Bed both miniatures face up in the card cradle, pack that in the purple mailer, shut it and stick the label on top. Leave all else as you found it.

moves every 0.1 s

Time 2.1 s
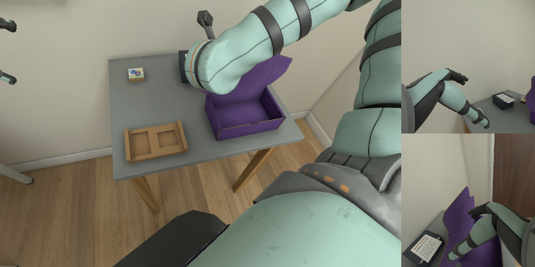C557 R521580356477561576597509523081t513490603i518589604m503590605e569518330 L421562326570559540516542411080t513510603i518411604m503411605e396593231 E461551

R500498499 L500498499
Rt500499500i500502500
Rt500493497i500508496m500505498
Rt500486493i500516491m500512493 L501499498
Rt499484490i500517489m500514491
Rt500486489i500515488m500513490
Ri500510491m500511492
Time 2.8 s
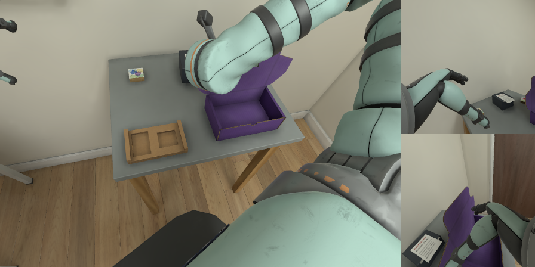C557 R521580356477561576597509523081t512473594i518605596m503604596e569518330 L421562326570559540516542411080t513510603i518411604m503411605e396593231 E461551

Rt500496495m500507494
hold
Rt500499499
Lt500501500i500498500
Lt500507497i500492496m500495498
Lt500513493i500486493m500489494
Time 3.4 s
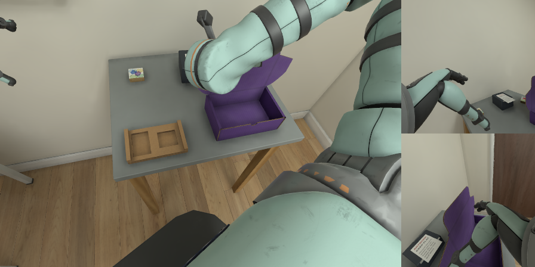C557 R521580356477561576597509523081t512469589i518610590m503611591e569518330 L421562326570559540516542411080t513514602i518408603m503408604e396593231 E461551

Lt499516489i500482488m500483489
Lt499514489i500486489
Lt499509492i500491492m500491493
Li500494494m500494495
Lt501502498i500497497
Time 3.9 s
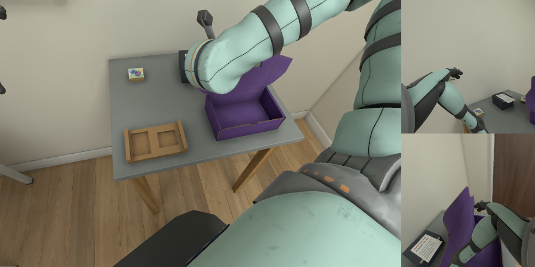C557 R521580356477561576597509523081t512469589i518610590m503611591e569518330 L421562326570559540516542411080t512531590i518390590m503390592e396593231 E461551

Lm500498498
R502498499500502502500
R508495503501510510500
R517490510503524522500
R527486514504540536500
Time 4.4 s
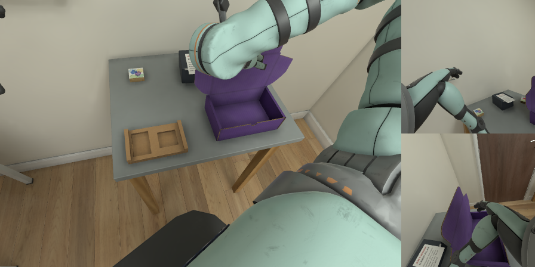C557 R527578359484554582595532498081t512469589i518610590m503611591e573518329 L421562326570559540516542411080t513531589i518390590m503389591e397593231 E461551

R536485514505554548500
R540486512505567558500
R538488506501578564500
R532489501495584567500
R524487499487585567500e544544472
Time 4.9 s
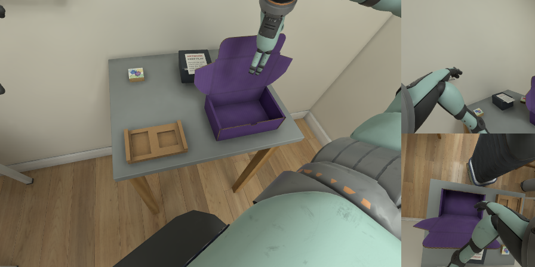C557 R547572363534569564455572447081t512469589i518610590m503611590e601532317 L421562326570559540516542411080t513531589i518390590m503389591e396593231 E461551

R516482499478580564500e536547472
R512477500472570560500e526548475
R511476503470556553500e518547478
R511478505473540543500e511539484
R509483504480526531500e505527489
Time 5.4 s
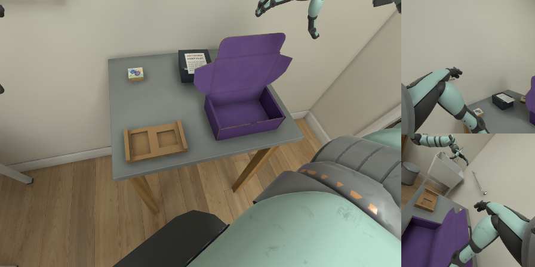C557 R552561363477597498406479527081t512469589i518610590m503611590e614556304 L420562326570559540516542411080t513531589i518390590m503389591e396593231 E461551

R506490501489513516500e502516494
R502496498496504505500
R499498498
hold
hold
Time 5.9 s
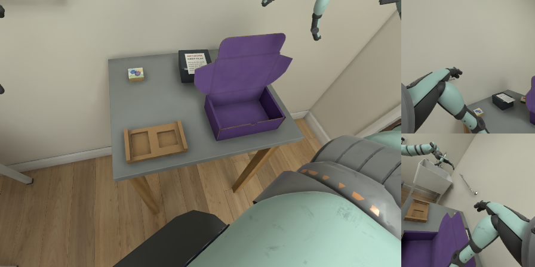C557 R553560363468595494411473536081t512469589i518610590m503611590e614561303 L420562326570559540516542411080t513531589i518390590m503389591e396593231 E461551

hold
hold
R500497497
hold
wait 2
R499498498t500505504i500493505m500494505 L496506505498498507500t500495505i500508506m500506505
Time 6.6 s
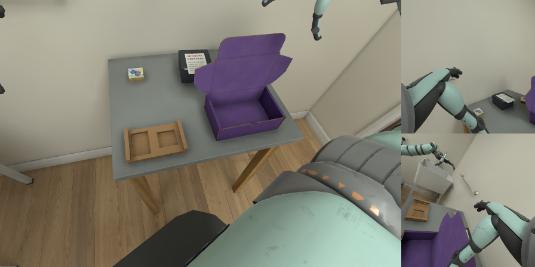C557 R553560363469595494411473536081t512469589i518610590m503611590e614561302 L420562326570559540516542411080t513531589i518390590m503389591e396593231 E461551

Rt500510508i500487509m500489509 L493514512495496514500t500490509i500514510m500511509
Rt500511508i500487509m500488509 L492517514494496517500t500489508i500514510m500512509
R500498498t500508506i500488508m500488508 L492518514494496517500t500492505i500514508m500513508
Rt500505503i500489507m500488507 L492517514494495517500t500495503i500514507m500513507
Rt500503502i500489505m500488505 L493517514494495517500t500496502i500513504m500513504
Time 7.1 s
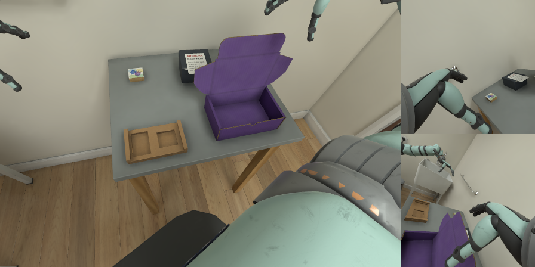C557 R552560363469595494411473536081t512481599i518593602m503594603e614560302 L416573334546581537511536407080t513519599i518409603m503406603e395587235 E461551

Rt500505502i500487503m500488502 L493518513494495517500t500495502i500510502m500512502
Rt500506504m500490501 L493518514494495517500t500494503m500506500
Rt500508504m500495500 L493517514494496517500t500493504m500505501
Rt500509503m500497500 L493518514495496517500t500492503m500503500
Rt500505501i500499500m500499500 L492518514495495517500t500491502m500501500
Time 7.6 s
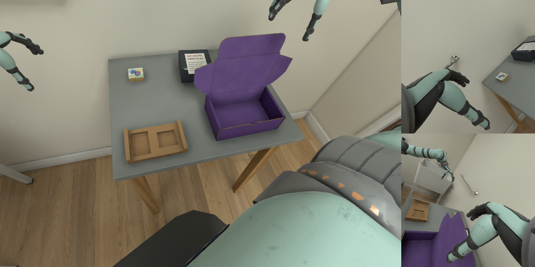C557 R552560363469595494411473536078t512490603i518580605m503581605e614560302 L411584343514595529508528404079t513511603i518419605m503419605e397582242 E461551

Rt500505502i500497501m500497500 L493518514494495517500t500495502i500503501m500502500
Rt500504500i500501500m500499500 L493518514494495517500t500499501i500501500m500501500
Rt500505501i500501500m500501500 L493518515494496517500t500497500i500499500m500501500
Rt500503500m500501500 L493519515494496517500t500499500i500499500
L494519514495495517500t500494501i500503500m500502500
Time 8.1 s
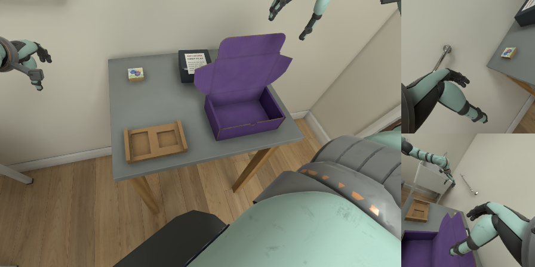C557 R552560363469595494411473536070t513497605i518580605m503580605e614560302 L405596351481597517509519402071t513503605i518420606m503420605e403578251 E461551

L494518514495495517500t500499500i500499500m500499500
L494517513495496515500t500496500i500502500m500501500
L496510507497498509500t500502499i500498500m500499500
L499503501499499504500t500499500i500501500m500501500
L500499499t500502500i500499500m500499500
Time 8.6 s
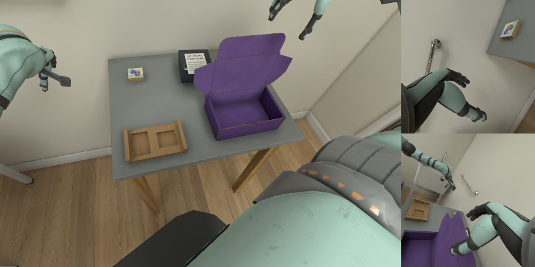C557 R552560363469595494411473536070t513498604i518580605m503580605e614560302 L402603356460591508511514402068t513501605i518420606m503421605e410576257 E461551

Lt500501500
hold
hold
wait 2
L500498497
L499497496
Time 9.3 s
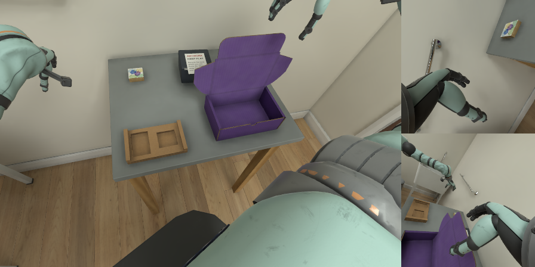C557 R552560363469595494411473536070t513498604i518580605m503580605e614560302 L402603356460591508511514402070t513502605i518420606m503420605e410576257 E461551

hold
L500498498
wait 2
B499498501
B497491503
B494479508
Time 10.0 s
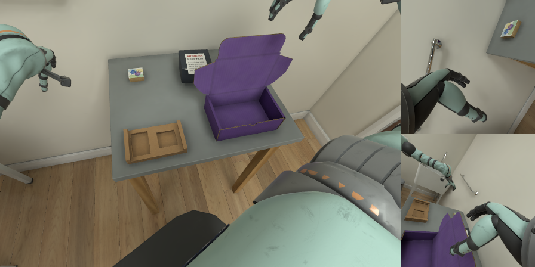C557 R553559363469595494411473536070t513498604i518580605m503580605e616561303 L403603356460591509511514402070t513502605i518420606m503420605e411576258 E461551

R504500500500500501500 B491466513
B489455516
B486448518
B485443521
B485440522
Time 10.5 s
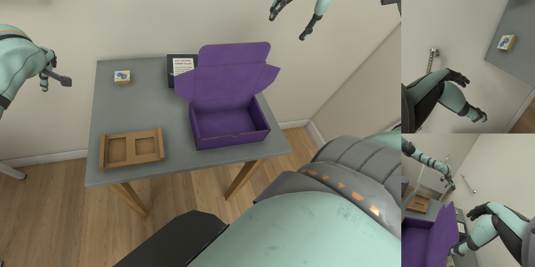C557 R553560363468595494411472536070t513498604i518580605m503580605e614561302 L402603356460591508511514402070t513502605i518420606m503420605e409576257 E461551

R498497498 B485441522
B485445520
B487450518
B489459515
B492470511
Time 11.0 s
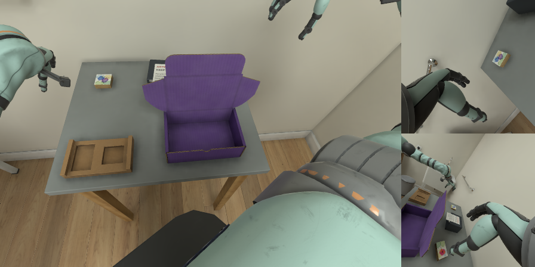C557 R552560363468594494411472536070t513498604i518580605m503580605e613561302 L401603356460591508511514402070t513502605i518420606m503420605e408576256 E461551

B495482506
hold
hold
hold
hold
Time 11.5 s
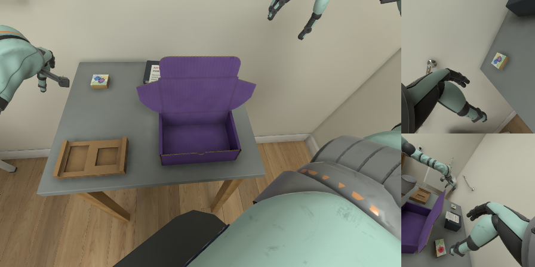C557 R552559363469595494411473536070t513498604i518580605m503580605e615561303 L402603356460591509511514402070t513502605i518420606m503420605e410576257 E461551

hold
hold
hold
hold
R490516501504494498500t500499500i500502500m500501500 L481489491504500496500
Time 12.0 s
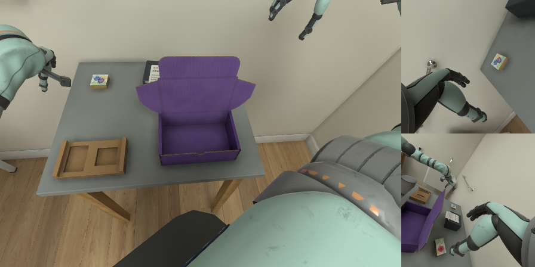C557 R552560363468595494411472536070t513498604i518580605m503580605e614561302 L402603356460591508511514402070t513502605i518420606m503420605e409576257 E461551

R483534506508488496500t500494499i500507499m500507500 L465479485508500493500
R480540507509486495500t500489497i500512497m500512498 L459476483509500491500
R481540507509487495500t500490497m500511498 L459476483509500491500
R481540507509487495500 L460475483510500492500
R481540507509486495500 L460475482510500492500
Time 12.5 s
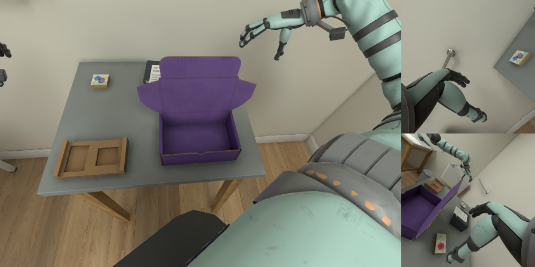C557 R543582367477597502403477508081t513487602i518592603m503593604e610569308 L382591349474594524514528405070t513502605i518420606m503420605e396576245 E461551

R482540507509486495500 L460476482509500491500
R482540507510487495500 L460477483509499491500
R481539507510487495500 L460477483509499492500
R481539506509487495500 L464479484508500493500
R481540506509487495500 L477486490506500495500
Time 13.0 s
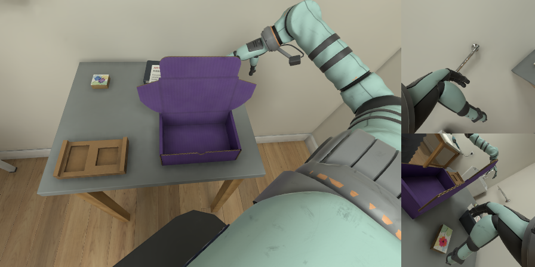C557 R533605373484598513403487479081t512486601i518593602m503593603e601579315 L361579341489591539520541411070t513502605i518420606m503420605e388572236 E461551

R481540507509486495500 L491493495
R482539507509487495500
R484535506509488495500
R490521503506492497500
R496506500
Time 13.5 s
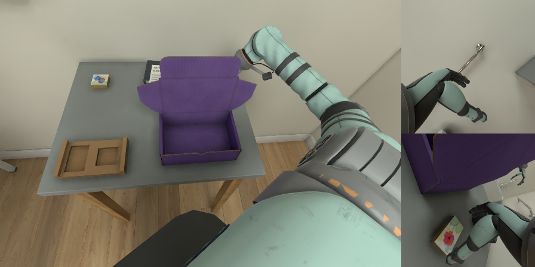C557 R524625377488596524410500457081t512486601i518593602m503593603e590590319 L359578340490591541521542412070t513502605i518420606m503420605e388572235 E461551

hold
hold
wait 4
R500498499
hold
hold
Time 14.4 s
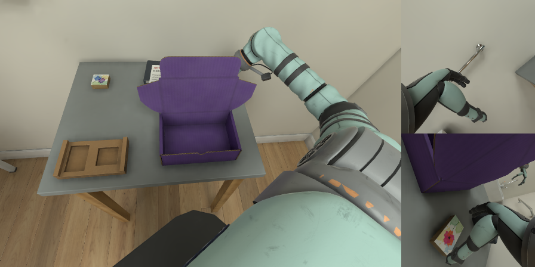C557 R524625377488596525410500457081t512486601i518593602m503593603e590590320 L359578340490591541521542412070t513502605i518420606m503420605e388572235 E461551

R500506500t500501501i500499501m500498501
R500514501t500504501i500496501m500498500e491512499
R500518501t500501501i500498501m500499501
R499518501t500502501i500498501m500498501
R499516501t500502501i500499501m500499500
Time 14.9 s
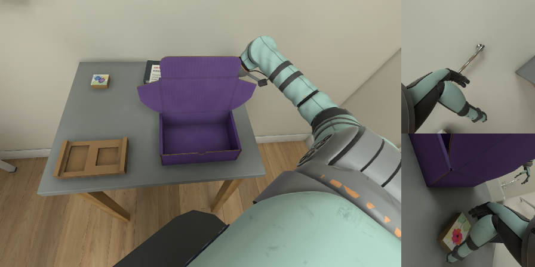C557 R524633378488596525410500457081t512488603i518591604m503592604e587595318 L359578340490591541521542412070t513502605i518420606m503420605e388572235 E461551

R499512500t500502501m500498501
R499506499t500504501i500497501m500499500
Rt501500500i501500500m500499501
Ri500501500
Rt500503501i500496501m500498501
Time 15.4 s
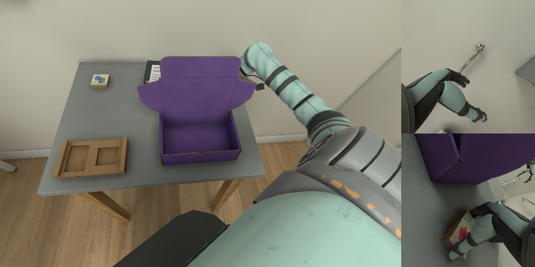C557 R523637378488596525410500457081t513490603i518589604m503590605e586597318 L359578340490591541521542412070t513502605i518420606m503420605e388572235 E461551

Rt500506501i500496501m500495500
hold
Rt500498500i500502500m500496500
Rm500495500
Rm500495500
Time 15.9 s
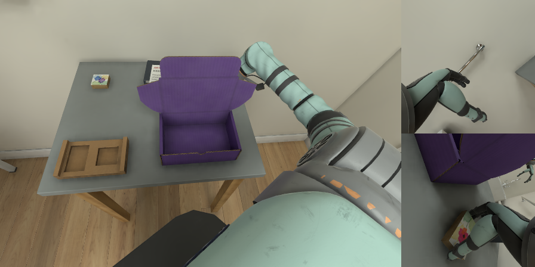C557 R523637378488596525410500457081t513490603i518586605m503583605e586597318 L359578340490591541521542412070t513502605i518420606m503420605e388572235 E461551

Rm500495500
R500498499t500507502i500497501m500499500
Rt500514503i500494502m500499500
Rt500519503i500491502m500497500
Rt500517503i500491502m500494500
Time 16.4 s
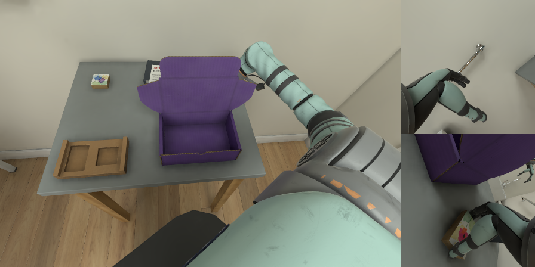C557 R523637378488596525410500457078t513494604i518585606m503583605e586597318 L359578340490591541521542412070t513502605i518420606m503420605e388572235 E461551

Rt500514502m500492500
hold
hold
R501484497
R501468495500501500500
R498456494500506500500
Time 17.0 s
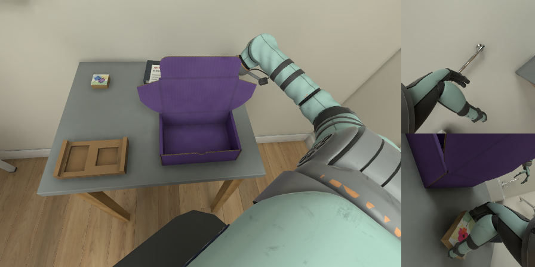C557 R523628377489596525409500459077t513494604i518584606m503582605e588593319 L359578340490591541521542412070t513502605i518420606m503420605e388572235 E461551

R494449493500511501500
R492445493500512501500
R492445494499513501500e508474508
R491445494499513501500
R491445493500513501500
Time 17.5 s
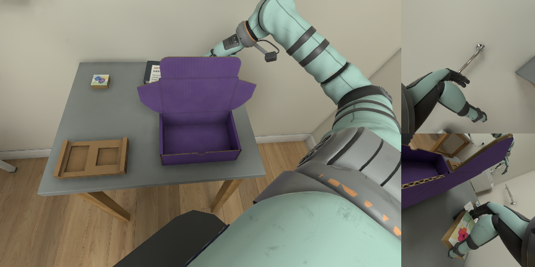C557 R519599375494596527402499482077t513494604i518584606m503582605e595578322 L359578340490591541521542412070t513502605i518420606m503420605e388572235 E461551

R490445492500514502500
R487446491499514502500
R482448488499515501500e496461512
R477451484499516501500
R471457481499516502500
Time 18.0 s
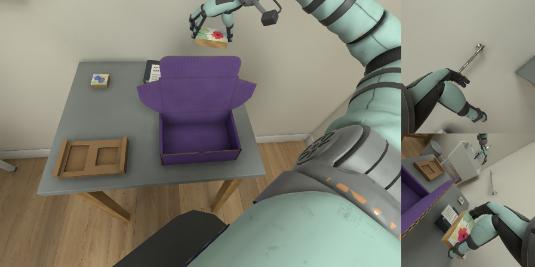C557 R509571368501596527401498511077t513494604i518584606m503582605e595556327 L359578340490591541521542412070t513502605i518420606m503420605e388572235 E461551

R466462477500516502500e483456512
R462470474500517502500e473474519
R458478473499517502500e461492528
R455486472499515502500e448502532
R453490470500514502500
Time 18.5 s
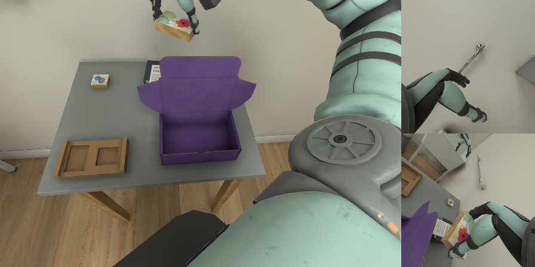C557 R488560355507597525409496541077t513494604i518584606m503582605e578543338 L359578340490591541521542412070t513502605i518420606m503420605e388572235 E461551

R452495469500514502500
R453498468500514502500
R454504469500514502500
R455510470499515502500 L501498498
R457517471499515502500
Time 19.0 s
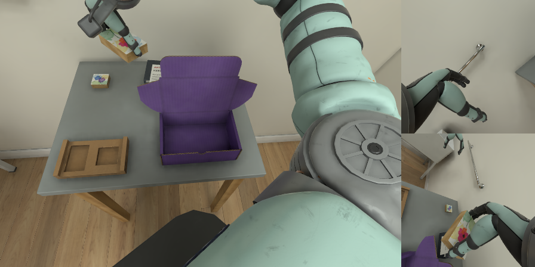C557 R462563339512597522424495564077t513494604i518584606m503582605e544537347 L359578340490591541521542412070t513502605i518420606m503420605e388572235 E461551

R459522473499515502500e440498495
R462528475499515502500
R465533476499515502500
R468538479499515502500
R471541481499515502500
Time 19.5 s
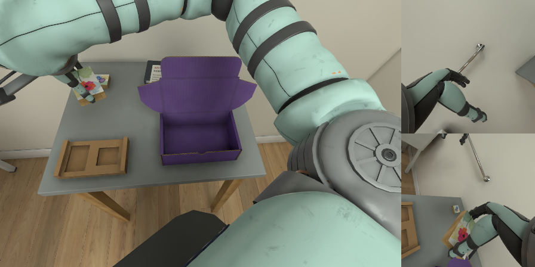C557 R442581326515597518445494583077t513494604i518584606m503582605e514536341 L359578340490591541521542412070t513502605i518420606m503420605e388572235 E461551

R475544483499515501500e460520483
R478546485499514501500e464527482
R479548486499513502500e466530480
R480548486499513502500e470532479
R481548486498514502500
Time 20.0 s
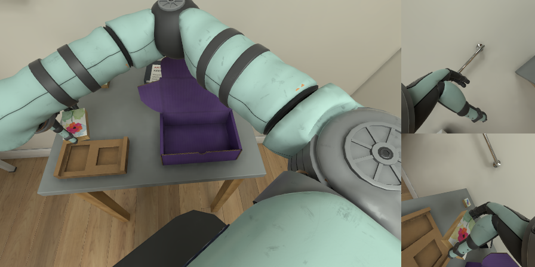C557 R429607318518597513469493595077t513494604i518584606m503582605e493548329 L359578340490591541521542412070t513502605i518420606m503420605e388572235 E461551

R480548486498514502500
R481548486499513502500
R483544488499512502500
R490527492499508502500
R498511497
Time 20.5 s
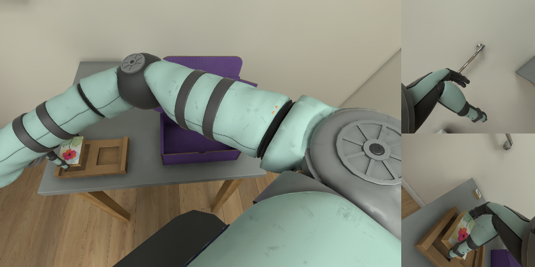C557 R421627312519598509488493599077t513494604i518584606m503582605e482563314 L359578340490591541521542412070t513502605i518420606m503420605e389572235 E461551

hold
hold
hold
Rt500513503i499492502m501493501
hold
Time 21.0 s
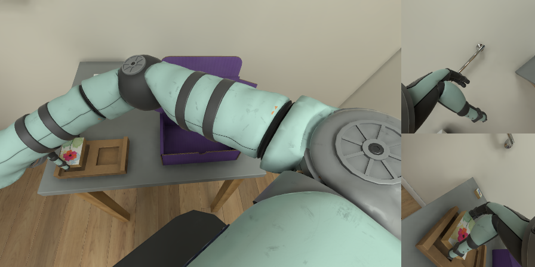C557 R421628312518598509488493599078t513493604i518584606m504582606e481564314 L359578340490591541521542412070t513502605i518420606m503420605e388572235 E461551

hold
hold
R503499500
hold
hold
hold
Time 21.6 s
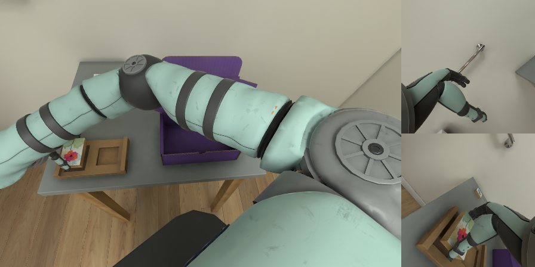C557 R421628312518598509488494599078t513492604i518583606m504581606e482564314 L359578340490591541521542412070t513502605i518420606m503420605e388572235 E461551

R502503499498500502500
R503508499497500503500
R503508500
R502506500
R503503498
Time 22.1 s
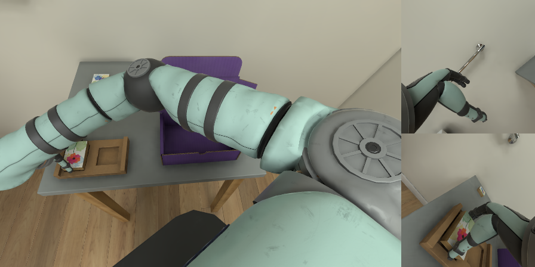C557 R421632312516599506488496599078t513492604i518583606m504581606e483567314 L359578340490591541521542412070t513502605i518420606m503420605e388572235 E461551

R504500496499500500500
R502501498497500495500
R500503501496501491500
R499503501497500493500
R500501501t500511502i500495501m500496500
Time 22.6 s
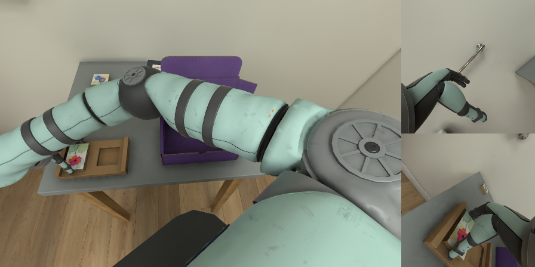C557 R421634312525597501488502599078t513492604i517583606m504581606e481568311 L359578340490591541521542412070t513502605i518420606m503420605e388572235 E461551

Rt500503501i500498500m500499500
Rt500499500i500501500m500501500
Rm500502500
Rt500499500i500503499m500503500
Rt500499500i500503499m500503500
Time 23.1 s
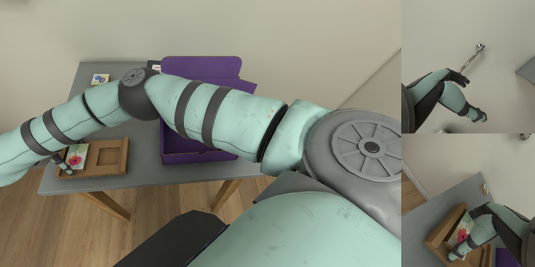C557 R421634312525597501488502599081t513489603i517584606m504583606e481568311 L359578340490591541521542412070t513502605i518420606m503420605e388572235 E461551

Rt500499499i500504498
hold
Rt501500500i501504498
Rt500500501i501505498
hold
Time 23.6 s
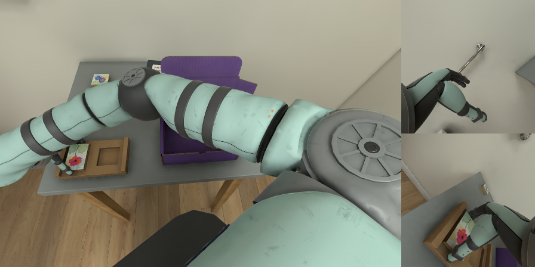C557 R421634312525597501488502599081t513489603i517585606m504585606e481568311 L359578340490591541521542412070t513502605i518420606m503420605e388572235 E461551

Ri501505497
Ri501505497
Ri501505497
Ri500505496
R502497500i500506496 L502498496
R502493500i500503498 L504498480
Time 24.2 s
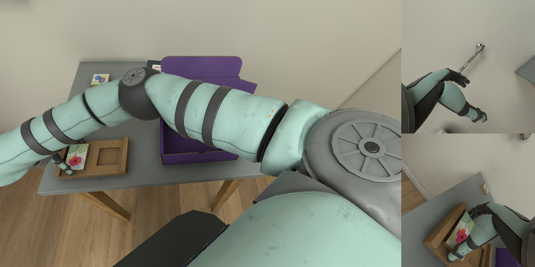C557 R421634312525597501488502599081t513489603i518590602m504585606e481568311 L360578338490591541521543412070t513502605i518420606m503420605e388572234 E461551

R502486499i500498502 L506498466
R502475494i500495503m500501500 L505498474
R502468489i500497502m500505499
R504475481i499500500 L502499499
R505487473i500502499
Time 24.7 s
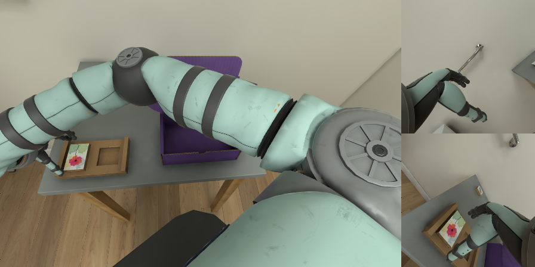C557 R422623306525597501488502599081t513489603i517588604m504589605e480560313 L361578330490591541521543412070t513502605i518420606m503420605e385576225 E461551

R504494480
R502497492
hold
hold
hold
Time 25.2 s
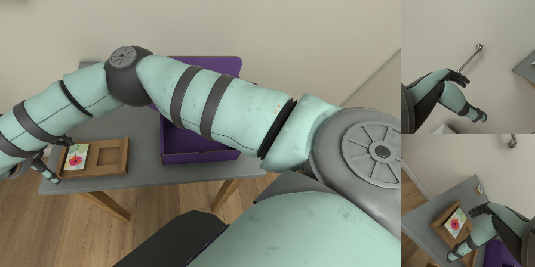C557 R422622302525597501488502599081t513489603i518589604m504590605e479559311 L361578330490591541521542412070t513502605i518420606m503420605e385576225 E461551

hold
L502498500
L503498501
hold
hold
hold
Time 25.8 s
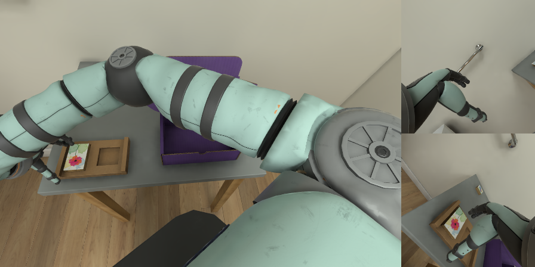C557 R422622302525597501488502599081t513489603i518590604m504590605e479559311 L361578330490591541521542412070t513502605i518420606m503420605e385576226 E461551

B501501494
B503503483
B506505470
B509507457
L501499501 B512509445
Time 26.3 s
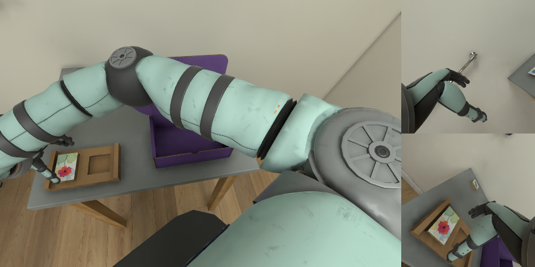C557 R422622302525597501488502599081t513489603i518590604m504590605e477559311 L361578330490591541521543412070t513502605i518420606m503420605e386576223 E461551

B514511437
B515511432
B515511428
B515512427
B515512430
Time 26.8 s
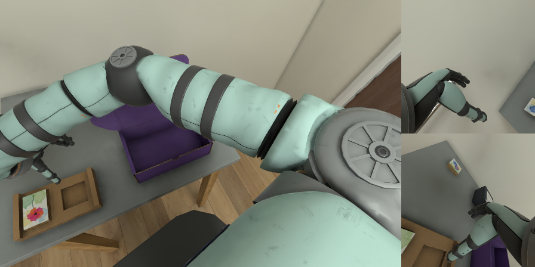C557 R423622302525597501488502599081t513489603i518590604m504590605e478559310 L361578330490591541521542412070t513502605i518420606m503420605e386576222 E461551

B514510435
B512509443
B510508453
B507506465
B504503479
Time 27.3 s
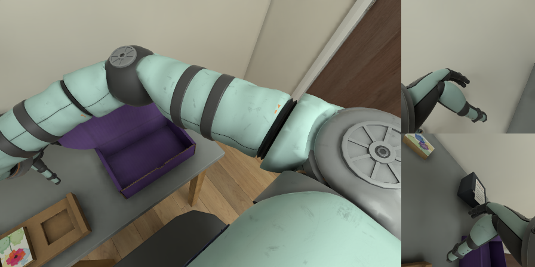C557 R423622302525597501488502599081t513489603i518590604m504590605e479558310 L361578330490591541521542412070t513502605i518420606m503420605e386576224 E461551

hold
hold
hold
R501498500
hold
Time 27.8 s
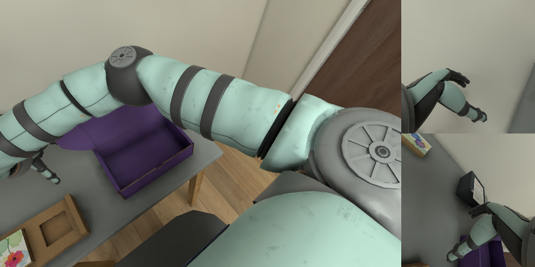C557 R422622302525597501488502599081t513489603i518590604m504590605e479559311 L361578330490591541521542412070t513502605i518420606m503420605e385576226 E461551

hold
hold
hold
E503500
E521500
E551501
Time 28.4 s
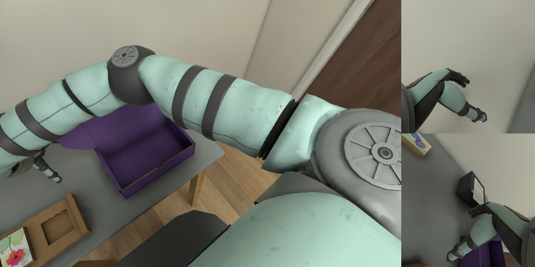C557 R424622304525597501490502600081t513489603i518590604m504590605e481558312 L363578333491591542519542411070t513502605i518420606m503420605e385576228 E463551

E584502
E607503
E613503
E600502
E570501
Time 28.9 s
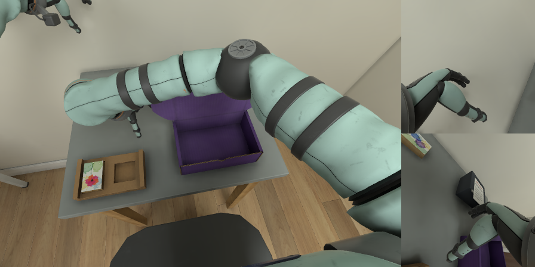C560 R468621332522597488541502591081t513489603i518590604m504590605e521558310 L430577387513591540473542414070t513502605i518420606m503420605e397575285 E492552

hold
hold
hold
hold
hold
hold
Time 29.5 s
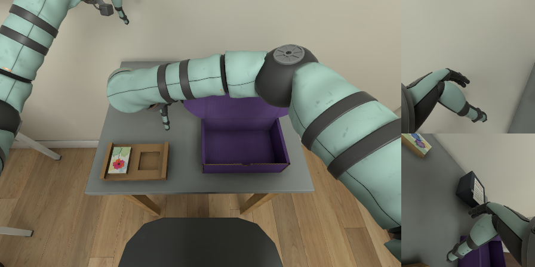C560 R481621335520597486552502585081t513489603i518590604m504590605e531558307 L450577395518591538462542418070t513502605i518420606m503420605e404575298 E500552

R501495499 L501501498500499501500
R503475499502497501500 L500513495497495505500
R505453500503494502500 L500527492494491509500
R506444500503492502500e514456505 L500533491493489510500
R506443499504492501500 L500533491493489510500
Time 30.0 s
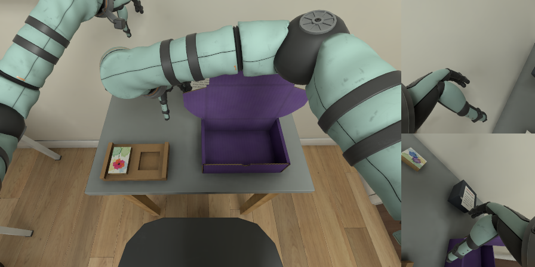C560 R482605335519598491545500589081t513489603i518590604m504590605e536544309 L449588392504594533468532411070t513502605i518420606m503420605e405578297 E500552

R506443499504493501500 L499533492493489511500
R506443500503493501500 L499534492492489511500
R509444499503492502500e520472498 L500534492492489511500
R513446498504491502500e524476498 L500534492493489511500
R518447497504491502500e529476496 L500534492493489511500
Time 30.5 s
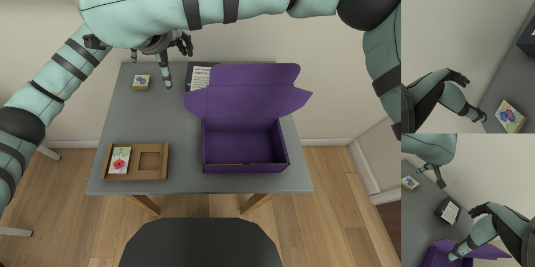C560 R487575336516599501531494595081t513489603i518590604m504590605e547525308 L448608388479596517483514402070t513502605i518420606m503420605e412583298 E500552

R524449494504491502500e534478495 L499534492493489511500
R532454491504491501500e541481493 L499532492493489511500
R539462489504492501500e547487492 L499530492493490510500
R545472487504493502500e552494490 L500519495496494506500
R550479486503493502500e558501487 L501504498499498502500
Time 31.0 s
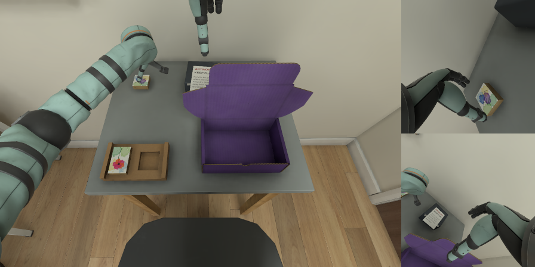C560 R504552331511599512515486598081t513489603i518590604m504590605e571515303 L446625384461592501500501400070t513502605i518420606m503420605e421587299 E500552

R553488485502493501500e559511485
R554491486503493500500e560517481
R555493488503494501500e557520475
R555495490502495501500e557525470
R555496492501496500500
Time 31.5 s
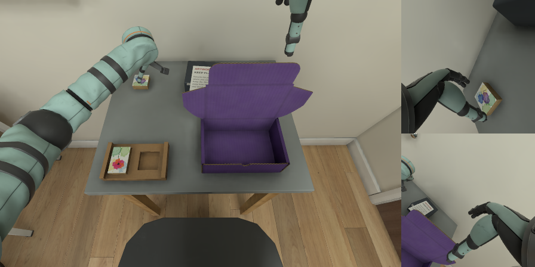C560 R534547325506598519503480598081t513489603i518590604m504590605e604523290 L446625384461592500500500400070t513502605i518420606m503420605e421587299 E500552

R555498494501497500500
R555499495501497500500
R556500495500498501500
R556502495500498501500
R554503495501497500500
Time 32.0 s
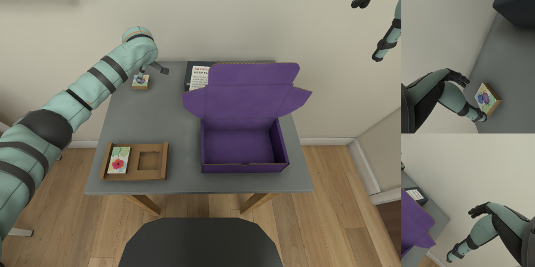C560 R564548323503598521498479598081t513489603i518590604m504590605e627530256 L446625384461592500500500400070t513502605i518420606m503420605e420587299 E500552

R550507495502496499500
R546511494502496499500
R543520493503495501500e482478448
R540531492504493502500e491498464
R531541490505491503500e496503477
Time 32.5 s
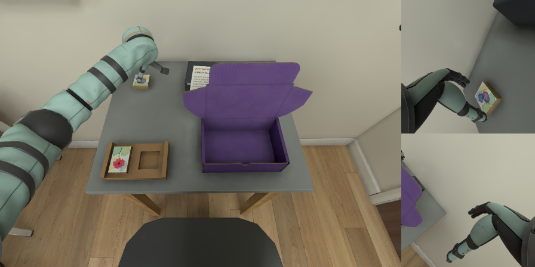C560 R590558321500597526488474596081t513489603i518590604m504590605e620512219 L446625385461592500500500400070t513502605i518420606m503420605e421587300 E500552

R519548489506489503500e500505489
R508551488506489502500e505508501
R499552488505491502500 L499499498
R494550488504491502500
R493548489503491501500
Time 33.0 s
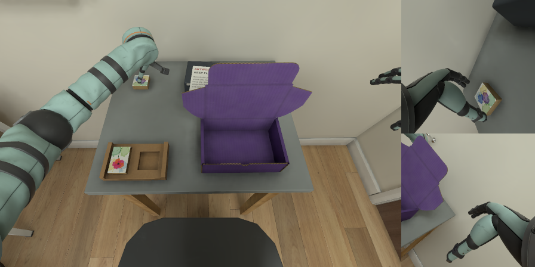C560 R594586315489593536472463588081t513489603i518590604m504590605e624522216 L446625385461592500500500400070t513502605i518420606m503420605e421587300 E500552

R493549489503491501500
R493550489503491502500
R493538491502493501500
R495518494e503510506
R498504497500499500500e501498508
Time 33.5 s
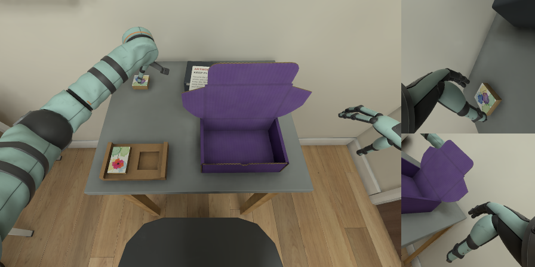C560 R590607311482590539462457582081t513489603i518590604m504590605e628540217 L446625385461592500500500400070t513502605i518420606m503420605e420587299 E500552

R499500498
hold
hold
hold
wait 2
L497499499
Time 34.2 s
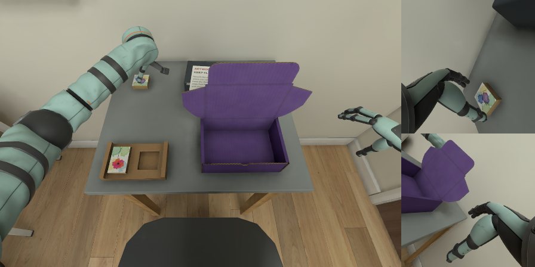C560 R590608311482590539461457582081t513489603i518590604m504590605e629539217 L446625385461592500500500400070t513502605i518420606m503420605e420587299 E500552

hold
hold
L499499499
hold
L499501499t500499500i500501500m500501500
L496514500t500498500
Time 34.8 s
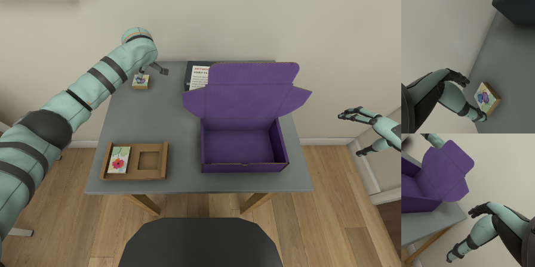C560 R590608311482590539461457582081t513489603i518590604m504590605e629539217 L445626385461592500500500400069t513502605i518420606m503420605e420587299 E500552

L494527500t500493501i500503500m500503500
L495524500500500500500t500497500
L496516499t500498500i500501500
L497507499t500502499
Lt500501500i500501500m500501500
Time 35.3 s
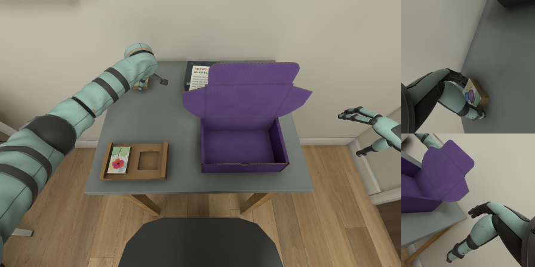C560 R590608311482590539461457582081t513489603i518590604m504590605e629539217 L443636385461592500500500400063t513498605i518423606m503423605e421590298 E500552

L499498499t500494500i500505500m500503500
Lt500497500i500503500
Li500503500m500505500
Lt500498500i500503500m500505500
Lm500505500
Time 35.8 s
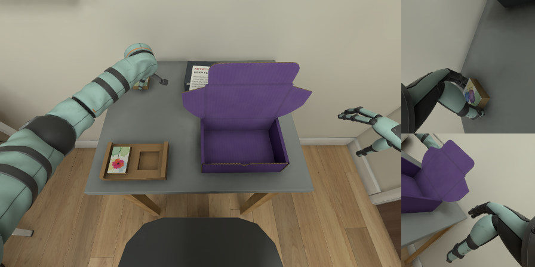C560 R590608311482590539461457582081t513489603i518590604m504590605e629539217 L443636385461592500500500400054t513495605i518428606m504428605e421590298 E500552

Lt500497500i500503500m500505500
Lt500502500i500504500m500499500
Lm500499500
Lt500499500i500499500m500501500
Lt500492500i500501500m500504500
Lt500486499i500505499m500505499
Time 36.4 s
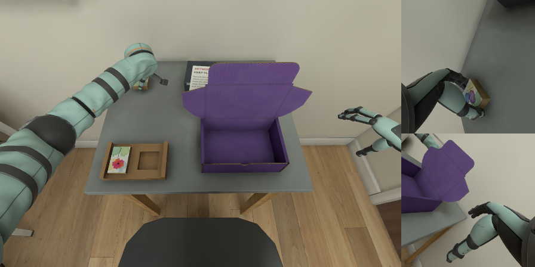C560 R590608311482590539461457582081t513489603i518590604m504590605e629539217 L443636385461592500500500400053t513495605i518430606m504430605e421590298 E500552

Lt500486499i500508499m500505499
Lt500487499i500510499m500507499
hold
Lt501487499
hold
L500497498
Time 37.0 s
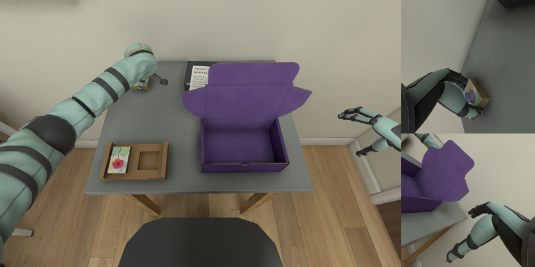C560 R590608311482590539461457582081t513489603i518590604m504590605e629539217 L443636385461592500500500400050t513494605i518431605m503431605e421590298 E500552

L502486496
L505477491
L508480475501500499500
L510488458e482517482
L509494450501499499500
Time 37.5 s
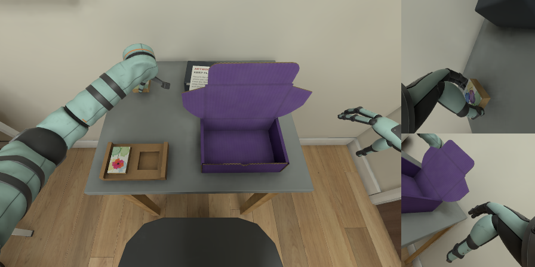C560 R590608311482590539461457582081t513489603i518590604m504590605e629539217 L447628372462592502500502400050t513494605i518431605m503431605e416594293 E500552

L509498448501499498500
L509499449501500498500
L510498449501500499500e494523473
L510498448501499499500e498523473
L509499448500499498500e502524471
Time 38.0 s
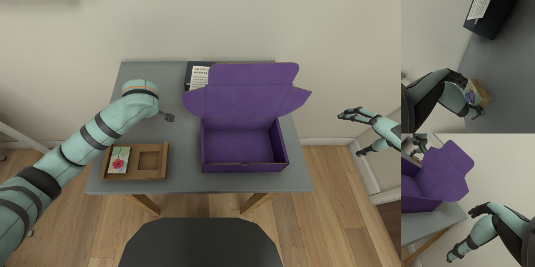C560 R590608311482590539461457582081t513489603i518590604m504590605e629539218 L453628344465594505500505400050t513494605i518431605m503431605e411607278 E500552

L509499448500499498500e506525469
L510499448501499499500e509524467
L510499448501500499500e512523465
L510498449501500499500e513521463
L510499450e514519463
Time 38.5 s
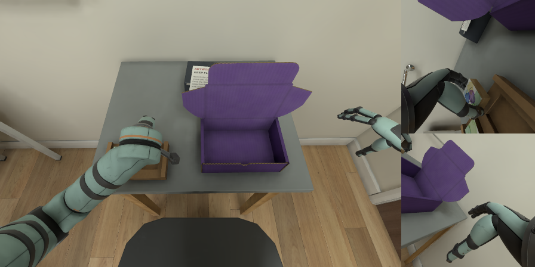C560 R590608311482590538461457582081t513489603i518590604m504590605e629539218 L459627317468594507501508400050t513494605i518431605m503431605e415620260 E500552

L509499454500499499500e513515465
L505499470500499499500e509510477
L502499487t499486499
hold
R499498500
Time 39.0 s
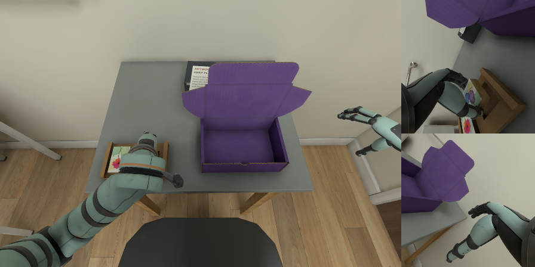C560 R590608312482590538461457582081t513489603i518590604m504590605e629539218 L461627307468595507501508400050t512494605i518431605m503431605e418624250 E500552

hold
hold
L500506498
L501513498500500501500
L500511499
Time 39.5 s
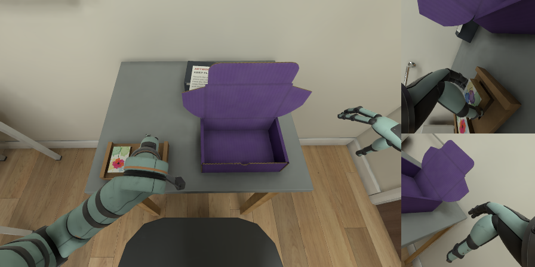C560 R590608312482590539461457582081t513489603i518590604m504590605e629539218 L461631306467594507501508400050t512494605i518431605m503431605e417624250 E500552

L499507499
L498503497t501486499
L496501495499500501500
L498501498496500505500
L501502501492500508500
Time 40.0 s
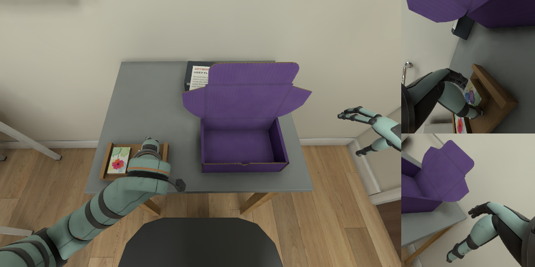C560 R591608312482590539461457582081t513489603i518590604m504590605e629539218 L461633306463593503501504400050t513494605i518431605m503431605e417624249 E500552

L502501502e522507497
L501500501498500502500t501489499i500506499m500505499e510503496
Lt500496500i500502500m500502500e503501498
Lt501500500i501499500m500499500
Lt500501500i501498500m500498500
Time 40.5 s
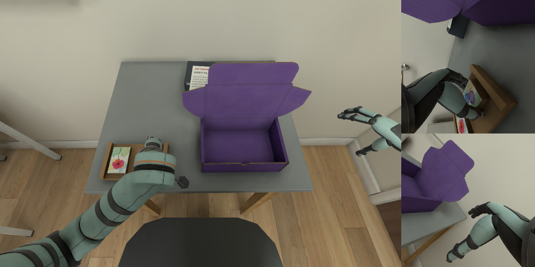C560 R590608312482590539461457582081t513489603i518590604m504590605e629539218 L461633306459591500501500400052t513496604i517431605m503430605e423626248 E500552

Lt500501500i500497500m500497500
Lt500502500i500496500m500497500
Lt500505500i501491500m500493500
Li501489500
Lt500502500i501489500
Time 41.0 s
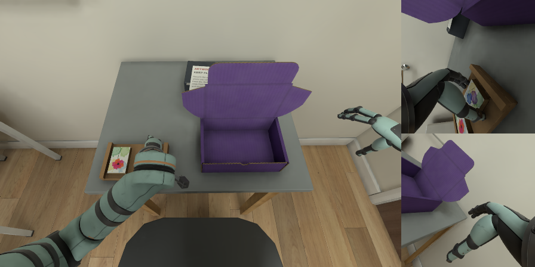C560 R590608312482590539461457582081t513489603i518590604m504590605e629539218 L461633306459591500501500400065t512501604i517423605m503423605e423626248 E500552

Lt500499500i501492500
hold
Li501498500
Li501500500
Li501501500
Li501502500
Li500503500
Li500504500
Li500504500
L499494499i500504500
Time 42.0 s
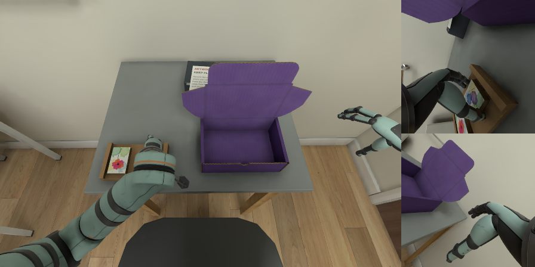C560 R590608312482590539461457582081t513489603i518590604m504590605e629539218 L461633306459591500501500400065t512500604i518421605m503422605e423626248 E500552

L499486499e515504495
L499473499e530505493
L499464499i500500501
L499475499
L499491499
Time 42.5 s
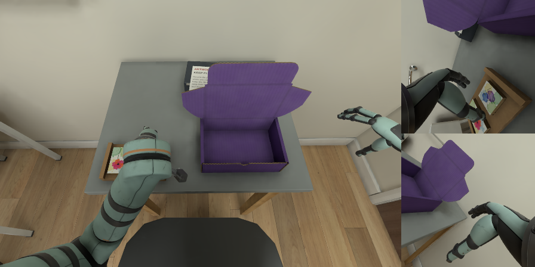C560 R590608312482590539462457582081t513489603i518590604m504590605e628539218 L461621306460592499501500400065t512500604i518422606m503422605e436628246 E500552

hold
hold
hold
hold
B497497500
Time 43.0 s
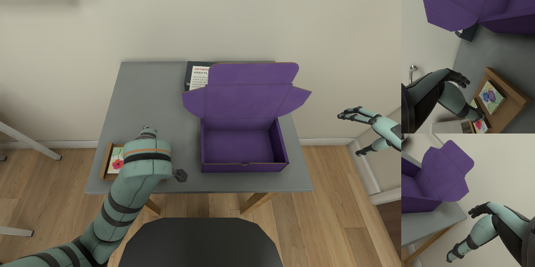C560 R590608312482590539461457582081t513489603i518590604m504590605e629539218 L461621306459591499501500400065t512500604i518422606m503422605e437628246 E500552

B490490500
B480481500
B470472501
B463464501
B459461501
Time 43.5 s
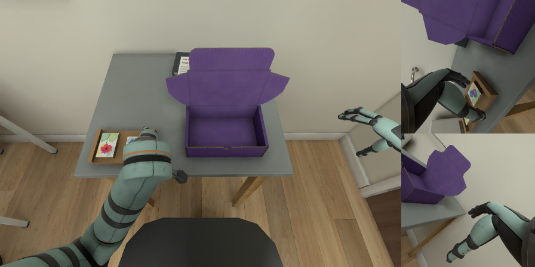C560 R591607311482590539461457582081t513489603i518590604m504590605e627539219 L461621305460591500501500400065t512500604i518422606m503422605e435628247 E500552

B459461500
B463464500
B469470501
B477478501
B487488500
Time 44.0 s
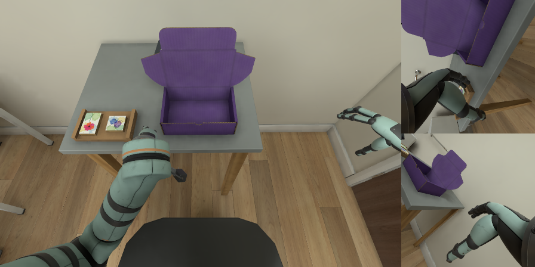C560 R590608312482590539462457582081t513489603i518590604m504590605e626540220 L460621307459591500501500400065t512500604i518422606m503422605e434628248 E500552

hold
hold
hold
hold
R502499497500500500500
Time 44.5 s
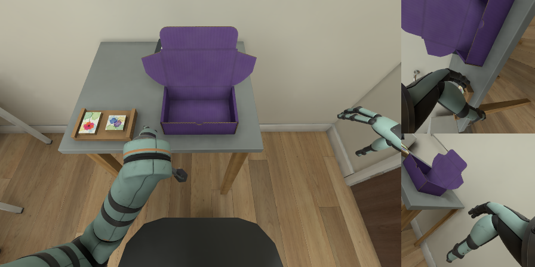C560 R591608311482591538461458582081t513489603i518590604m504590605e629539218 L461621306459591499501500400065t512500604i518422606m503422605e437628245 E500552

hold
R499498499
hold
hold
hold
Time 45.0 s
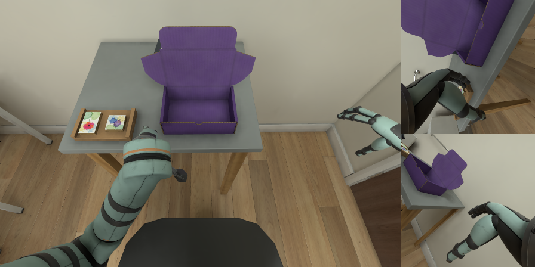C560 R590608312482591538461458582081t513489603i518590604m504590605e629539218 L461621306459591499501500400065t512500604i518422606m503422605e437628246 E500552

L492500504500500498500t500505500i500494499m500494500
L485501510500500496500t500511499i500491499m500488500
L482502512501500495500t500515496i500485496m500484497
L481503512501500494500t500516493i500483492m500483493
L481503512500500494500t500516491i500484491m500484491
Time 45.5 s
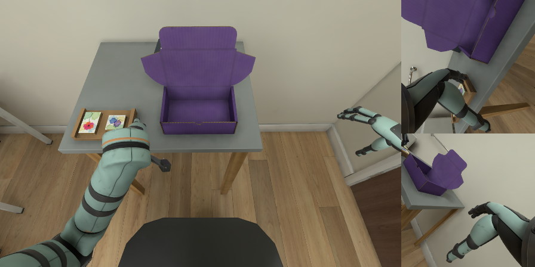C560 R590608312482591538461458582081t513489603i518590604m504590605e629539218 L453623312467594500501500400080t512517600i518404600m503403601e427626248 E500552

L482502512500501495500t498514490i500485489m500486490e473493506
L483502511501501496500t500509493i500490493m500491493e471492506
L482502511501500495500t501505496e472492504
L482503512501500495500t501502498e474491502
L482503512500500495500e476490501
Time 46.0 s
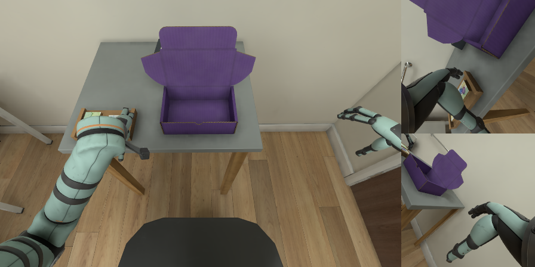C560 R590608312482591538461458582081t513489603i518590604m504590605e629539218 L444625319476597500500500400080t513529591i518392592m503392593e413622250 E500552

L482502512500500495500e477490501
L482502512501500495500
L482502512501500495500
L482502512501500495500
L482502511501500495500
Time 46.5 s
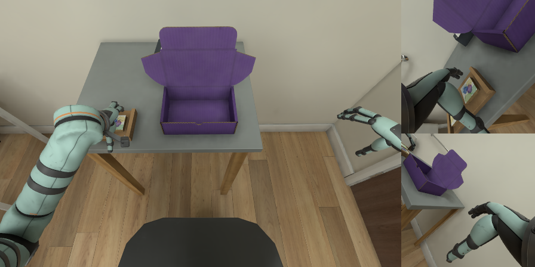C560 R590608312482591538461458582081t513489603i518590604m504590605e629539218 L435627326485599501501501400080t513529591i518392592m503392593e402617250 E500552

L482503511500500495500
L482503512500500495500
L482502512501500495500
L482502512501500495500
L482503511501500495500
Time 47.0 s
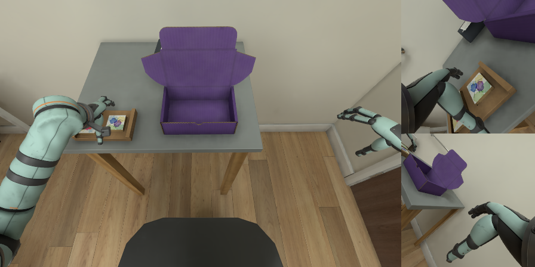C560 R591608312482591538461458582081t513489603i518590604m504590605e629539218 L425630333495600501501501400080t513529591i518392592m503392593e395613249 E500552

L483502511501500495500
L485502510501500496500
L490501506500500497500
L495500502
hold
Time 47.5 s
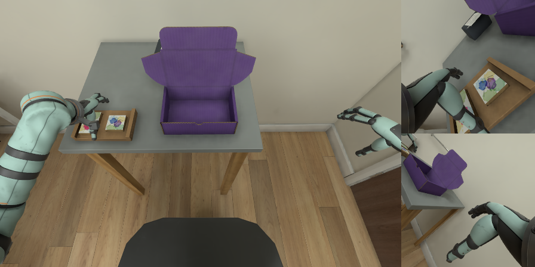C560 R591608312482591538461458582081t513489603i518590604m504590605e629539218 L420631337500600501500501400080t513529591i518392592m503392593e393611249 E500552

hold
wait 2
L500510499501501500500
L501521499t500498502i500502502m500502502
L500518499t500497502i500503502m500501501
L499509498t500499501i500502501m500501501
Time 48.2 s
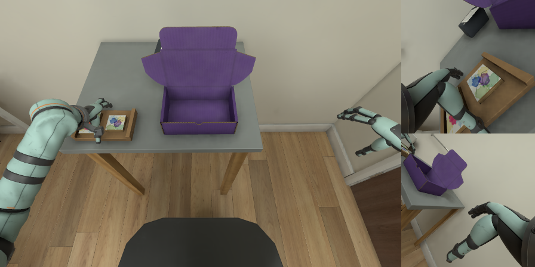C560 R591608312482591538461458582081t513489603i518590604m504590605e629539218 L421637337500600502500502400080t512528592i518394593m503393594e394613247 E500552

L499503499
hold
hold
L500498499t500499501i500502502m500503502
Lt500496503i500504503m500505504
Li500505504
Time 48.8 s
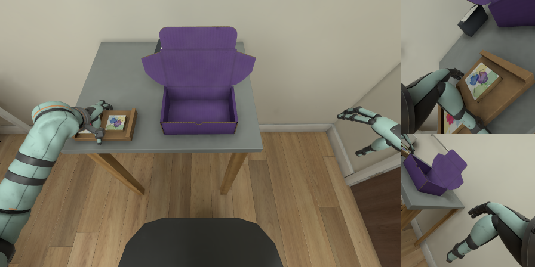C560 R591608312482591538461458582081t513489603i518590604m504590605e629539218 L420638337500600502500502400080t513527593i518396595m503396596e394613246 E500552

Lt500496503i500505504m500505504
Li500505504m500505504
Lt500498502i500500499m500505504
Lt501500500i500504502m500501500
Lt500498501i500506503m500502500
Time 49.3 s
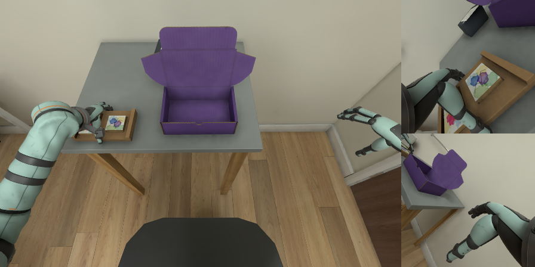C560 R591608312482591538461458582081t513489603i518590604m504590605e629539218 L420638337500600502500502400080t513523596i518399597m503400600e394613246 E500552

Lt500493503i500509505m500503500
Lt500491504i500510504m500504501
hold
Lt500489505i500512505m500506502
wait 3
R491492512500495505500t500502501i500499501m500498501 L500494499
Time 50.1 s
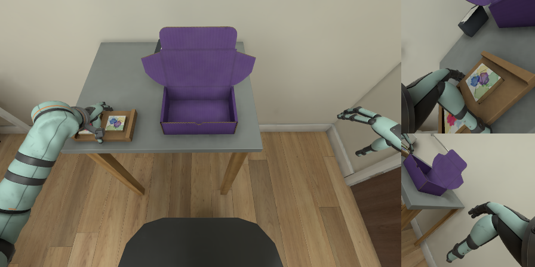C560 R590607312481590538461457582081t513489603i518590604m504590605e629539218 L420638337500600502500502400080t513521598i518402599m503402600e394613246 E500552

R482486525500490510500t500508501i500494501m500492500 L500486499
R476485530500488512500t500511501i500490501m500488500 L499471501
R475484530500487512500t500512501i500491501m500489500 L501456500
R476483529500487512500i500490500m500488500e499498543 L509452496
R477484527500488512500t500506499i500494500m500495500e496502541 L520457493
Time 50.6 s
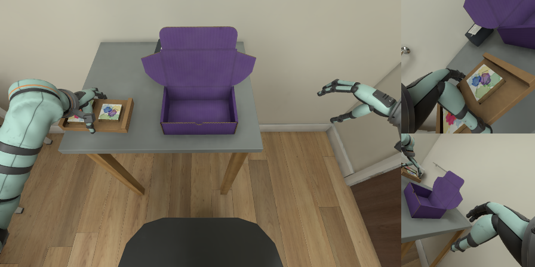C560 R577600328453583529453449572059t513504606i518576605m504574605e630530244 L424619336500600502500502400080t513521598i518402600m503402601e391609252 E500552

R477485527500488512500t500504498i500495500m500495500 L535472490500499500500
R478483530500488512500t500497499m500498500 L547488489500498500500t498490504i499510504
R477484530500488512500t500503500i500493500m500496500 L553496494500498499500
R477484530501489512500t500501500i500499500m499500500 L555498499500498499500
R477485530500489512500t500508500i500497500m500499500 L555499503
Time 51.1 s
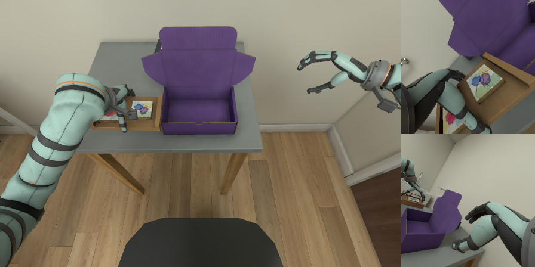C560 R563591345430570515451438561052t513506605i518571605m504571605e624533267 L450615334500600503503503400080t512521598i518402600m503402601e403611265 E500552

R476485529500488512500t500501500i500501500m500501500 L554499507
R476485529500488512500t500501500 L553498510
R476485530500489512500t500499500 L553498512
R476485529500489512500 L552498513500500500500
R478486526501490510500 L551498513
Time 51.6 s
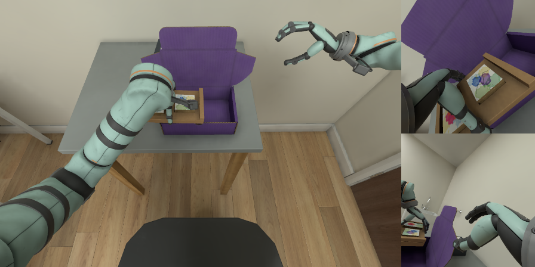C560 R550583361415552495453427550050t513508605i518571605m504571605e610541289 L480615340499600502504502400080t512521598i518402600m503402601e427612279 E500552

R485490515501494507500 L551498513500500499500t501490504m501506502e531483526
R493495504 L546498511e518475530
L528498506e506479522
R499497498500500500500 L510498502e498487511
Le496494505
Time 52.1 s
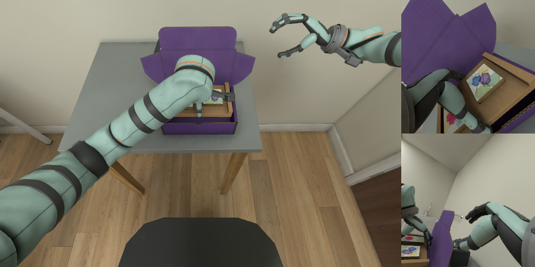C560 R547582363413548492454425548050t513508605i518571605m504571605e605545294 L496615345499600502504502400080t513521598i518402600m504402601e436603291 E500552

R498499499
hold
hold
hold
Lt498490504m500505501
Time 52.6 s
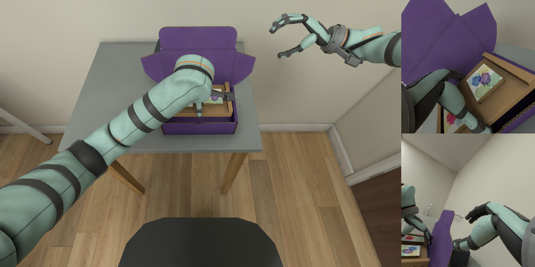C560 R547582363413548492454425548050t513508605i518571605m504571605e605545294 L496615345500600502504502400080t513521598i518402600m504402601e436602291 E500552

R498497498
R497497498
hold
hold
hold
R481499503e488499509 L499507503501499496500
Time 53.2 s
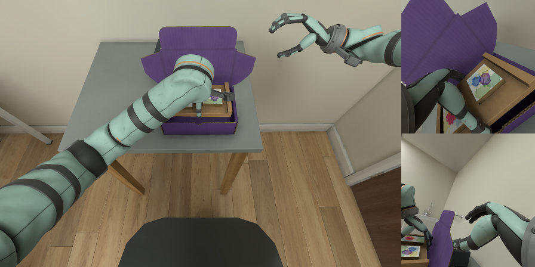C560 R547582363413548492454425548050t513508605i518571605m504571605e605545294 L496615345500600502504502400080t512521598i518402600m503402601e436602291 E500552

R465499507 L498518507501498493500
R473498505 L497526506500499495500t501490503
R490498501 L498531501500500498500
L499531499
L500530499
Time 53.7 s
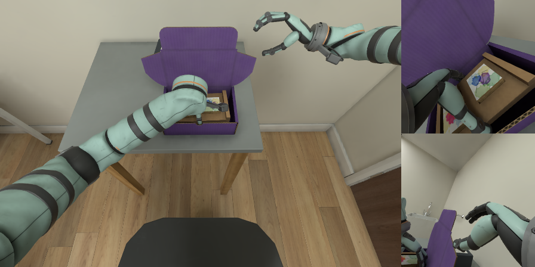C560 R537582366413548492454425548050t513508605i518571605m504571605e601544298 L496630347506600503505502400080t514520598i518401599m503401601e431605287 E500552

L500522499t498492503i500511504m500507501
L499512499e497500501
L499504499
hold
hold
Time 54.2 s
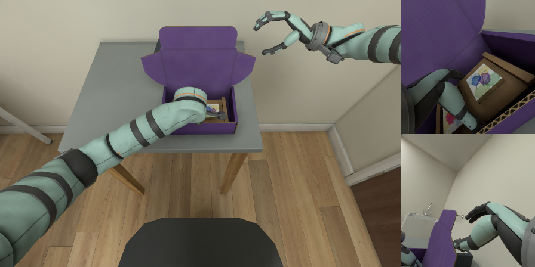C560 R537582366413548492454425548050t513508605i518571605m504571605e601544298 L496637347507600503505503400080t513520598i518401599m503401600e430606287 E500552

hold
R479499499
R458499499
R451498499500501499500
R455498499502501499500
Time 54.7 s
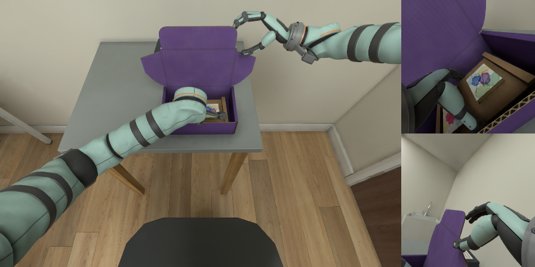C560 R521582366413549493454425548050t513508605i518571605m504571605e596545301 L496637347507600503505502400080t513520598i518401599m503401600e430606287 E500552

R472499498508500500500
R489500497515500500500
R498500496518500500500e500508500
R500499495518500500500e501506499
R500499494518500500500
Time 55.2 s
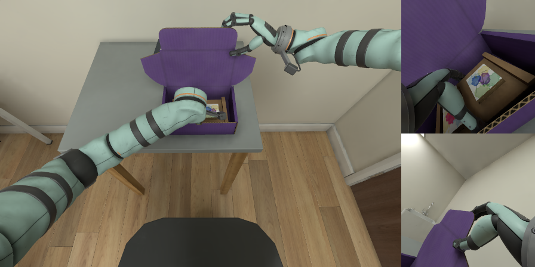C560 R516583365413549507454415525050t513508605i518571605m504571605e595548302 L496637348506600503505503400080t513520598i518401599m503401600e430606287 E500552

R499499494518500500500
R499500494518500500500t499500500i500499500
R499500494518500500500t498500500
R499501494518500500500t496500500i501499500
R499502494519499500500
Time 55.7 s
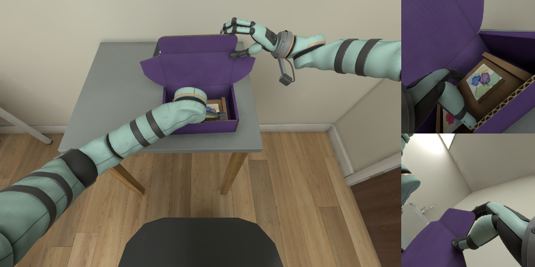C560 R516583363413543523454411495050t517509605i517572605m504571605e598552300 L496637348507600503505503400080t513520598i518401599m503401600e430606287 E500552

R499502494519499500500t494500500
R499502494519500500500t493499499i502497500 Lt497492503m501507502
R499504494519500500500t492498499
R499504494519500500500t491498499i502497501e498508501
R499505495519500499500t491497500
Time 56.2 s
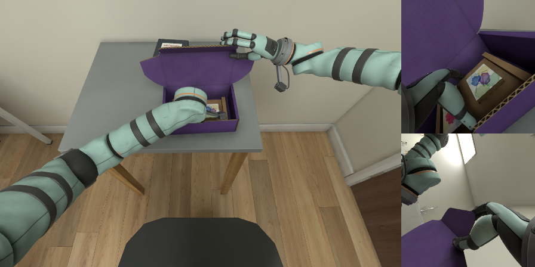C560 R516585360413533537455418465048t515511604i518572605m504571605e599557299 L496637348507600503506502400080t513520598i518401599m504401600e430606287 E500552

R499506495519500499500t491496500i501497501
R499507495519499500500t491495499i501496500
R499509495519499500500t492494499
R499513495518500499500t494493499
R499515495517500499500t496491500i502498500 L499499499t498494503i500508504m500506502
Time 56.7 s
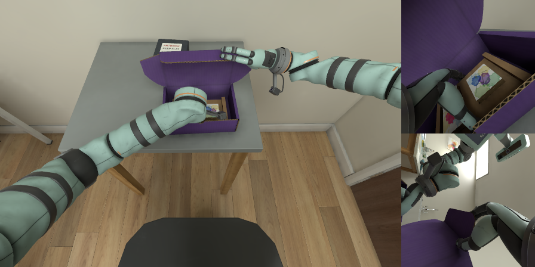C560 R516589358413518545455435440046t509512604i517570606m504571605e599563298 L496637348507600503506502400080t512520598i518401599m504401600e430606287 E500552

R499515497512500499500t498490500 Lt500498501i500503501m500502501
R499513499 Lt500500499i500500499m500499500
R499512500500500499500t500490500i502499500 Lt498501499i500499499m500499499
R499512500496499499500 L499498499501500500500t499502498i500499499m500499498
R499512501494499500500t501491500 L499496499505500500500t498504498i500498499m500498498
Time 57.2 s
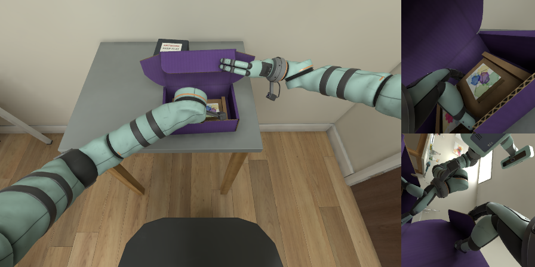C560 R516596358413517546455437437051t510507604i518571606m504571605e597568298 L496637348506600504506504400080t513520597i519398597m504399599e430606287 E500552

R499510501493500500500t501492500 L500494499509500500500t499505497i500497498m500497497
Rt502497500i500499500 L499494499510500500500t500506496m500497497
R499499499500500499500t502506500i499496500m500498500 L499495498508501500500t500503498i500501501m500501501
R499492498504500499500t501513499i499492499m500496499 L500495497505501499500t500503498
R499486498507500499500t501516498i500490499m500495499 L499495496503500500500t500501499i499505502m500501500
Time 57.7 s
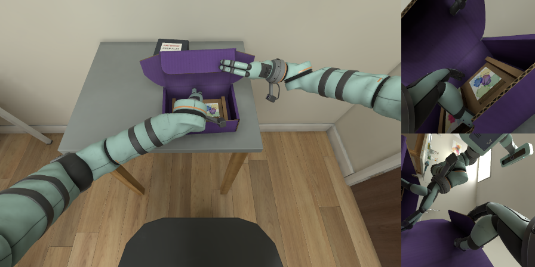C560 R516596358413517546455437437044t513513604i517570605m504568605e596568298 L496635348507598518505518402080t513522596i518398597m504398598e427607285 E500552

R499481498t500498500i501500500m500501500 L499493496t500499501i499506502m500501499
R499479499498500500500e503486502 L500490496t500496502i499507503m500502500
R500480501490500500500 L500483497t500495502
R499482503484500500500i500501500 L499476498t500497502
R499485504483500500500m500501500 L499474499t500495503i500504502m500503502e502494506
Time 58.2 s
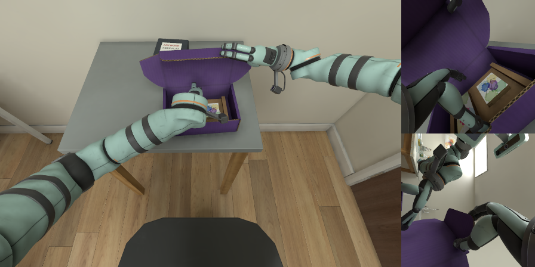C560 R516587359413524543454428447049t512509605i518572605m504570605e599561298 L496626346506598519505518402080t513517599i517406600m504400598e428607285 E500552

R503488505485500500500 L500476500t500501500i500501501m500503503
R518492504490500500500i500499500 L500477500t500495503i500501501m500507506
R534495502495500500500 L499477500t500499501i500501501m500509506
R542496500 L500478500t500498501i500502502m500505503
R540497499 L500480500t500498501i500502502m500504502
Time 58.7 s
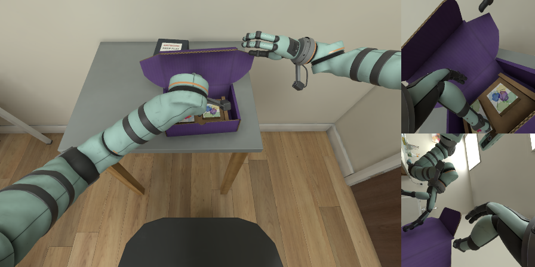C560 R531584361413530540454422457050t512508605i518571605m504571605e604557295 L496614347506598519505518402080t513514601i517408603m504408604e431605288 E500552

R525498499 L499486500t500497502m500501500
R509498499 L499493499t500495502i500503501m500503501
L498497499t500499501m500501501
Lt500498501i500503501m500501500
Lt500494502i500505502m500502500
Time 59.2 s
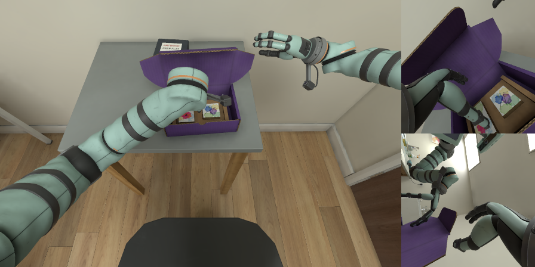C560 R536584361413529539454422457050t512508605i518571605m504571605e606557294 L496612347506598519505518402080t513510603i517412604m504411605e432605288 E500552

Lt500499500i501500500m499500500
R499498499t500503500i500497500m500497500 L499498499501501500500t500499500i501500500m500503500
R499499500501499498500t500502500i500498500m500499500 L494497498504507502500t500495500i500504500m500508500e482493503
R499500500502499495500t501507500i500496500m500498500 L489496497507513504500t500488501i500509500m500512500e468489504
R499500500503499494500t500503500i500497500m500497500 L487496496508516504500i500508500m500512500
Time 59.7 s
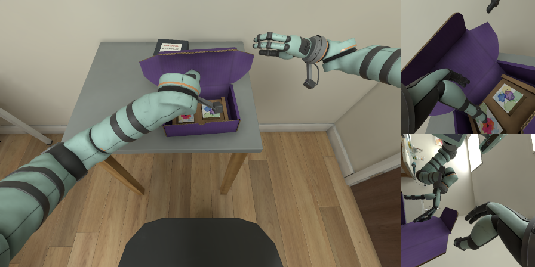C560 R536585361414532539451425455043t513513605i518568605m504569605e605556294 L493611347505597525491526404066t513500606i518422607m504421605e425602289 E500552

R499500500503499494500t500504500i500497500m500498500 L486496496508516504500t500492499i500506499m500512500
R499501500503499494500t499500500m500498500 L487496497508516505500t500495499i500507499m500511500
R500501500504499494500t500503500i500498500 L487496497508516505500t500491499i500509499m500505500
R500500501504499494500t500499500i499500500 L487496496508516504500t500496500i500508500m500504500
R500500501503499494500i500501500 L487497496508516504500t500496500
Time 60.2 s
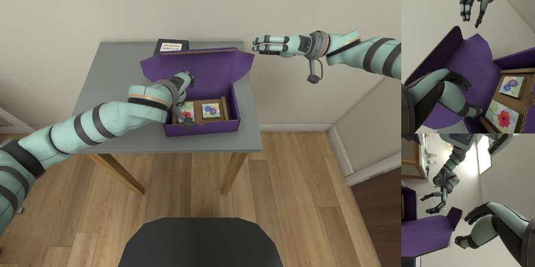C560 R536586362417539540445434449039t513514605i517565605m504566605e604554295 L487610346506592539460538416045t513490605i518433605m504433605e407596287 E500552

R499500500503499494500i500501500 L487496497508516505500t500499500i500501500m500501500
R499500500503499494500 L487496497508516505500t500494500i500503500m500502500
R500501500503499495500 L487496497508516505500t500501500i500501500m500501500e472478493
R500501500503499495500 L487497497508516504500t500495500i500504500m500502500e474477493
R500500500503499494500 L487497497508516504500t500499500i500499500m500499500
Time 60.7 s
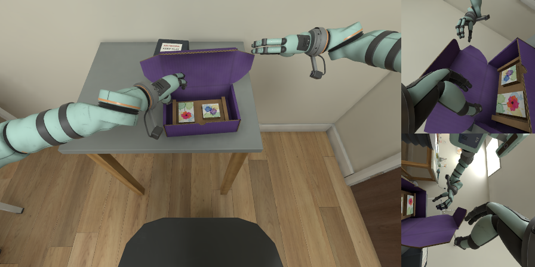C560 R537588363421545541439443445040t513513605i518566605m504566605e604552296 L480608345511586550434544439038t513487605i518436606m504435605e391585283 E500552

R500500500503499494500 L487496497508516505500t500499500m500499500
R500501500503499494500e495493504 L488496498508516505500t500501500
R500501500503499494500 L489496498508516504500
R500501500503499494500 L489497498507516504500
R500501500503499494500 L489497499507516505500
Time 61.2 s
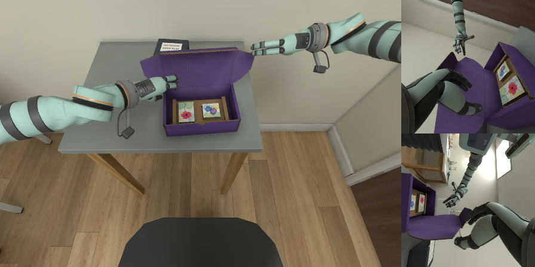C560 R537589364425552542435454440040t513513605i518566605m504566605e603548297 L474607344520579558416544469040t513487605i518434606m504434605e381573279 E500552

R500501500503499495500 L489497499508516505500
R500501500504499495500 L490497500508516505500
R500503500504499494500 L491497500508516505500
R501505500503499494500 L490497501508516504500
R501506500503499494500 L486496503508516504500
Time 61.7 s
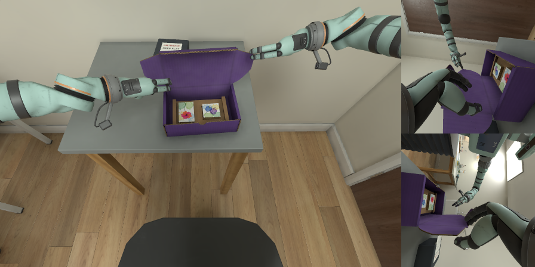C560 R538592365430557544431465436040t513513605i518566605m504566605e602546297 L468606346532571562408538504040t513487605i518434606m504434605e378557280 E500552

R500506501503499494500 L482495505508516505500
R500507501503499495500 L481494509508516505500
R500509500503499495500 L481495512507516505500
R500511500503499494500 L483496515507516505500
R500511500503499494500 L485496517508515505500
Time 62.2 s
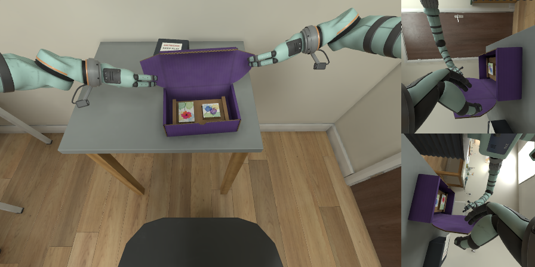C560 R538598366435561546430476433040t513513605i518566605m504566605e600546299 L459604353545565561411526537040t513487605i518434606m504434605e381544284 E500552

R501511500503499495500 L487496517508515505500
R501510500503499495500 L488496515507514505500
R500507499 L492496509504509503500
R500502499501500498500
R500499498 L500498499
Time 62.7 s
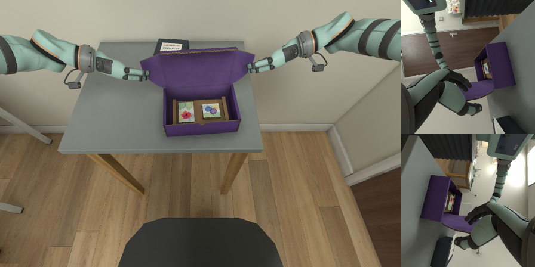C560 R538602366439563547429483432040t513513605i518566605m504566605e599547299 L454603358551563558417518553040t513487605i518434606m504434605e386543288 E500552

R500498498500500500500 L500498499501500500500
hold
L501499499
hold
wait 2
L501498498
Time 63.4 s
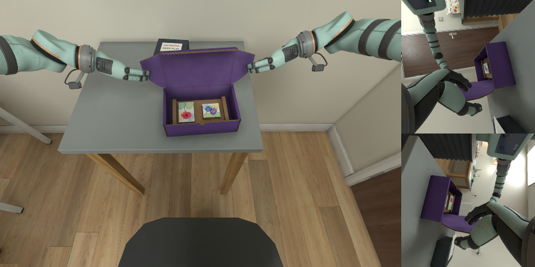C560 R538602366439563547429482432040t513513605i518566605m504566605e599547299 L454603358551562559417518553040t513487605i518434606m504434605e386543288 E500552

hold
R501499499
hold
hold
R487498501 L512498505499501501500
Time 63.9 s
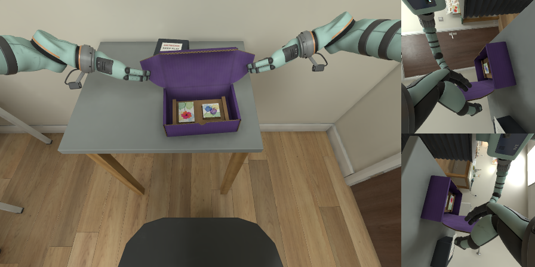C560 R538603366439563547429482432040t513513605i518566605m504566605e599547299 L455603358551562559417518553040t513487605i518434606m504434605e386543288 E500552

R475498503500501500500 L522498511
R476499503500503500500 L521499509500497500500
R483499500501505500500 L516498504500494500500
R490497496501511500500 L509497498500489500500
R496497494500516500500 L505497494500484500500
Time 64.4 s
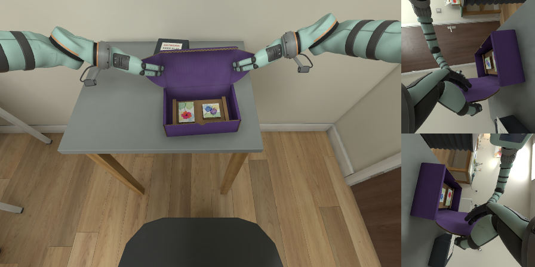C560 R528603367444563553423483439041t513513605i518566605m504566605e598546299 L464603362546564562413518546040t513487605i518434606m504434605e389543291 E500552

R498497493500517500500e514493490 L503498493500483500500
R499498494500517500500e513495490 L503499494500483500500
R498499495500518500500m499499500e512497490 L503499495501482500500m500501500
R497499495500518500500 L503499495501482500500
R497498494501518500500 L503498495500483500500t500498500
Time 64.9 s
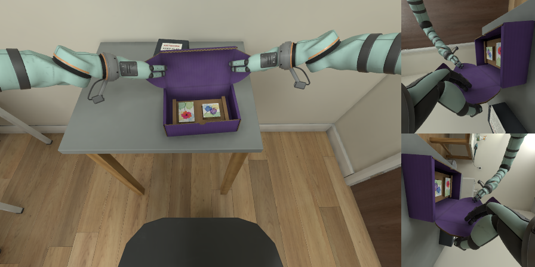C560 R528603366464564568407483468042t512512605i518566605m504566605e605544294 L464603360522563574403517515042t512489605i518434606m504434605e384546287 E500552

R497498494501518500500t501502500 L504499495500483500500
R497498494500517500500t501503500 L505499495500482501500t501497500m499501500
R497499494500517500500 L505498495500482500500
R496499495501518500500 L505498496501482500500t502496500
R495499495501518500500 L505498496501482500500
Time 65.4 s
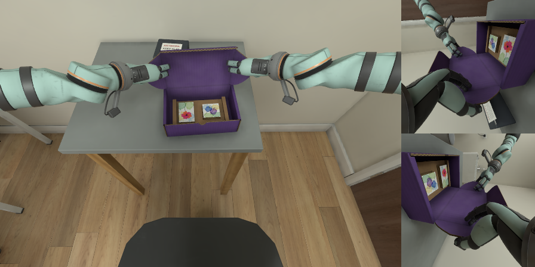C560 R527603363489563576402483500041t512512605i518566605m503565605e610550291 L466603358497564577403517482041t512488605i518434606m503435605e383555286 E500552

R494498495500518500500t501503500 L506498496501482500500
R494498496500518500500m500500501 L507498497500482500500
R494498496501518500500 L507499497500482500500
R493499496501518500500 L508499498501482501500e521515516
R492499496500518500500 L509498498501482501500t502497499
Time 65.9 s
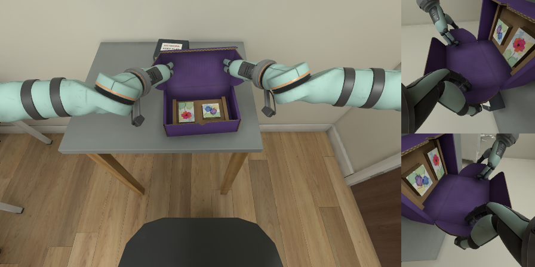C560 R525603362515564576407482533040t512513605i518566605m503565606e606559294 L468603357471564571415517451040t512487605i518434606m503435605e391564293 E500552

R493498497500516499500t501501500i500497500m500496500 L508498498500484500500t501499500i500503500m500503500
R495498497500506499500t501500500i500495500m500494500 L506498497499494500500i500505500m500505500
R496498496498496499500i500495500m500494499 L504499496498505501500t500501500i500505500m500505500
R497498495497491499500i500495500m500494499 L504498495497509501500i500506500m500505500
R498498495497490499500i500495500m500494500 L503498496497510501500i500506500m500505500
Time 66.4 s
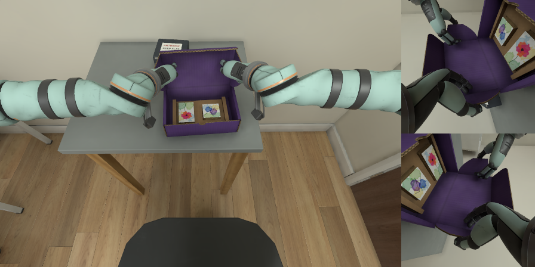C560 R522603360520566573409485539035t513512605i518560605m503558605e603560295 L471603355467566568418514445036t513489604i518440606m503440605e395566295 E500552

R498499496497490499500i500495500 L503499496497510500500i500506500m500505500
R498499496497490499500t500501500i500495500m500495500 L502499497497510500500t500499500i500506500m500505500
R498498496497490499500i500495500m500494500 L502498497497510500500i500506500m500505500
R498498496497490499500i500495500m500494500 L502498497496510500500i500506500m500505500
R498498496497490499500i500495500m500494500 L502498496496510501500i500506500m500505500
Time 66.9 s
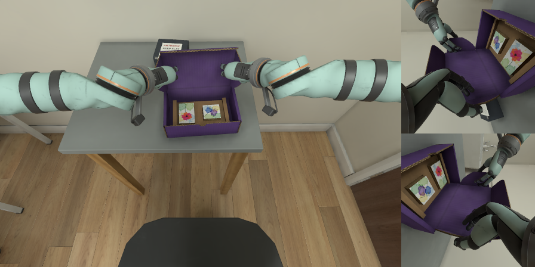C560 R521603358508569572403489521027t513512605i518553605m503549606e605554294 L472603354480570569408511462028t512490604i518450606m503448605e391560293 E500552

R498498496497490499500i500495500m500494500 L503499496497510501500i500506500m500505500
R498499496497490498500i500495500m500494500 L503498496497510500500i500507500m500505500
R498499496496490498500i500494500 L502499496496510500500m500506500
R498499496496491499500i500494500 L502498497497509501500m500506500
R498499496497491499500t500507499i500498499m500498499 L502498497497509501500t501491500i500504499m500501499
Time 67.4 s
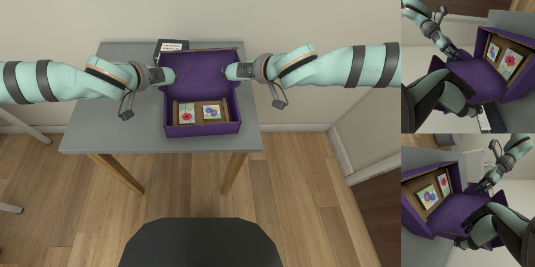C560 R520603356496574568400492503020t512511605i518545606m503542606e605545295 L474603352491574567403508479021t512490604i518458606m503456606e389554292 E500552

R498499496497490499500t501512499i500496498m500497499 L503499496496510500500t501486499i499506497m501500498
R498499495498490499500t501517498i499495497m501496498 L503500496498510501500t501482497i499508496m501501497
R498503491505494500500t501516497i499495497 L502504492506506502500m500501498
R499508487513498501500t501515497i500494498m500495498 L501508487514502501500t501488497i500505498m500504499
R502510486518500501500i500495499m500495499 L502509486517500501500e492537489
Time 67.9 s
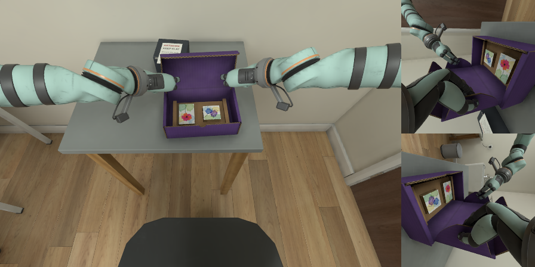C560 R519605353487569571401493489001t512524603i517538603m504537603e607547293 L475605349499569573401507492002t513477603i517465602m504458603e387556290 E500552

R502510487519501502500t501509498i500495499 L502510487518500501500i499505498m500504500e496538489
R502511489519501502500t501510498i499494498 L502511488519500501500t501490498i499506497m500503500
R501513490519500502500t502511498i499494498 L501513490519500501500t501489498m500504500
R501514491519500502500t502512497 L500514491519499501500
R501515492519501502500 L501515492519499502500
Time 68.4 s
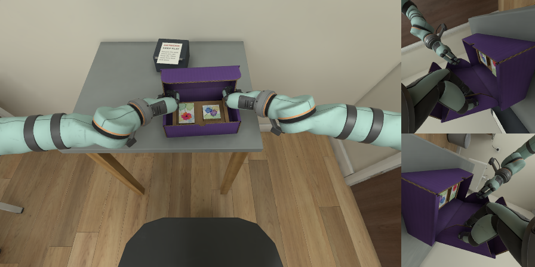C560 R519611348486540590401494487000t512525604i516537604m504536604e613577281 L476611344497540591400506495000t512476603i515465602m504464603e385577282 E500552

R501515493519501502500i500494497 L501515493519500502500i501506497
R501514494518501502500 L500514493518500501500
R501509497511501501500 L500508495511500500500
R501504499
R500501500501500501500
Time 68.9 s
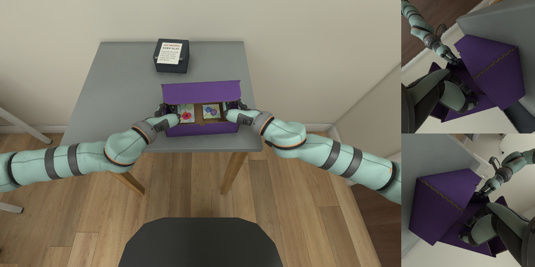C560 R520616345486518597401495486000t512525604i516536603m504536604e610597268 L476616342497518598400505496000t512476604i516465603m504464603e387590274 E500552

R500500500
hold
R501499500
R504499500 L497499499
R506499501t502509498i500495498 L494499499
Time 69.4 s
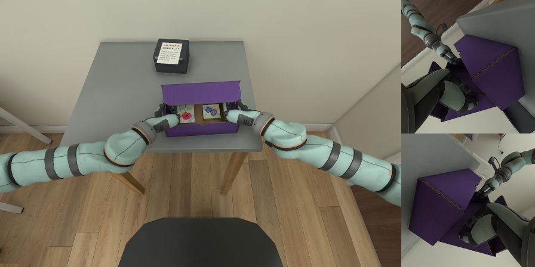C560 R520616345485517597401494486000t512525604i516536603m504536604e610597266 L475616341497518598400505496000t512476604i516465603m504464603e386590274 E500552

R505499501t501503499i500499499m500499499
Rt500499500i500501500m500500499 Lt503489498m500502500
Rt500499500i500504501m500501500 L499499499
R500499499t501499500i500505501m500502500
Rt501499500i500505501m500503501 Lt503489497m501504498
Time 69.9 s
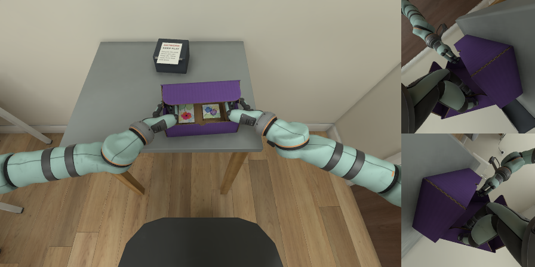C560 R521616345485517597401494486003t511522604i516536603m503538604e611597266 L474616341497518598400505496000t512476604i516465603m503463604e385590273 E500552

Rt501496500i499511501m500508500
Rt501496500i500518501m500512501
Rt501498500i501511500m500512500
Rt501501500i502510501m500509501
R500498497i502506501m500507500
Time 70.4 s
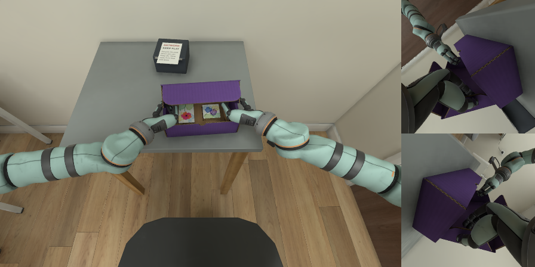C560 R521616345485517597401494486021t513519604i517552605m503552605e610597266 L474616341497518598400505496000t512475604i516465603m504463604e385590273 E500552

R503496484t500496500i501510501m500509500
R509494472t500499500i500505500m500505500
R521493474499502500500t500494500i500508500m500508500
R530494483497503501500t500497500i500503500m500504500
R532492495495505503500t500492500i500508500m500508500 L500499500
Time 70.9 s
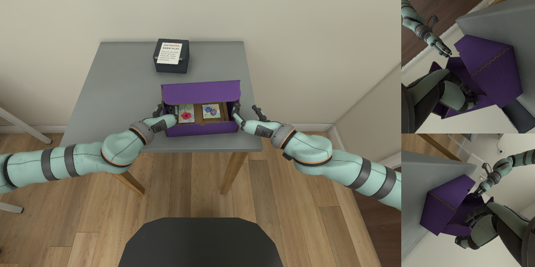C560 R532614335488521597401493490038t513515604i518562605m504568606e618593255 L474616341497518598400505496000t512475604i516464603m504463605e385590273 E500552

R528488504492508505500t500488500i500511500m500511500e514479494
R519487508490510506500t500484500i500516500m500508498 Li500509496m501506497
R512487509489511506500t500483500i500517500m499506498
R508487508488512507500t500483498i500516499m498504499 Lt502493498i499511494m501507496
R506486509487512507500t500491499m497499501 Li499510495
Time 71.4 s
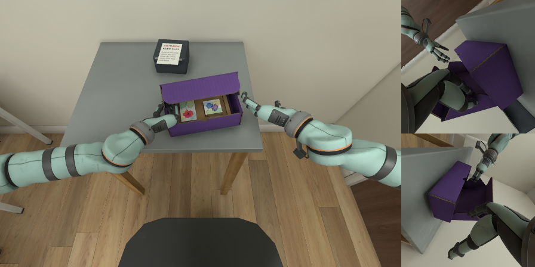C560 R540608339503541591402482511081t512491604i518586605m504590604e623584258 L474616341497518598400505496000t513476604i518465603m504464604e385590273 E500552

R503486508487512507500i500505499m499501501 Lt503490497i499508496m501504497
R502485508488512506500m500498501
R500484507488511506500
R499484506487511507500
R497485504487511507500
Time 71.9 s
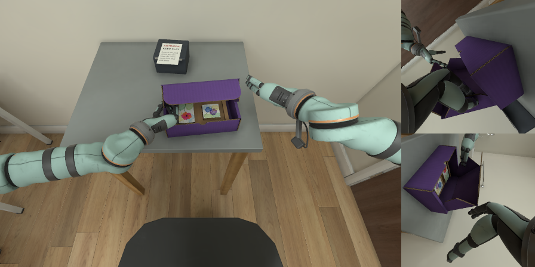C560 R541602343515563576410476537081t512490603i518589604m503589605e621578267 L474616341497518598400505496000t513476604i516465603m505464604e385590273 E500552

R496485503488511506500
R495485502488512506500
R494485501487512507500 Lm500505497
R493485500487511506500
R492485499488511506500
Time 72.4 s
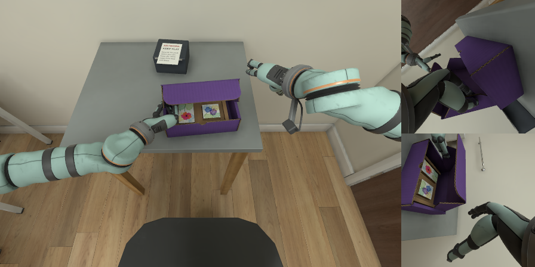C560 R539595343521581555424478561081t512490603i518589604m503589605e616575278 L474616341497518598400505496000t513476604i516465603m503464604e385590273 E500552

R490486499488511506500 Lm501503498
R489487499487511506500
R488488498487511507500
R488489498488511507500
R487491499488511506500
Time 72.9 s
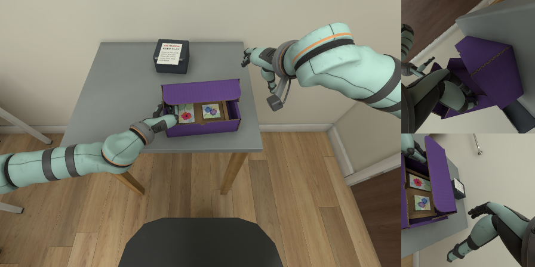C560 R533590342519594529442487580081t512490603i518589604m503589605e608570289 L474616341497518598400505496000t513476604i516465603m503464604e386590273 E500552

R485492500488511506500
R483494500487511506500
R482496500487511506500
R480497500488512507500
R479499500488512507500 Lm501504497
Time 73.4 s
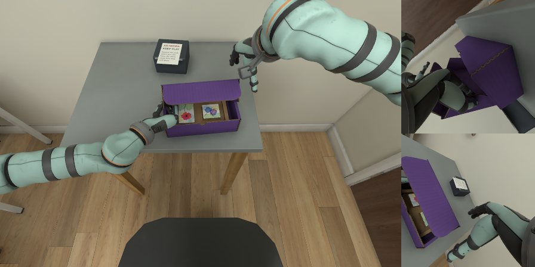C560 R523588342511599502462502592081t512490603i518589604m503589605e597565299 L474616341497518598400505496000t513476604i516465603m503464604e386590273 E500552

R478501501488511507500
R477503501488511507500
R477504501488511506500
R477504501488511506500
R476504501488511507500
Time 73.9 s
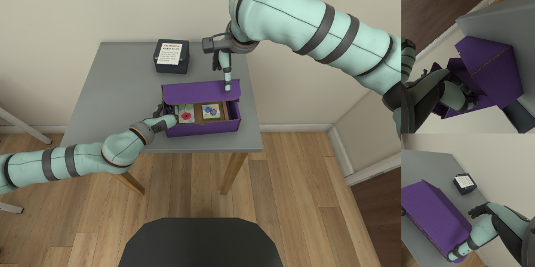C560 R509591342497597477481522596081t512490603i518589604m503589605e585561306 L474616341497518598400505496000t513476604i516465603m503463604e386590273 E500552

R477504501488511507500
R478504501488511507500
R480504501489510506500
R487502500494506504500
R495500499498502502500
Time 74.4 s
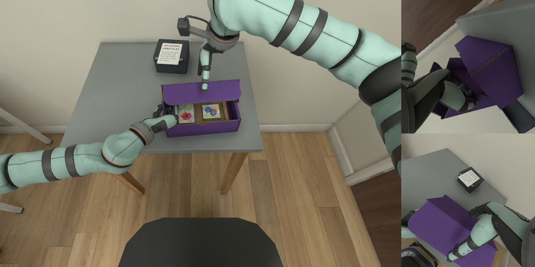C560 R499593342482591462493538592081t512490603i518589604m503589605e576561309 L474616341497518598400505496000t513476604i516465603m503463604e386590273 E500552

hold
hold
hold
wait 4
R500504500t500505501i500496501m500495500 Lt504486496i499509495m502506497
R500510499500499500500 Lt504485495
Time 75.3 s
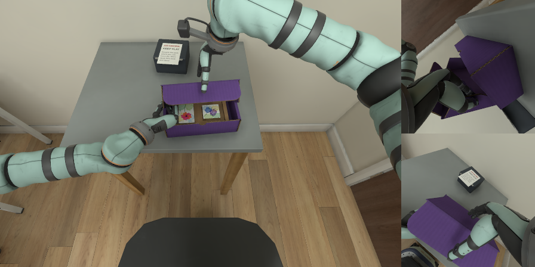C560 R499595342482591462493538592081t512492604i518587605m503586605e576562309 L474616341497518598400505496000t513476604i517465603m503464604e386590273 E500552

R499512499500498500500m500496500 Lt504484495i499510494m502507496
R499511499500498500500t500505501i500497501m500499500
R500507498501499500500t501510501i500493501m500498500
R500502498502500501500t500503500i500498500m500499500 Lt503488497i499507496m501505497
R500500498t500507501i500496500m500496500 Lt501496499i500503499m500502499
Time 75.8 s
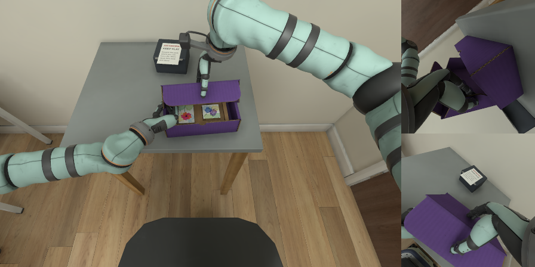C560 R499599342482591463491536593071t513499605i518581606m503584605e576566308 L474616341497518598400505496000t513476604i517465603m504464604e386590273 E500552

R500499498501500500500t500508501i500496501m500495501 Lt500501500i500499500m499500500
Rt500507501m500495500 Lt500501500i500499500m499499500
Rt500503500i500499500m500496500 Lt500502500i500498500m500498500
Rt500500499i500501500m500498500 Lt500502500i501494502m500497500
Rt500499499i500502499 Lt500505500i501489502m499492500
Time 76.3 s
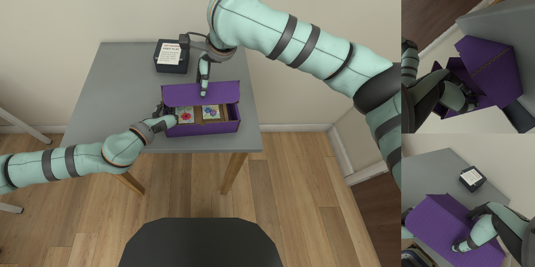C560 R499599342483591464491535593065t513503605i518579606m503582605e577566308 L474616341497518598400505496004t512479604i517464603m503461604e386590273 E500552

Rt500499500i500501499m500498500 Li501481501m500486500
Lt500502500i500484501
Rt500499500 Lt500498500i500490500m501491501
L500498497t500499500i500494501m501493501
R501500498501500500500t500499500 L500496488t500502501i500494501m501492501e497498499
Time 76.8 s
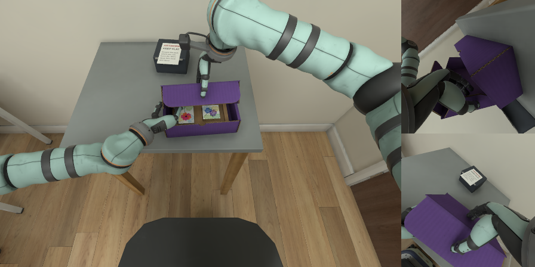C560 R499599342483592464491535593067t513501605i518580605m503582605e577566308 L474616340497518598400505496023t512481604i518445605m503445605e386590272 E500552

Rt500498500i500501500m500499500 L499494479t500501500e495498495
R501500497502500500500t500497500 L499494475t500499500i500497500e494500491
R501501497503500501500t500499500i500498500 L498494475e494501489
R501502496506500501500t500507500i500495500m500497500e503511496 L489496482e489495487
R501504495509500501500 L480498490
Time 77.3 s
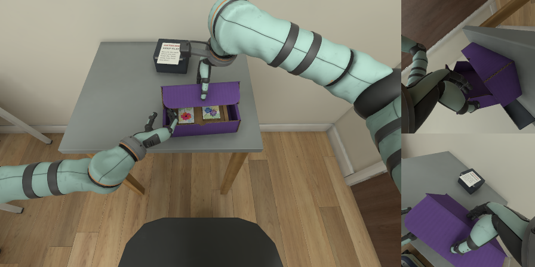C560 R499600341482594471490528596066t513501605i518577605m504581605e578568307 L470614329497518598400505496028t512481604i518441605m504440605e381589267 E500552

R500505495511500501500m500496500 L475498494
R501505496512500501500t500505501i500498501 L476498495500499499500
R501506496513500501500t500506500i500496500m500495500 L482495500498496494500
R501507496515500502500t500506500i500496500 L488493504495494488500
R501508496516500502500 L491492506494493485500
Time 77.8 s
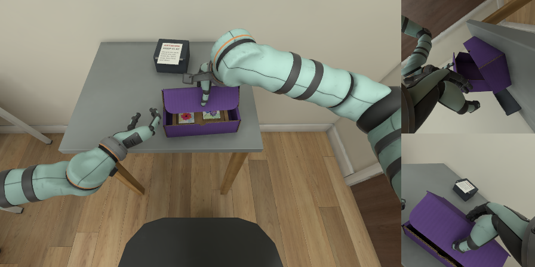C560 R499604341480598495490503599057t513506605i518574605m504576605e582575304 L460612329494524597402517489028t512481604i518441605m504440605e374584259 E500552

R501508496516500502500t500506500i500497500m500497501 L492491507494492485500e500504495
R501508497516500501500t500506500i500496500m500496501 L492491507494492485500e500503496
R501508497516500501500t500506500m500496500 L492492506494493485500e500504495
R500509497516500502500t499506500i500497500m500496500 L491492506494493485500e500505494
R501509497516500502500t499506500i500497500 L491492506494492485500e501505495
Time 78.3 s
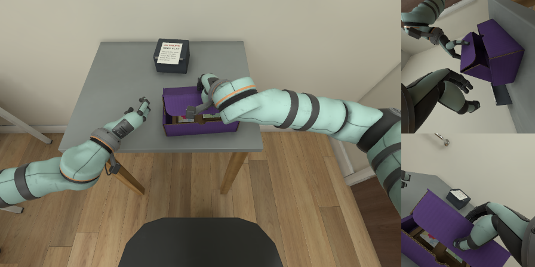C560 R499608340477594524490473596049t513510605i518570605m504572605e585584299 L455609333489538592414542472028t512481604i518441605m504440605e374585255 E500552

R501509497516500502500t500506500i500496500m500497500 L492491507494492485500
R501509497517501502500m500497500 L491491507494492485500
R501510496517501502500t500506499i500496499 L491492506494493485500
R501511495517500501500i500496499m500496499 L491492506494493485500
R501514495517500501500t499506499e503512489 L491492506494492485500
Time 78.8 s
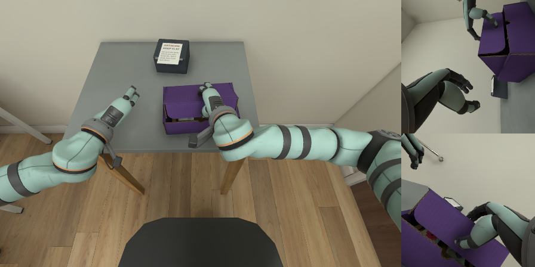C560 R499613339474582551492445583043t514513604i518567605m504569605e587593292 L449605337490552585434560455028t512481604i518441605m504440605e374588253 E500552

R501514494515500502500t499505500i500496500 L492492506495493486500
R501509496509500501500m500497500 L495494503497496492500
Rt499505500i500495500m500496500
R500500500501500500500
L501499500500500500500
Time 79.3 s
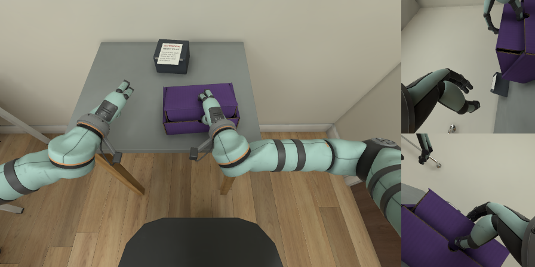C560 R499617338473575560493436577041t513513605i518566605m504568605e588596289 L447604338491556582443565449028t512481604i518441605m504440605e375589252 E500552

Rt500506499
R501499499499500500500t500505500i500497500m500498500 L502499502500499499500
R500498497493501500500t500501500i500499500m500499500 L508501515498497495500
R500497495486502499500t500499500i500501500m500501500 L514502529496495490500e520518526
R500497495482502499500t500499500 L518503536495494488500e525519531
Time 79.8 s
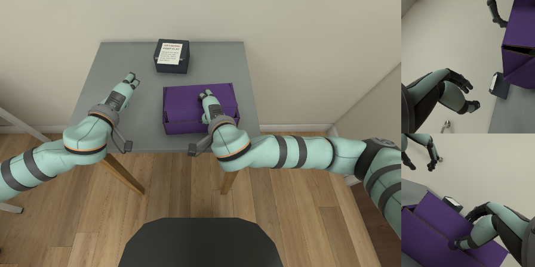C560 R499616336475583549494448585046t513512605i518568605m504571606e587597289 L451605347493561579453568444028t512481604i518441605m504440605e380593257 E500552

R500499495482502499500t500499500i500501500m500500499 L518503536495494488500e528518529
R500500495482501499500t500498500i500502500m500501500 L517503534495494488500e529516526
R501502496482500499500t500495500i500504500m500502500 L517504532495494488500e529514523
R501505496482500499500m500501500 L516506531496495488500e530512521
R501508497483500499500 L515508530496495489500e529511520
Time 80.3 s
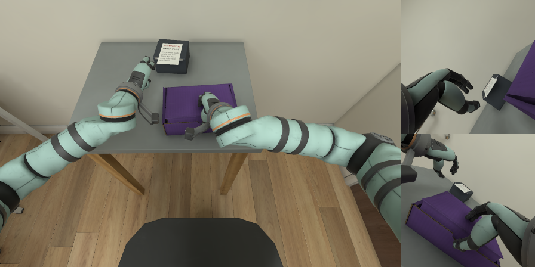C560 R499619334478596519494479598055t513507605i518572605m504577605e584595292 L460610366500569573476571433028t512481604i518441605m504440605e395602271 E500552

R500509498488500499500 L515511530496495490500e530509519
R500508498494500499500m499497500 L514515530496495491500e530507518
R501502498m499496500 L513519528497496491500
R501495499t500502500i500497500 L512522524497496492500
R504482501500497499500t500504500i500495500m500492500 L508514515498497495500
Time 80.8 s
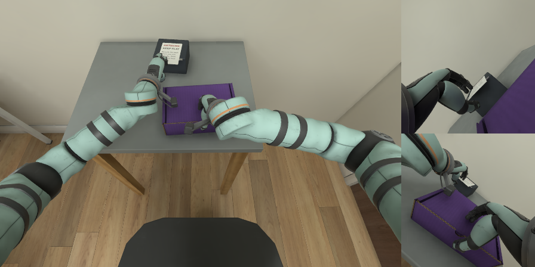C560 R499620333479597510493488599052t513507605i518571605m503574605e583595292 L468620381505573568493568427028t512481604i518441605m504440605e411606279 E500552

R508474504500494498500i500495500m500495500 L503505505
R513479507500491495500t500503500i500496500m500495500 L500499500500500499500
R517487509500488493500t500499500i500499500m501500500
R520491511499486493500t500505500i500496500m500498500
R520492511499486493500t500501500i500499500m500498500
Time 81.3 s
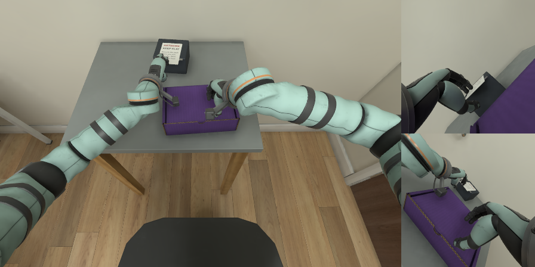C560 R508612338488599506471491595043t513512605i518565605m503568605e591584295 L468621382506573568494568427028t512481604i518441605m504440605e413607280 E500552

R520491511500486493500t500503500i500497500
R520492511500486492500t500510498i500493499m500495499 L500499499
R520492510500486492500t500501500i500501500m500498500
R520492511500486493500
R519492510500486493500
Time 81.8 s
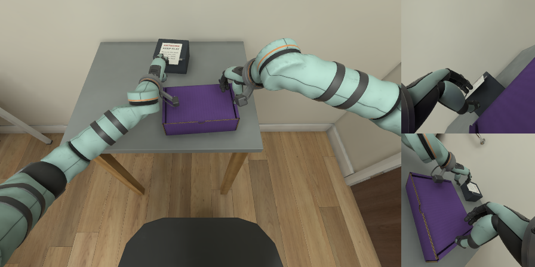C560 R520608344500600504446497584038t513514605i518565605m503565605e600575294 L468621382506573568494568427028t512481604i518441605m504440605e413607280 E500552

R517492509500488494500
R511495506500493496500
R504498502500497498500
R501498499500499499500
hold
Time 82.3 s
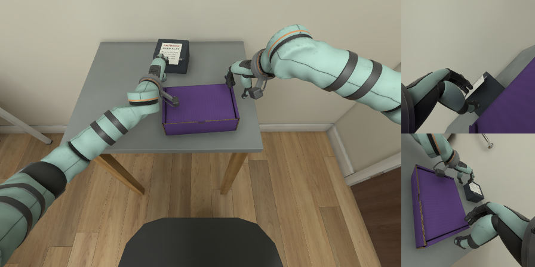C560 R524607347505600505438500578039t513514605i518565605m503565605e602571293 L468621382506573568494568427028t512481604i518441605m504440605e413607280 E500552

hold
hold
hold
R499499499
L499498499
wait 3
L502498514t500499500i500501500
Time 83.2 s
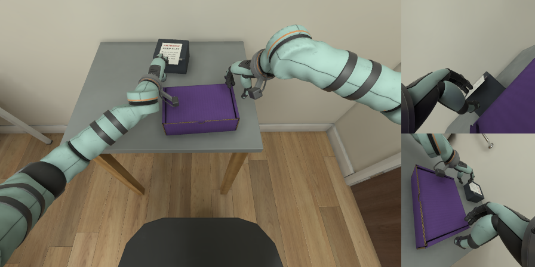C560 R524607347505600505438500578039t513514605i518565605m503565605e602571294 L468621383506573568494568427028t512481604i518441605m504440605e413607280 E500552

L503498528t501495499i500503499m500502499
L502498526500500501500t500498500i500502500m500502500
L502498516t500496500i500504500m500505500
L501498506
Lt500497500i500504500m500505500
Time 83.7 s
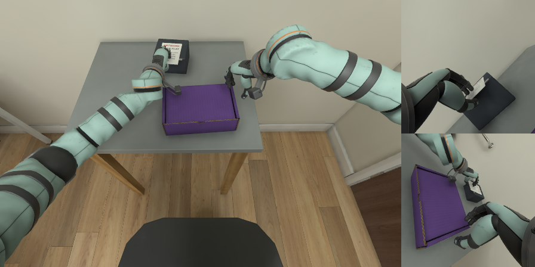C560 R523607346505600504438500578039t513514605i518565605m503565605e602571293 L469621392506573568493568427018t513476604i518445605m504445605e418603287 E500552

L499498499i500502500m500501500
Lt501494499i499504499m500502499
Lt500497500i500504500m500504500
Lt500497500i500504500
Lt499498501i500503501m500504501
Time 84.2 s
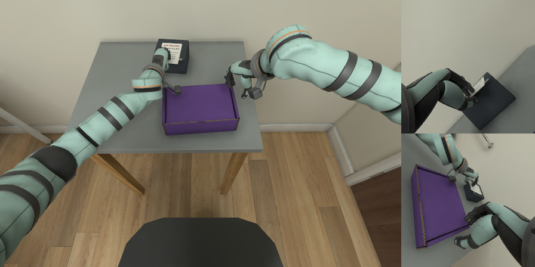C560 R524607347505600504438500578039t513514605i518565605m503565605e602571293 L469621393506573568493568427009t513472604i518451605m504450605e419603287 E500552

Lt500497500i500504500m500505500
Lt500496500i500505500m500505500
Lt500495500i500504500m500501500
Lt500498500i500502500m500502499
Lt500494498i500504498m500504498
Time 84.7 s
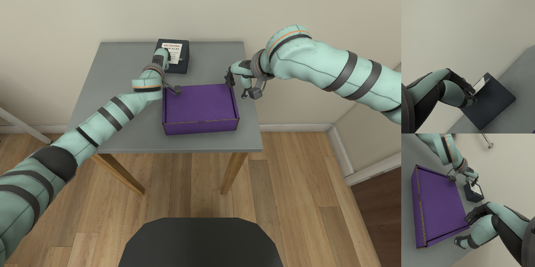C560 R524607347505600505438500578039t513514605i518565605m503565605e602571294 L469620393506573568493568427006t513471605i518453606m504452606e419603287 E500552

Lt501493497i499506497
hold
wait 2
Lt500494498m500504498
Lt500493498i500505498
Lt501492498i500506498m500505498
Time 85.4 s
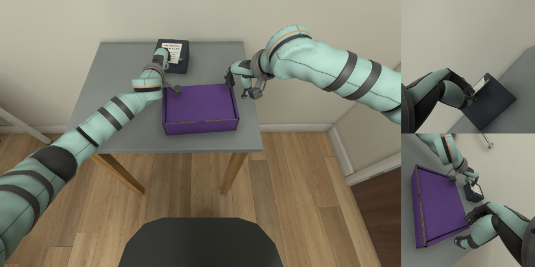C560 R524607347505600504438500578039t513514605i518565605m503565605e602571294 L469620393506573568493568427003t513469604i517454605m504452606e419603287 E500552

Lt501491497i500507498
R499499500500499500500 L500498499t501490497m500506498
R500499502500492500500 L500489500501500500500t501489496i499508496m500506497e497494505
R502499504500486500500 L500476501502500499500
R503499505500483500500 L500462500508500499500i499509496m500504498
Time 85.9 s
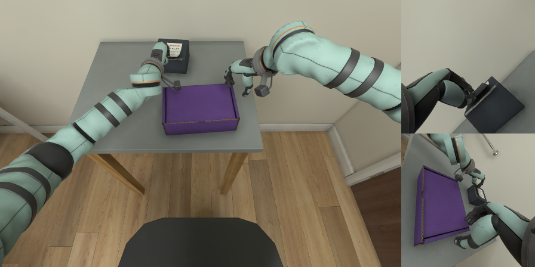C560 R524607348505600505427500568039t513514605i518565605m503565605e602571293 L469613393506571570494571429000t513465603i517456604m503455604e417601288 E500552

R503498504500482500500 L501453495515500499500
R503498503500483500500 L506456486516499499500
R503499504500483500500 L513466476513498499500e505511491
R502500505500482500500 L520482465508496499500e510517486
R502499505501482500500 L526495457504495500500
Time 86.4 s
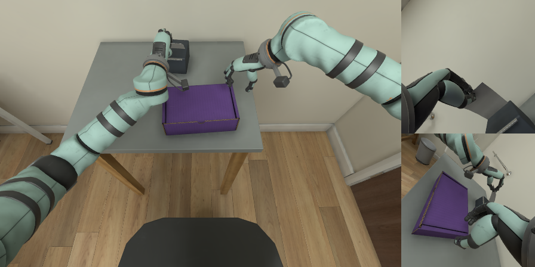C560 R526607351503600506408500540039t513514605i518565605m503565605e602571294 L476597382504554584498584446000t513465603i517457604m503456604e418606283 E500552

R502499504501483500500 L529501453502495500500
R503499504500483500500 L529502451501495500500
R503499504500483500500 L529501451501495500500e526520476
R501499504500485500500 L529501452501495500500e526517477
R501499503500491499500 L529502453501495500500e528516476
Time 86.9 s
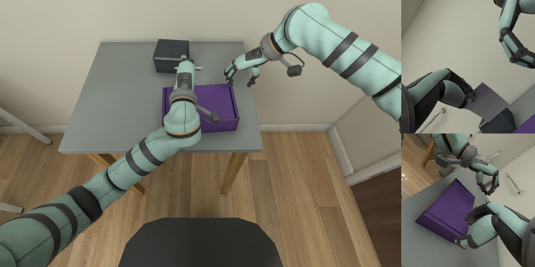C560 R527608354500600506401500511039t513514605i518565605m503565605e597572296 L491598356496553585502585447000t513465603i517457604m503456604e432618270 E500552

R500499501500496499500 L526502457500496500500e527513477
R500499499 L516500472500497500500
L506499488
hold
L500499499t500492497m501502499
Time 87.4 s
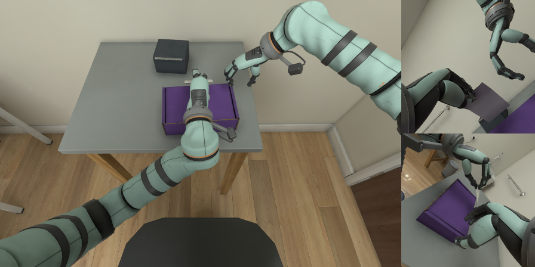C560 R527608355501600506400500509039t513514605i518565605m503565605e596572297 L497599346493553584504585447000t513465603i517457604m503456604e440622263 E500552

hold
hold
R488500498 L499508498500502500500
R477502498 L499517496501503500500
R472502498501500500500 L499521491503502499500
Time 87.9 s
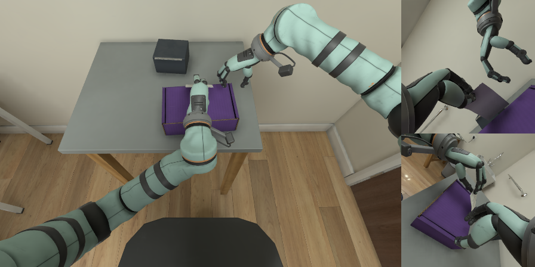C560 R521609354501600506400500509039t513514605i518565605m503565605e593572299 L497604345495552585503585448000t512465603i517457604m504456604e437623262 E500552

R472502498 L499522487504501500500
R473503497 L500522486505500500500e492503491
R473503497 L500521486506500500500
R473505498 L500516490504500500500
R474507498 L500511494503500500500
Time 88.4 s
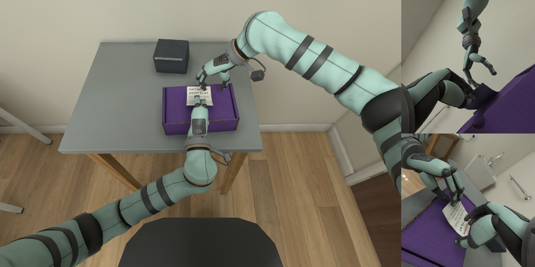C560 R506612354501600507400500509039t513514605i518565605m503565605e584574303 L498615339495544589503590456000t512465603i517457604m504456604e434625256 E500552

R474508497 L500507496
R475509497 L500506496502500500500
R482512498 L500503497
R490514498
R496512498
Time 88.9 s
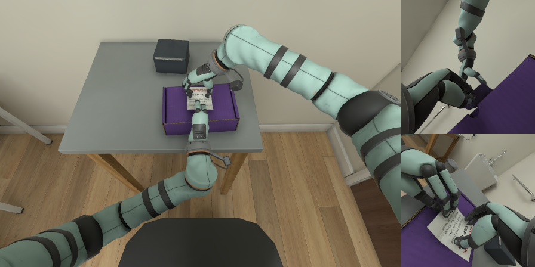C560 R496619353501600507400500509039t513514605i518565605m503565605e576578304 L498618338495542591503591458000t512465603i517457604m504456604e434625255 E500552

R500508499 Lt500494498i500505498m500501500
R500503499 Lt500498499i500502499
R500502499 Lt500501500i500499500m500499500
Li500498500
Lt500501500i500497500m500497500
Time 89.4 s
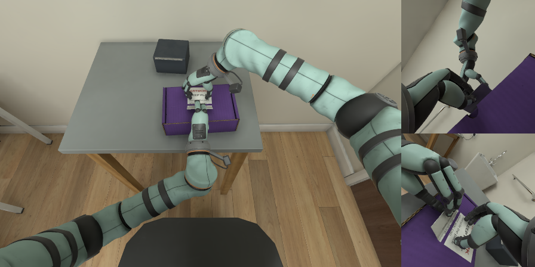C560 R496620353500600507400500509039t513513605i518565605m503565605e575579304 L498618339495542591503591458000t512468604i517456604m504455604e434625255 E500552

Rt499499499 Lt500501499i500497500m500497500
Ri499501500 Lt501504499i500494500m500494500
Lt501506500i500494501m500494500
Lt501507501i501494501m500495501
Lt501506501
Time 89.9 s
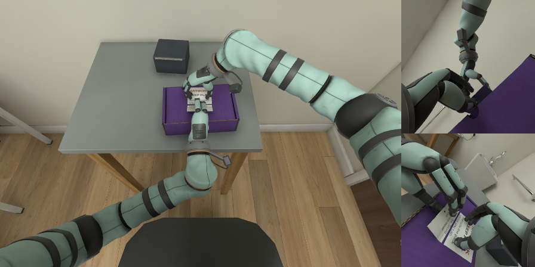C560 R496621353500600507400499509040t512512604i517565605m503565605e575580304 L498617339495542591503591458015t512475604i517448605m504447605e434625255 E500552

Lt501505501
Rt500501500
Rt500501501i500502501 Lt502502501
hold
Lt502500501
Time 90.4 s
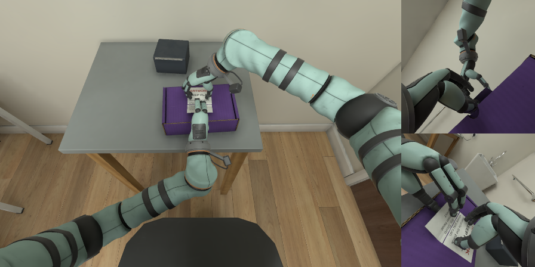C560 R496620353500600507400499509040t512513605i517565606m503565605e575580304 L498617339495542591503591458019t512479605i518447605m504447605e434625255 E500552

Ri500502500 L500499499t501500500i500501500m499501500
L500499492499500500500t501495499i500502500
L500498485498499500500t501490498i500505499m500503499
Ri500502500 L499496482496498500500t501485496i500508498m500505499
Ri500502500 L499495486494499500500t501488496m500504498
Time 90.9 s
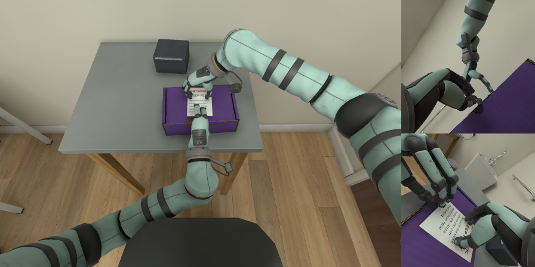C560 R496620353500600507400500509040t513513605i518566605m503565605e575579304 L498617333494547588503588454003t514467602i518453604m503451604e434626251 E500552

Rt500500499 L499493497490499499500t499504501i500496501m500498500
L498494509487499499500t499508503m500496501
L499501516486500499500e509498509
R500501501 L499508517486500499500m500499501
R499500507 L499507511491500499500
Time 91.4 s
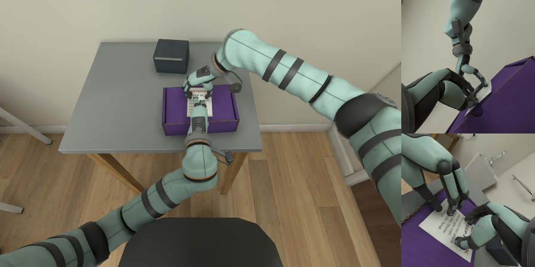C560 R496620354500600507400499509040t513513604i518566605m503565605e575580304 L497619338494566575505575434013t513473604i518448605m503448605e438626252 E500552

R499499514
R499499518t500500501
R498499517 L499499501
R499499510 L498499507
L498498513
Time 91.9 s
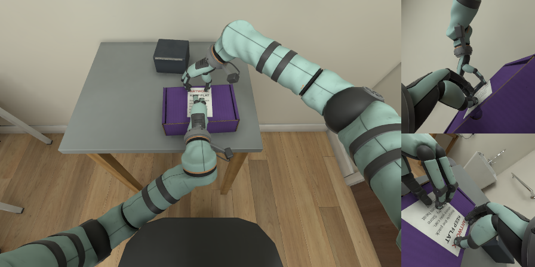C560 R495620361500600507400500509041t513513605i518567605m503565605e569578306 L497619341494567574505574433012t513472604i518448605m503448605e439626253 E500552

Ri500500501 L499498516t499502500
L499498517
L498498517t500501500
L498498515
Ri499499500 L499498509
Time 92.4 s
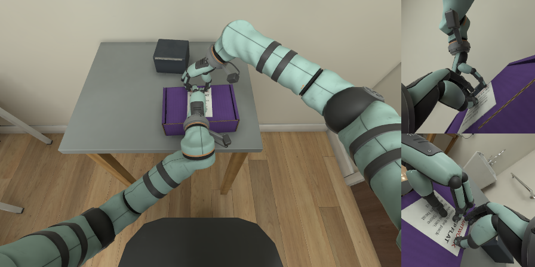C560 R495620361500600507400499509040t513513605i518566606m503565605e569578306 L496619350494567574505574433013t513473604i518448605m503448605e440624259 E500552

hold
Ri499499499
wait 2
R501497500 L500496499
R502492499t499497499i500502500m500503500 L498491498t500503500i500497500m500497500e497499504
R508478497500502501500t500492499i500508500m500508500 L490478493499502500500t500509500i500491500m500491500e490499503
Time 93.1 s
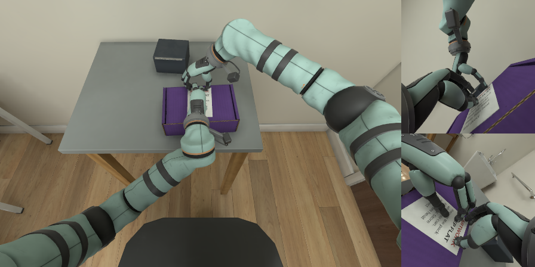C560 R496619361501600507400500509041t513513605i517566605m503566605e570577306 L496617349495567574505574433014t513474604i518447605m503447605e440624260 E500552

R516467494501505503500t500493500 L480467488497504500500t500514500i500486500m500486500e482499501
R529470490501510506500 L467468486494507500500t500513500i500487500m500487500e468498500
R541478488500514508500 L456476486493509501500e456496498
R546483487500515508500 L452480487493509501500e452493496
R546484487500515508500 L451481488492509501500e451488496
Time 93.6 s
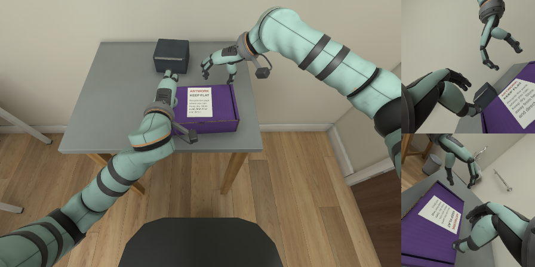C560 R513606356491599510405489529055t513506605i517573605m503573605e592575299 L477603343504574567495567426044t513489604i518432605m503432605e421622258 E500552

R546483487500515508500 L452481488492509501500e450484496
R546483487500515508500 L456482489493508500500e452480495
R545484486500515508500 L472488492496505500500e469485497
R541485488501513507500 L490494496498502500500e489494499
R526491492500508504500
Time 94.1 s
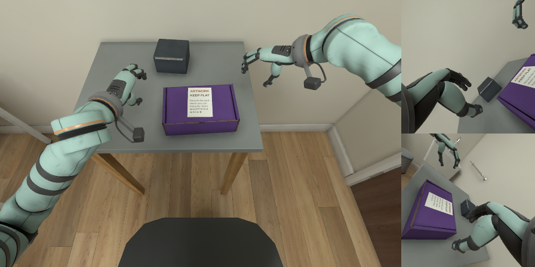C560 R537597350480597515419475553055t513506605i517573605m503573605e615572281 L460596338511581558485559421045t513489604i518432605m503432605e401615256 E500552

R511496497499503502500 L500499500
L499500500500500500500
hold
hold
hold
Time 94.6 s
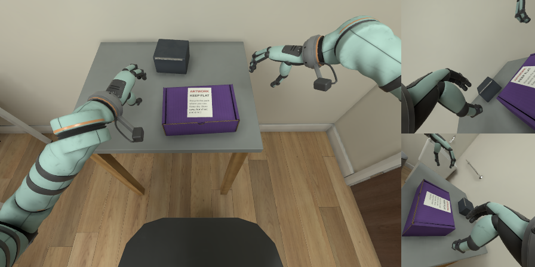C560 R539596349479597515421474556055t513506605i517573605m503573605e617571278 L460597338511581558485559421045t513489604i518432605m503432605e401615256 E500552

hold
hold
hold
hold
hold
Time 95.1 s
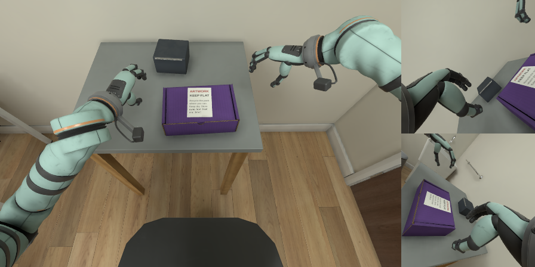C560 R539596349479597515421474556055t513506605i517573605m503573605e617571278 L460597338511581558485559421045t513489604i518432605m503432605e401615256 E500552

hold
hold
hold
hold
hold
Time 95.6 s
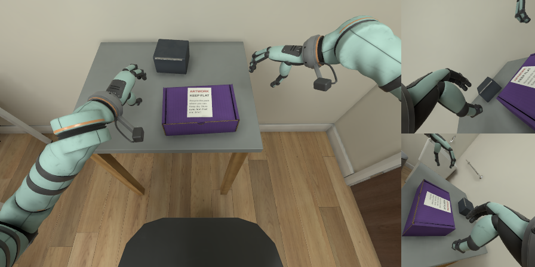C560 R539596349479597515421474556055t513506605i517573605m503573605e617571278 L460597338511581558485559421045t513489604i518432605m503432605e401615256 E500552

done
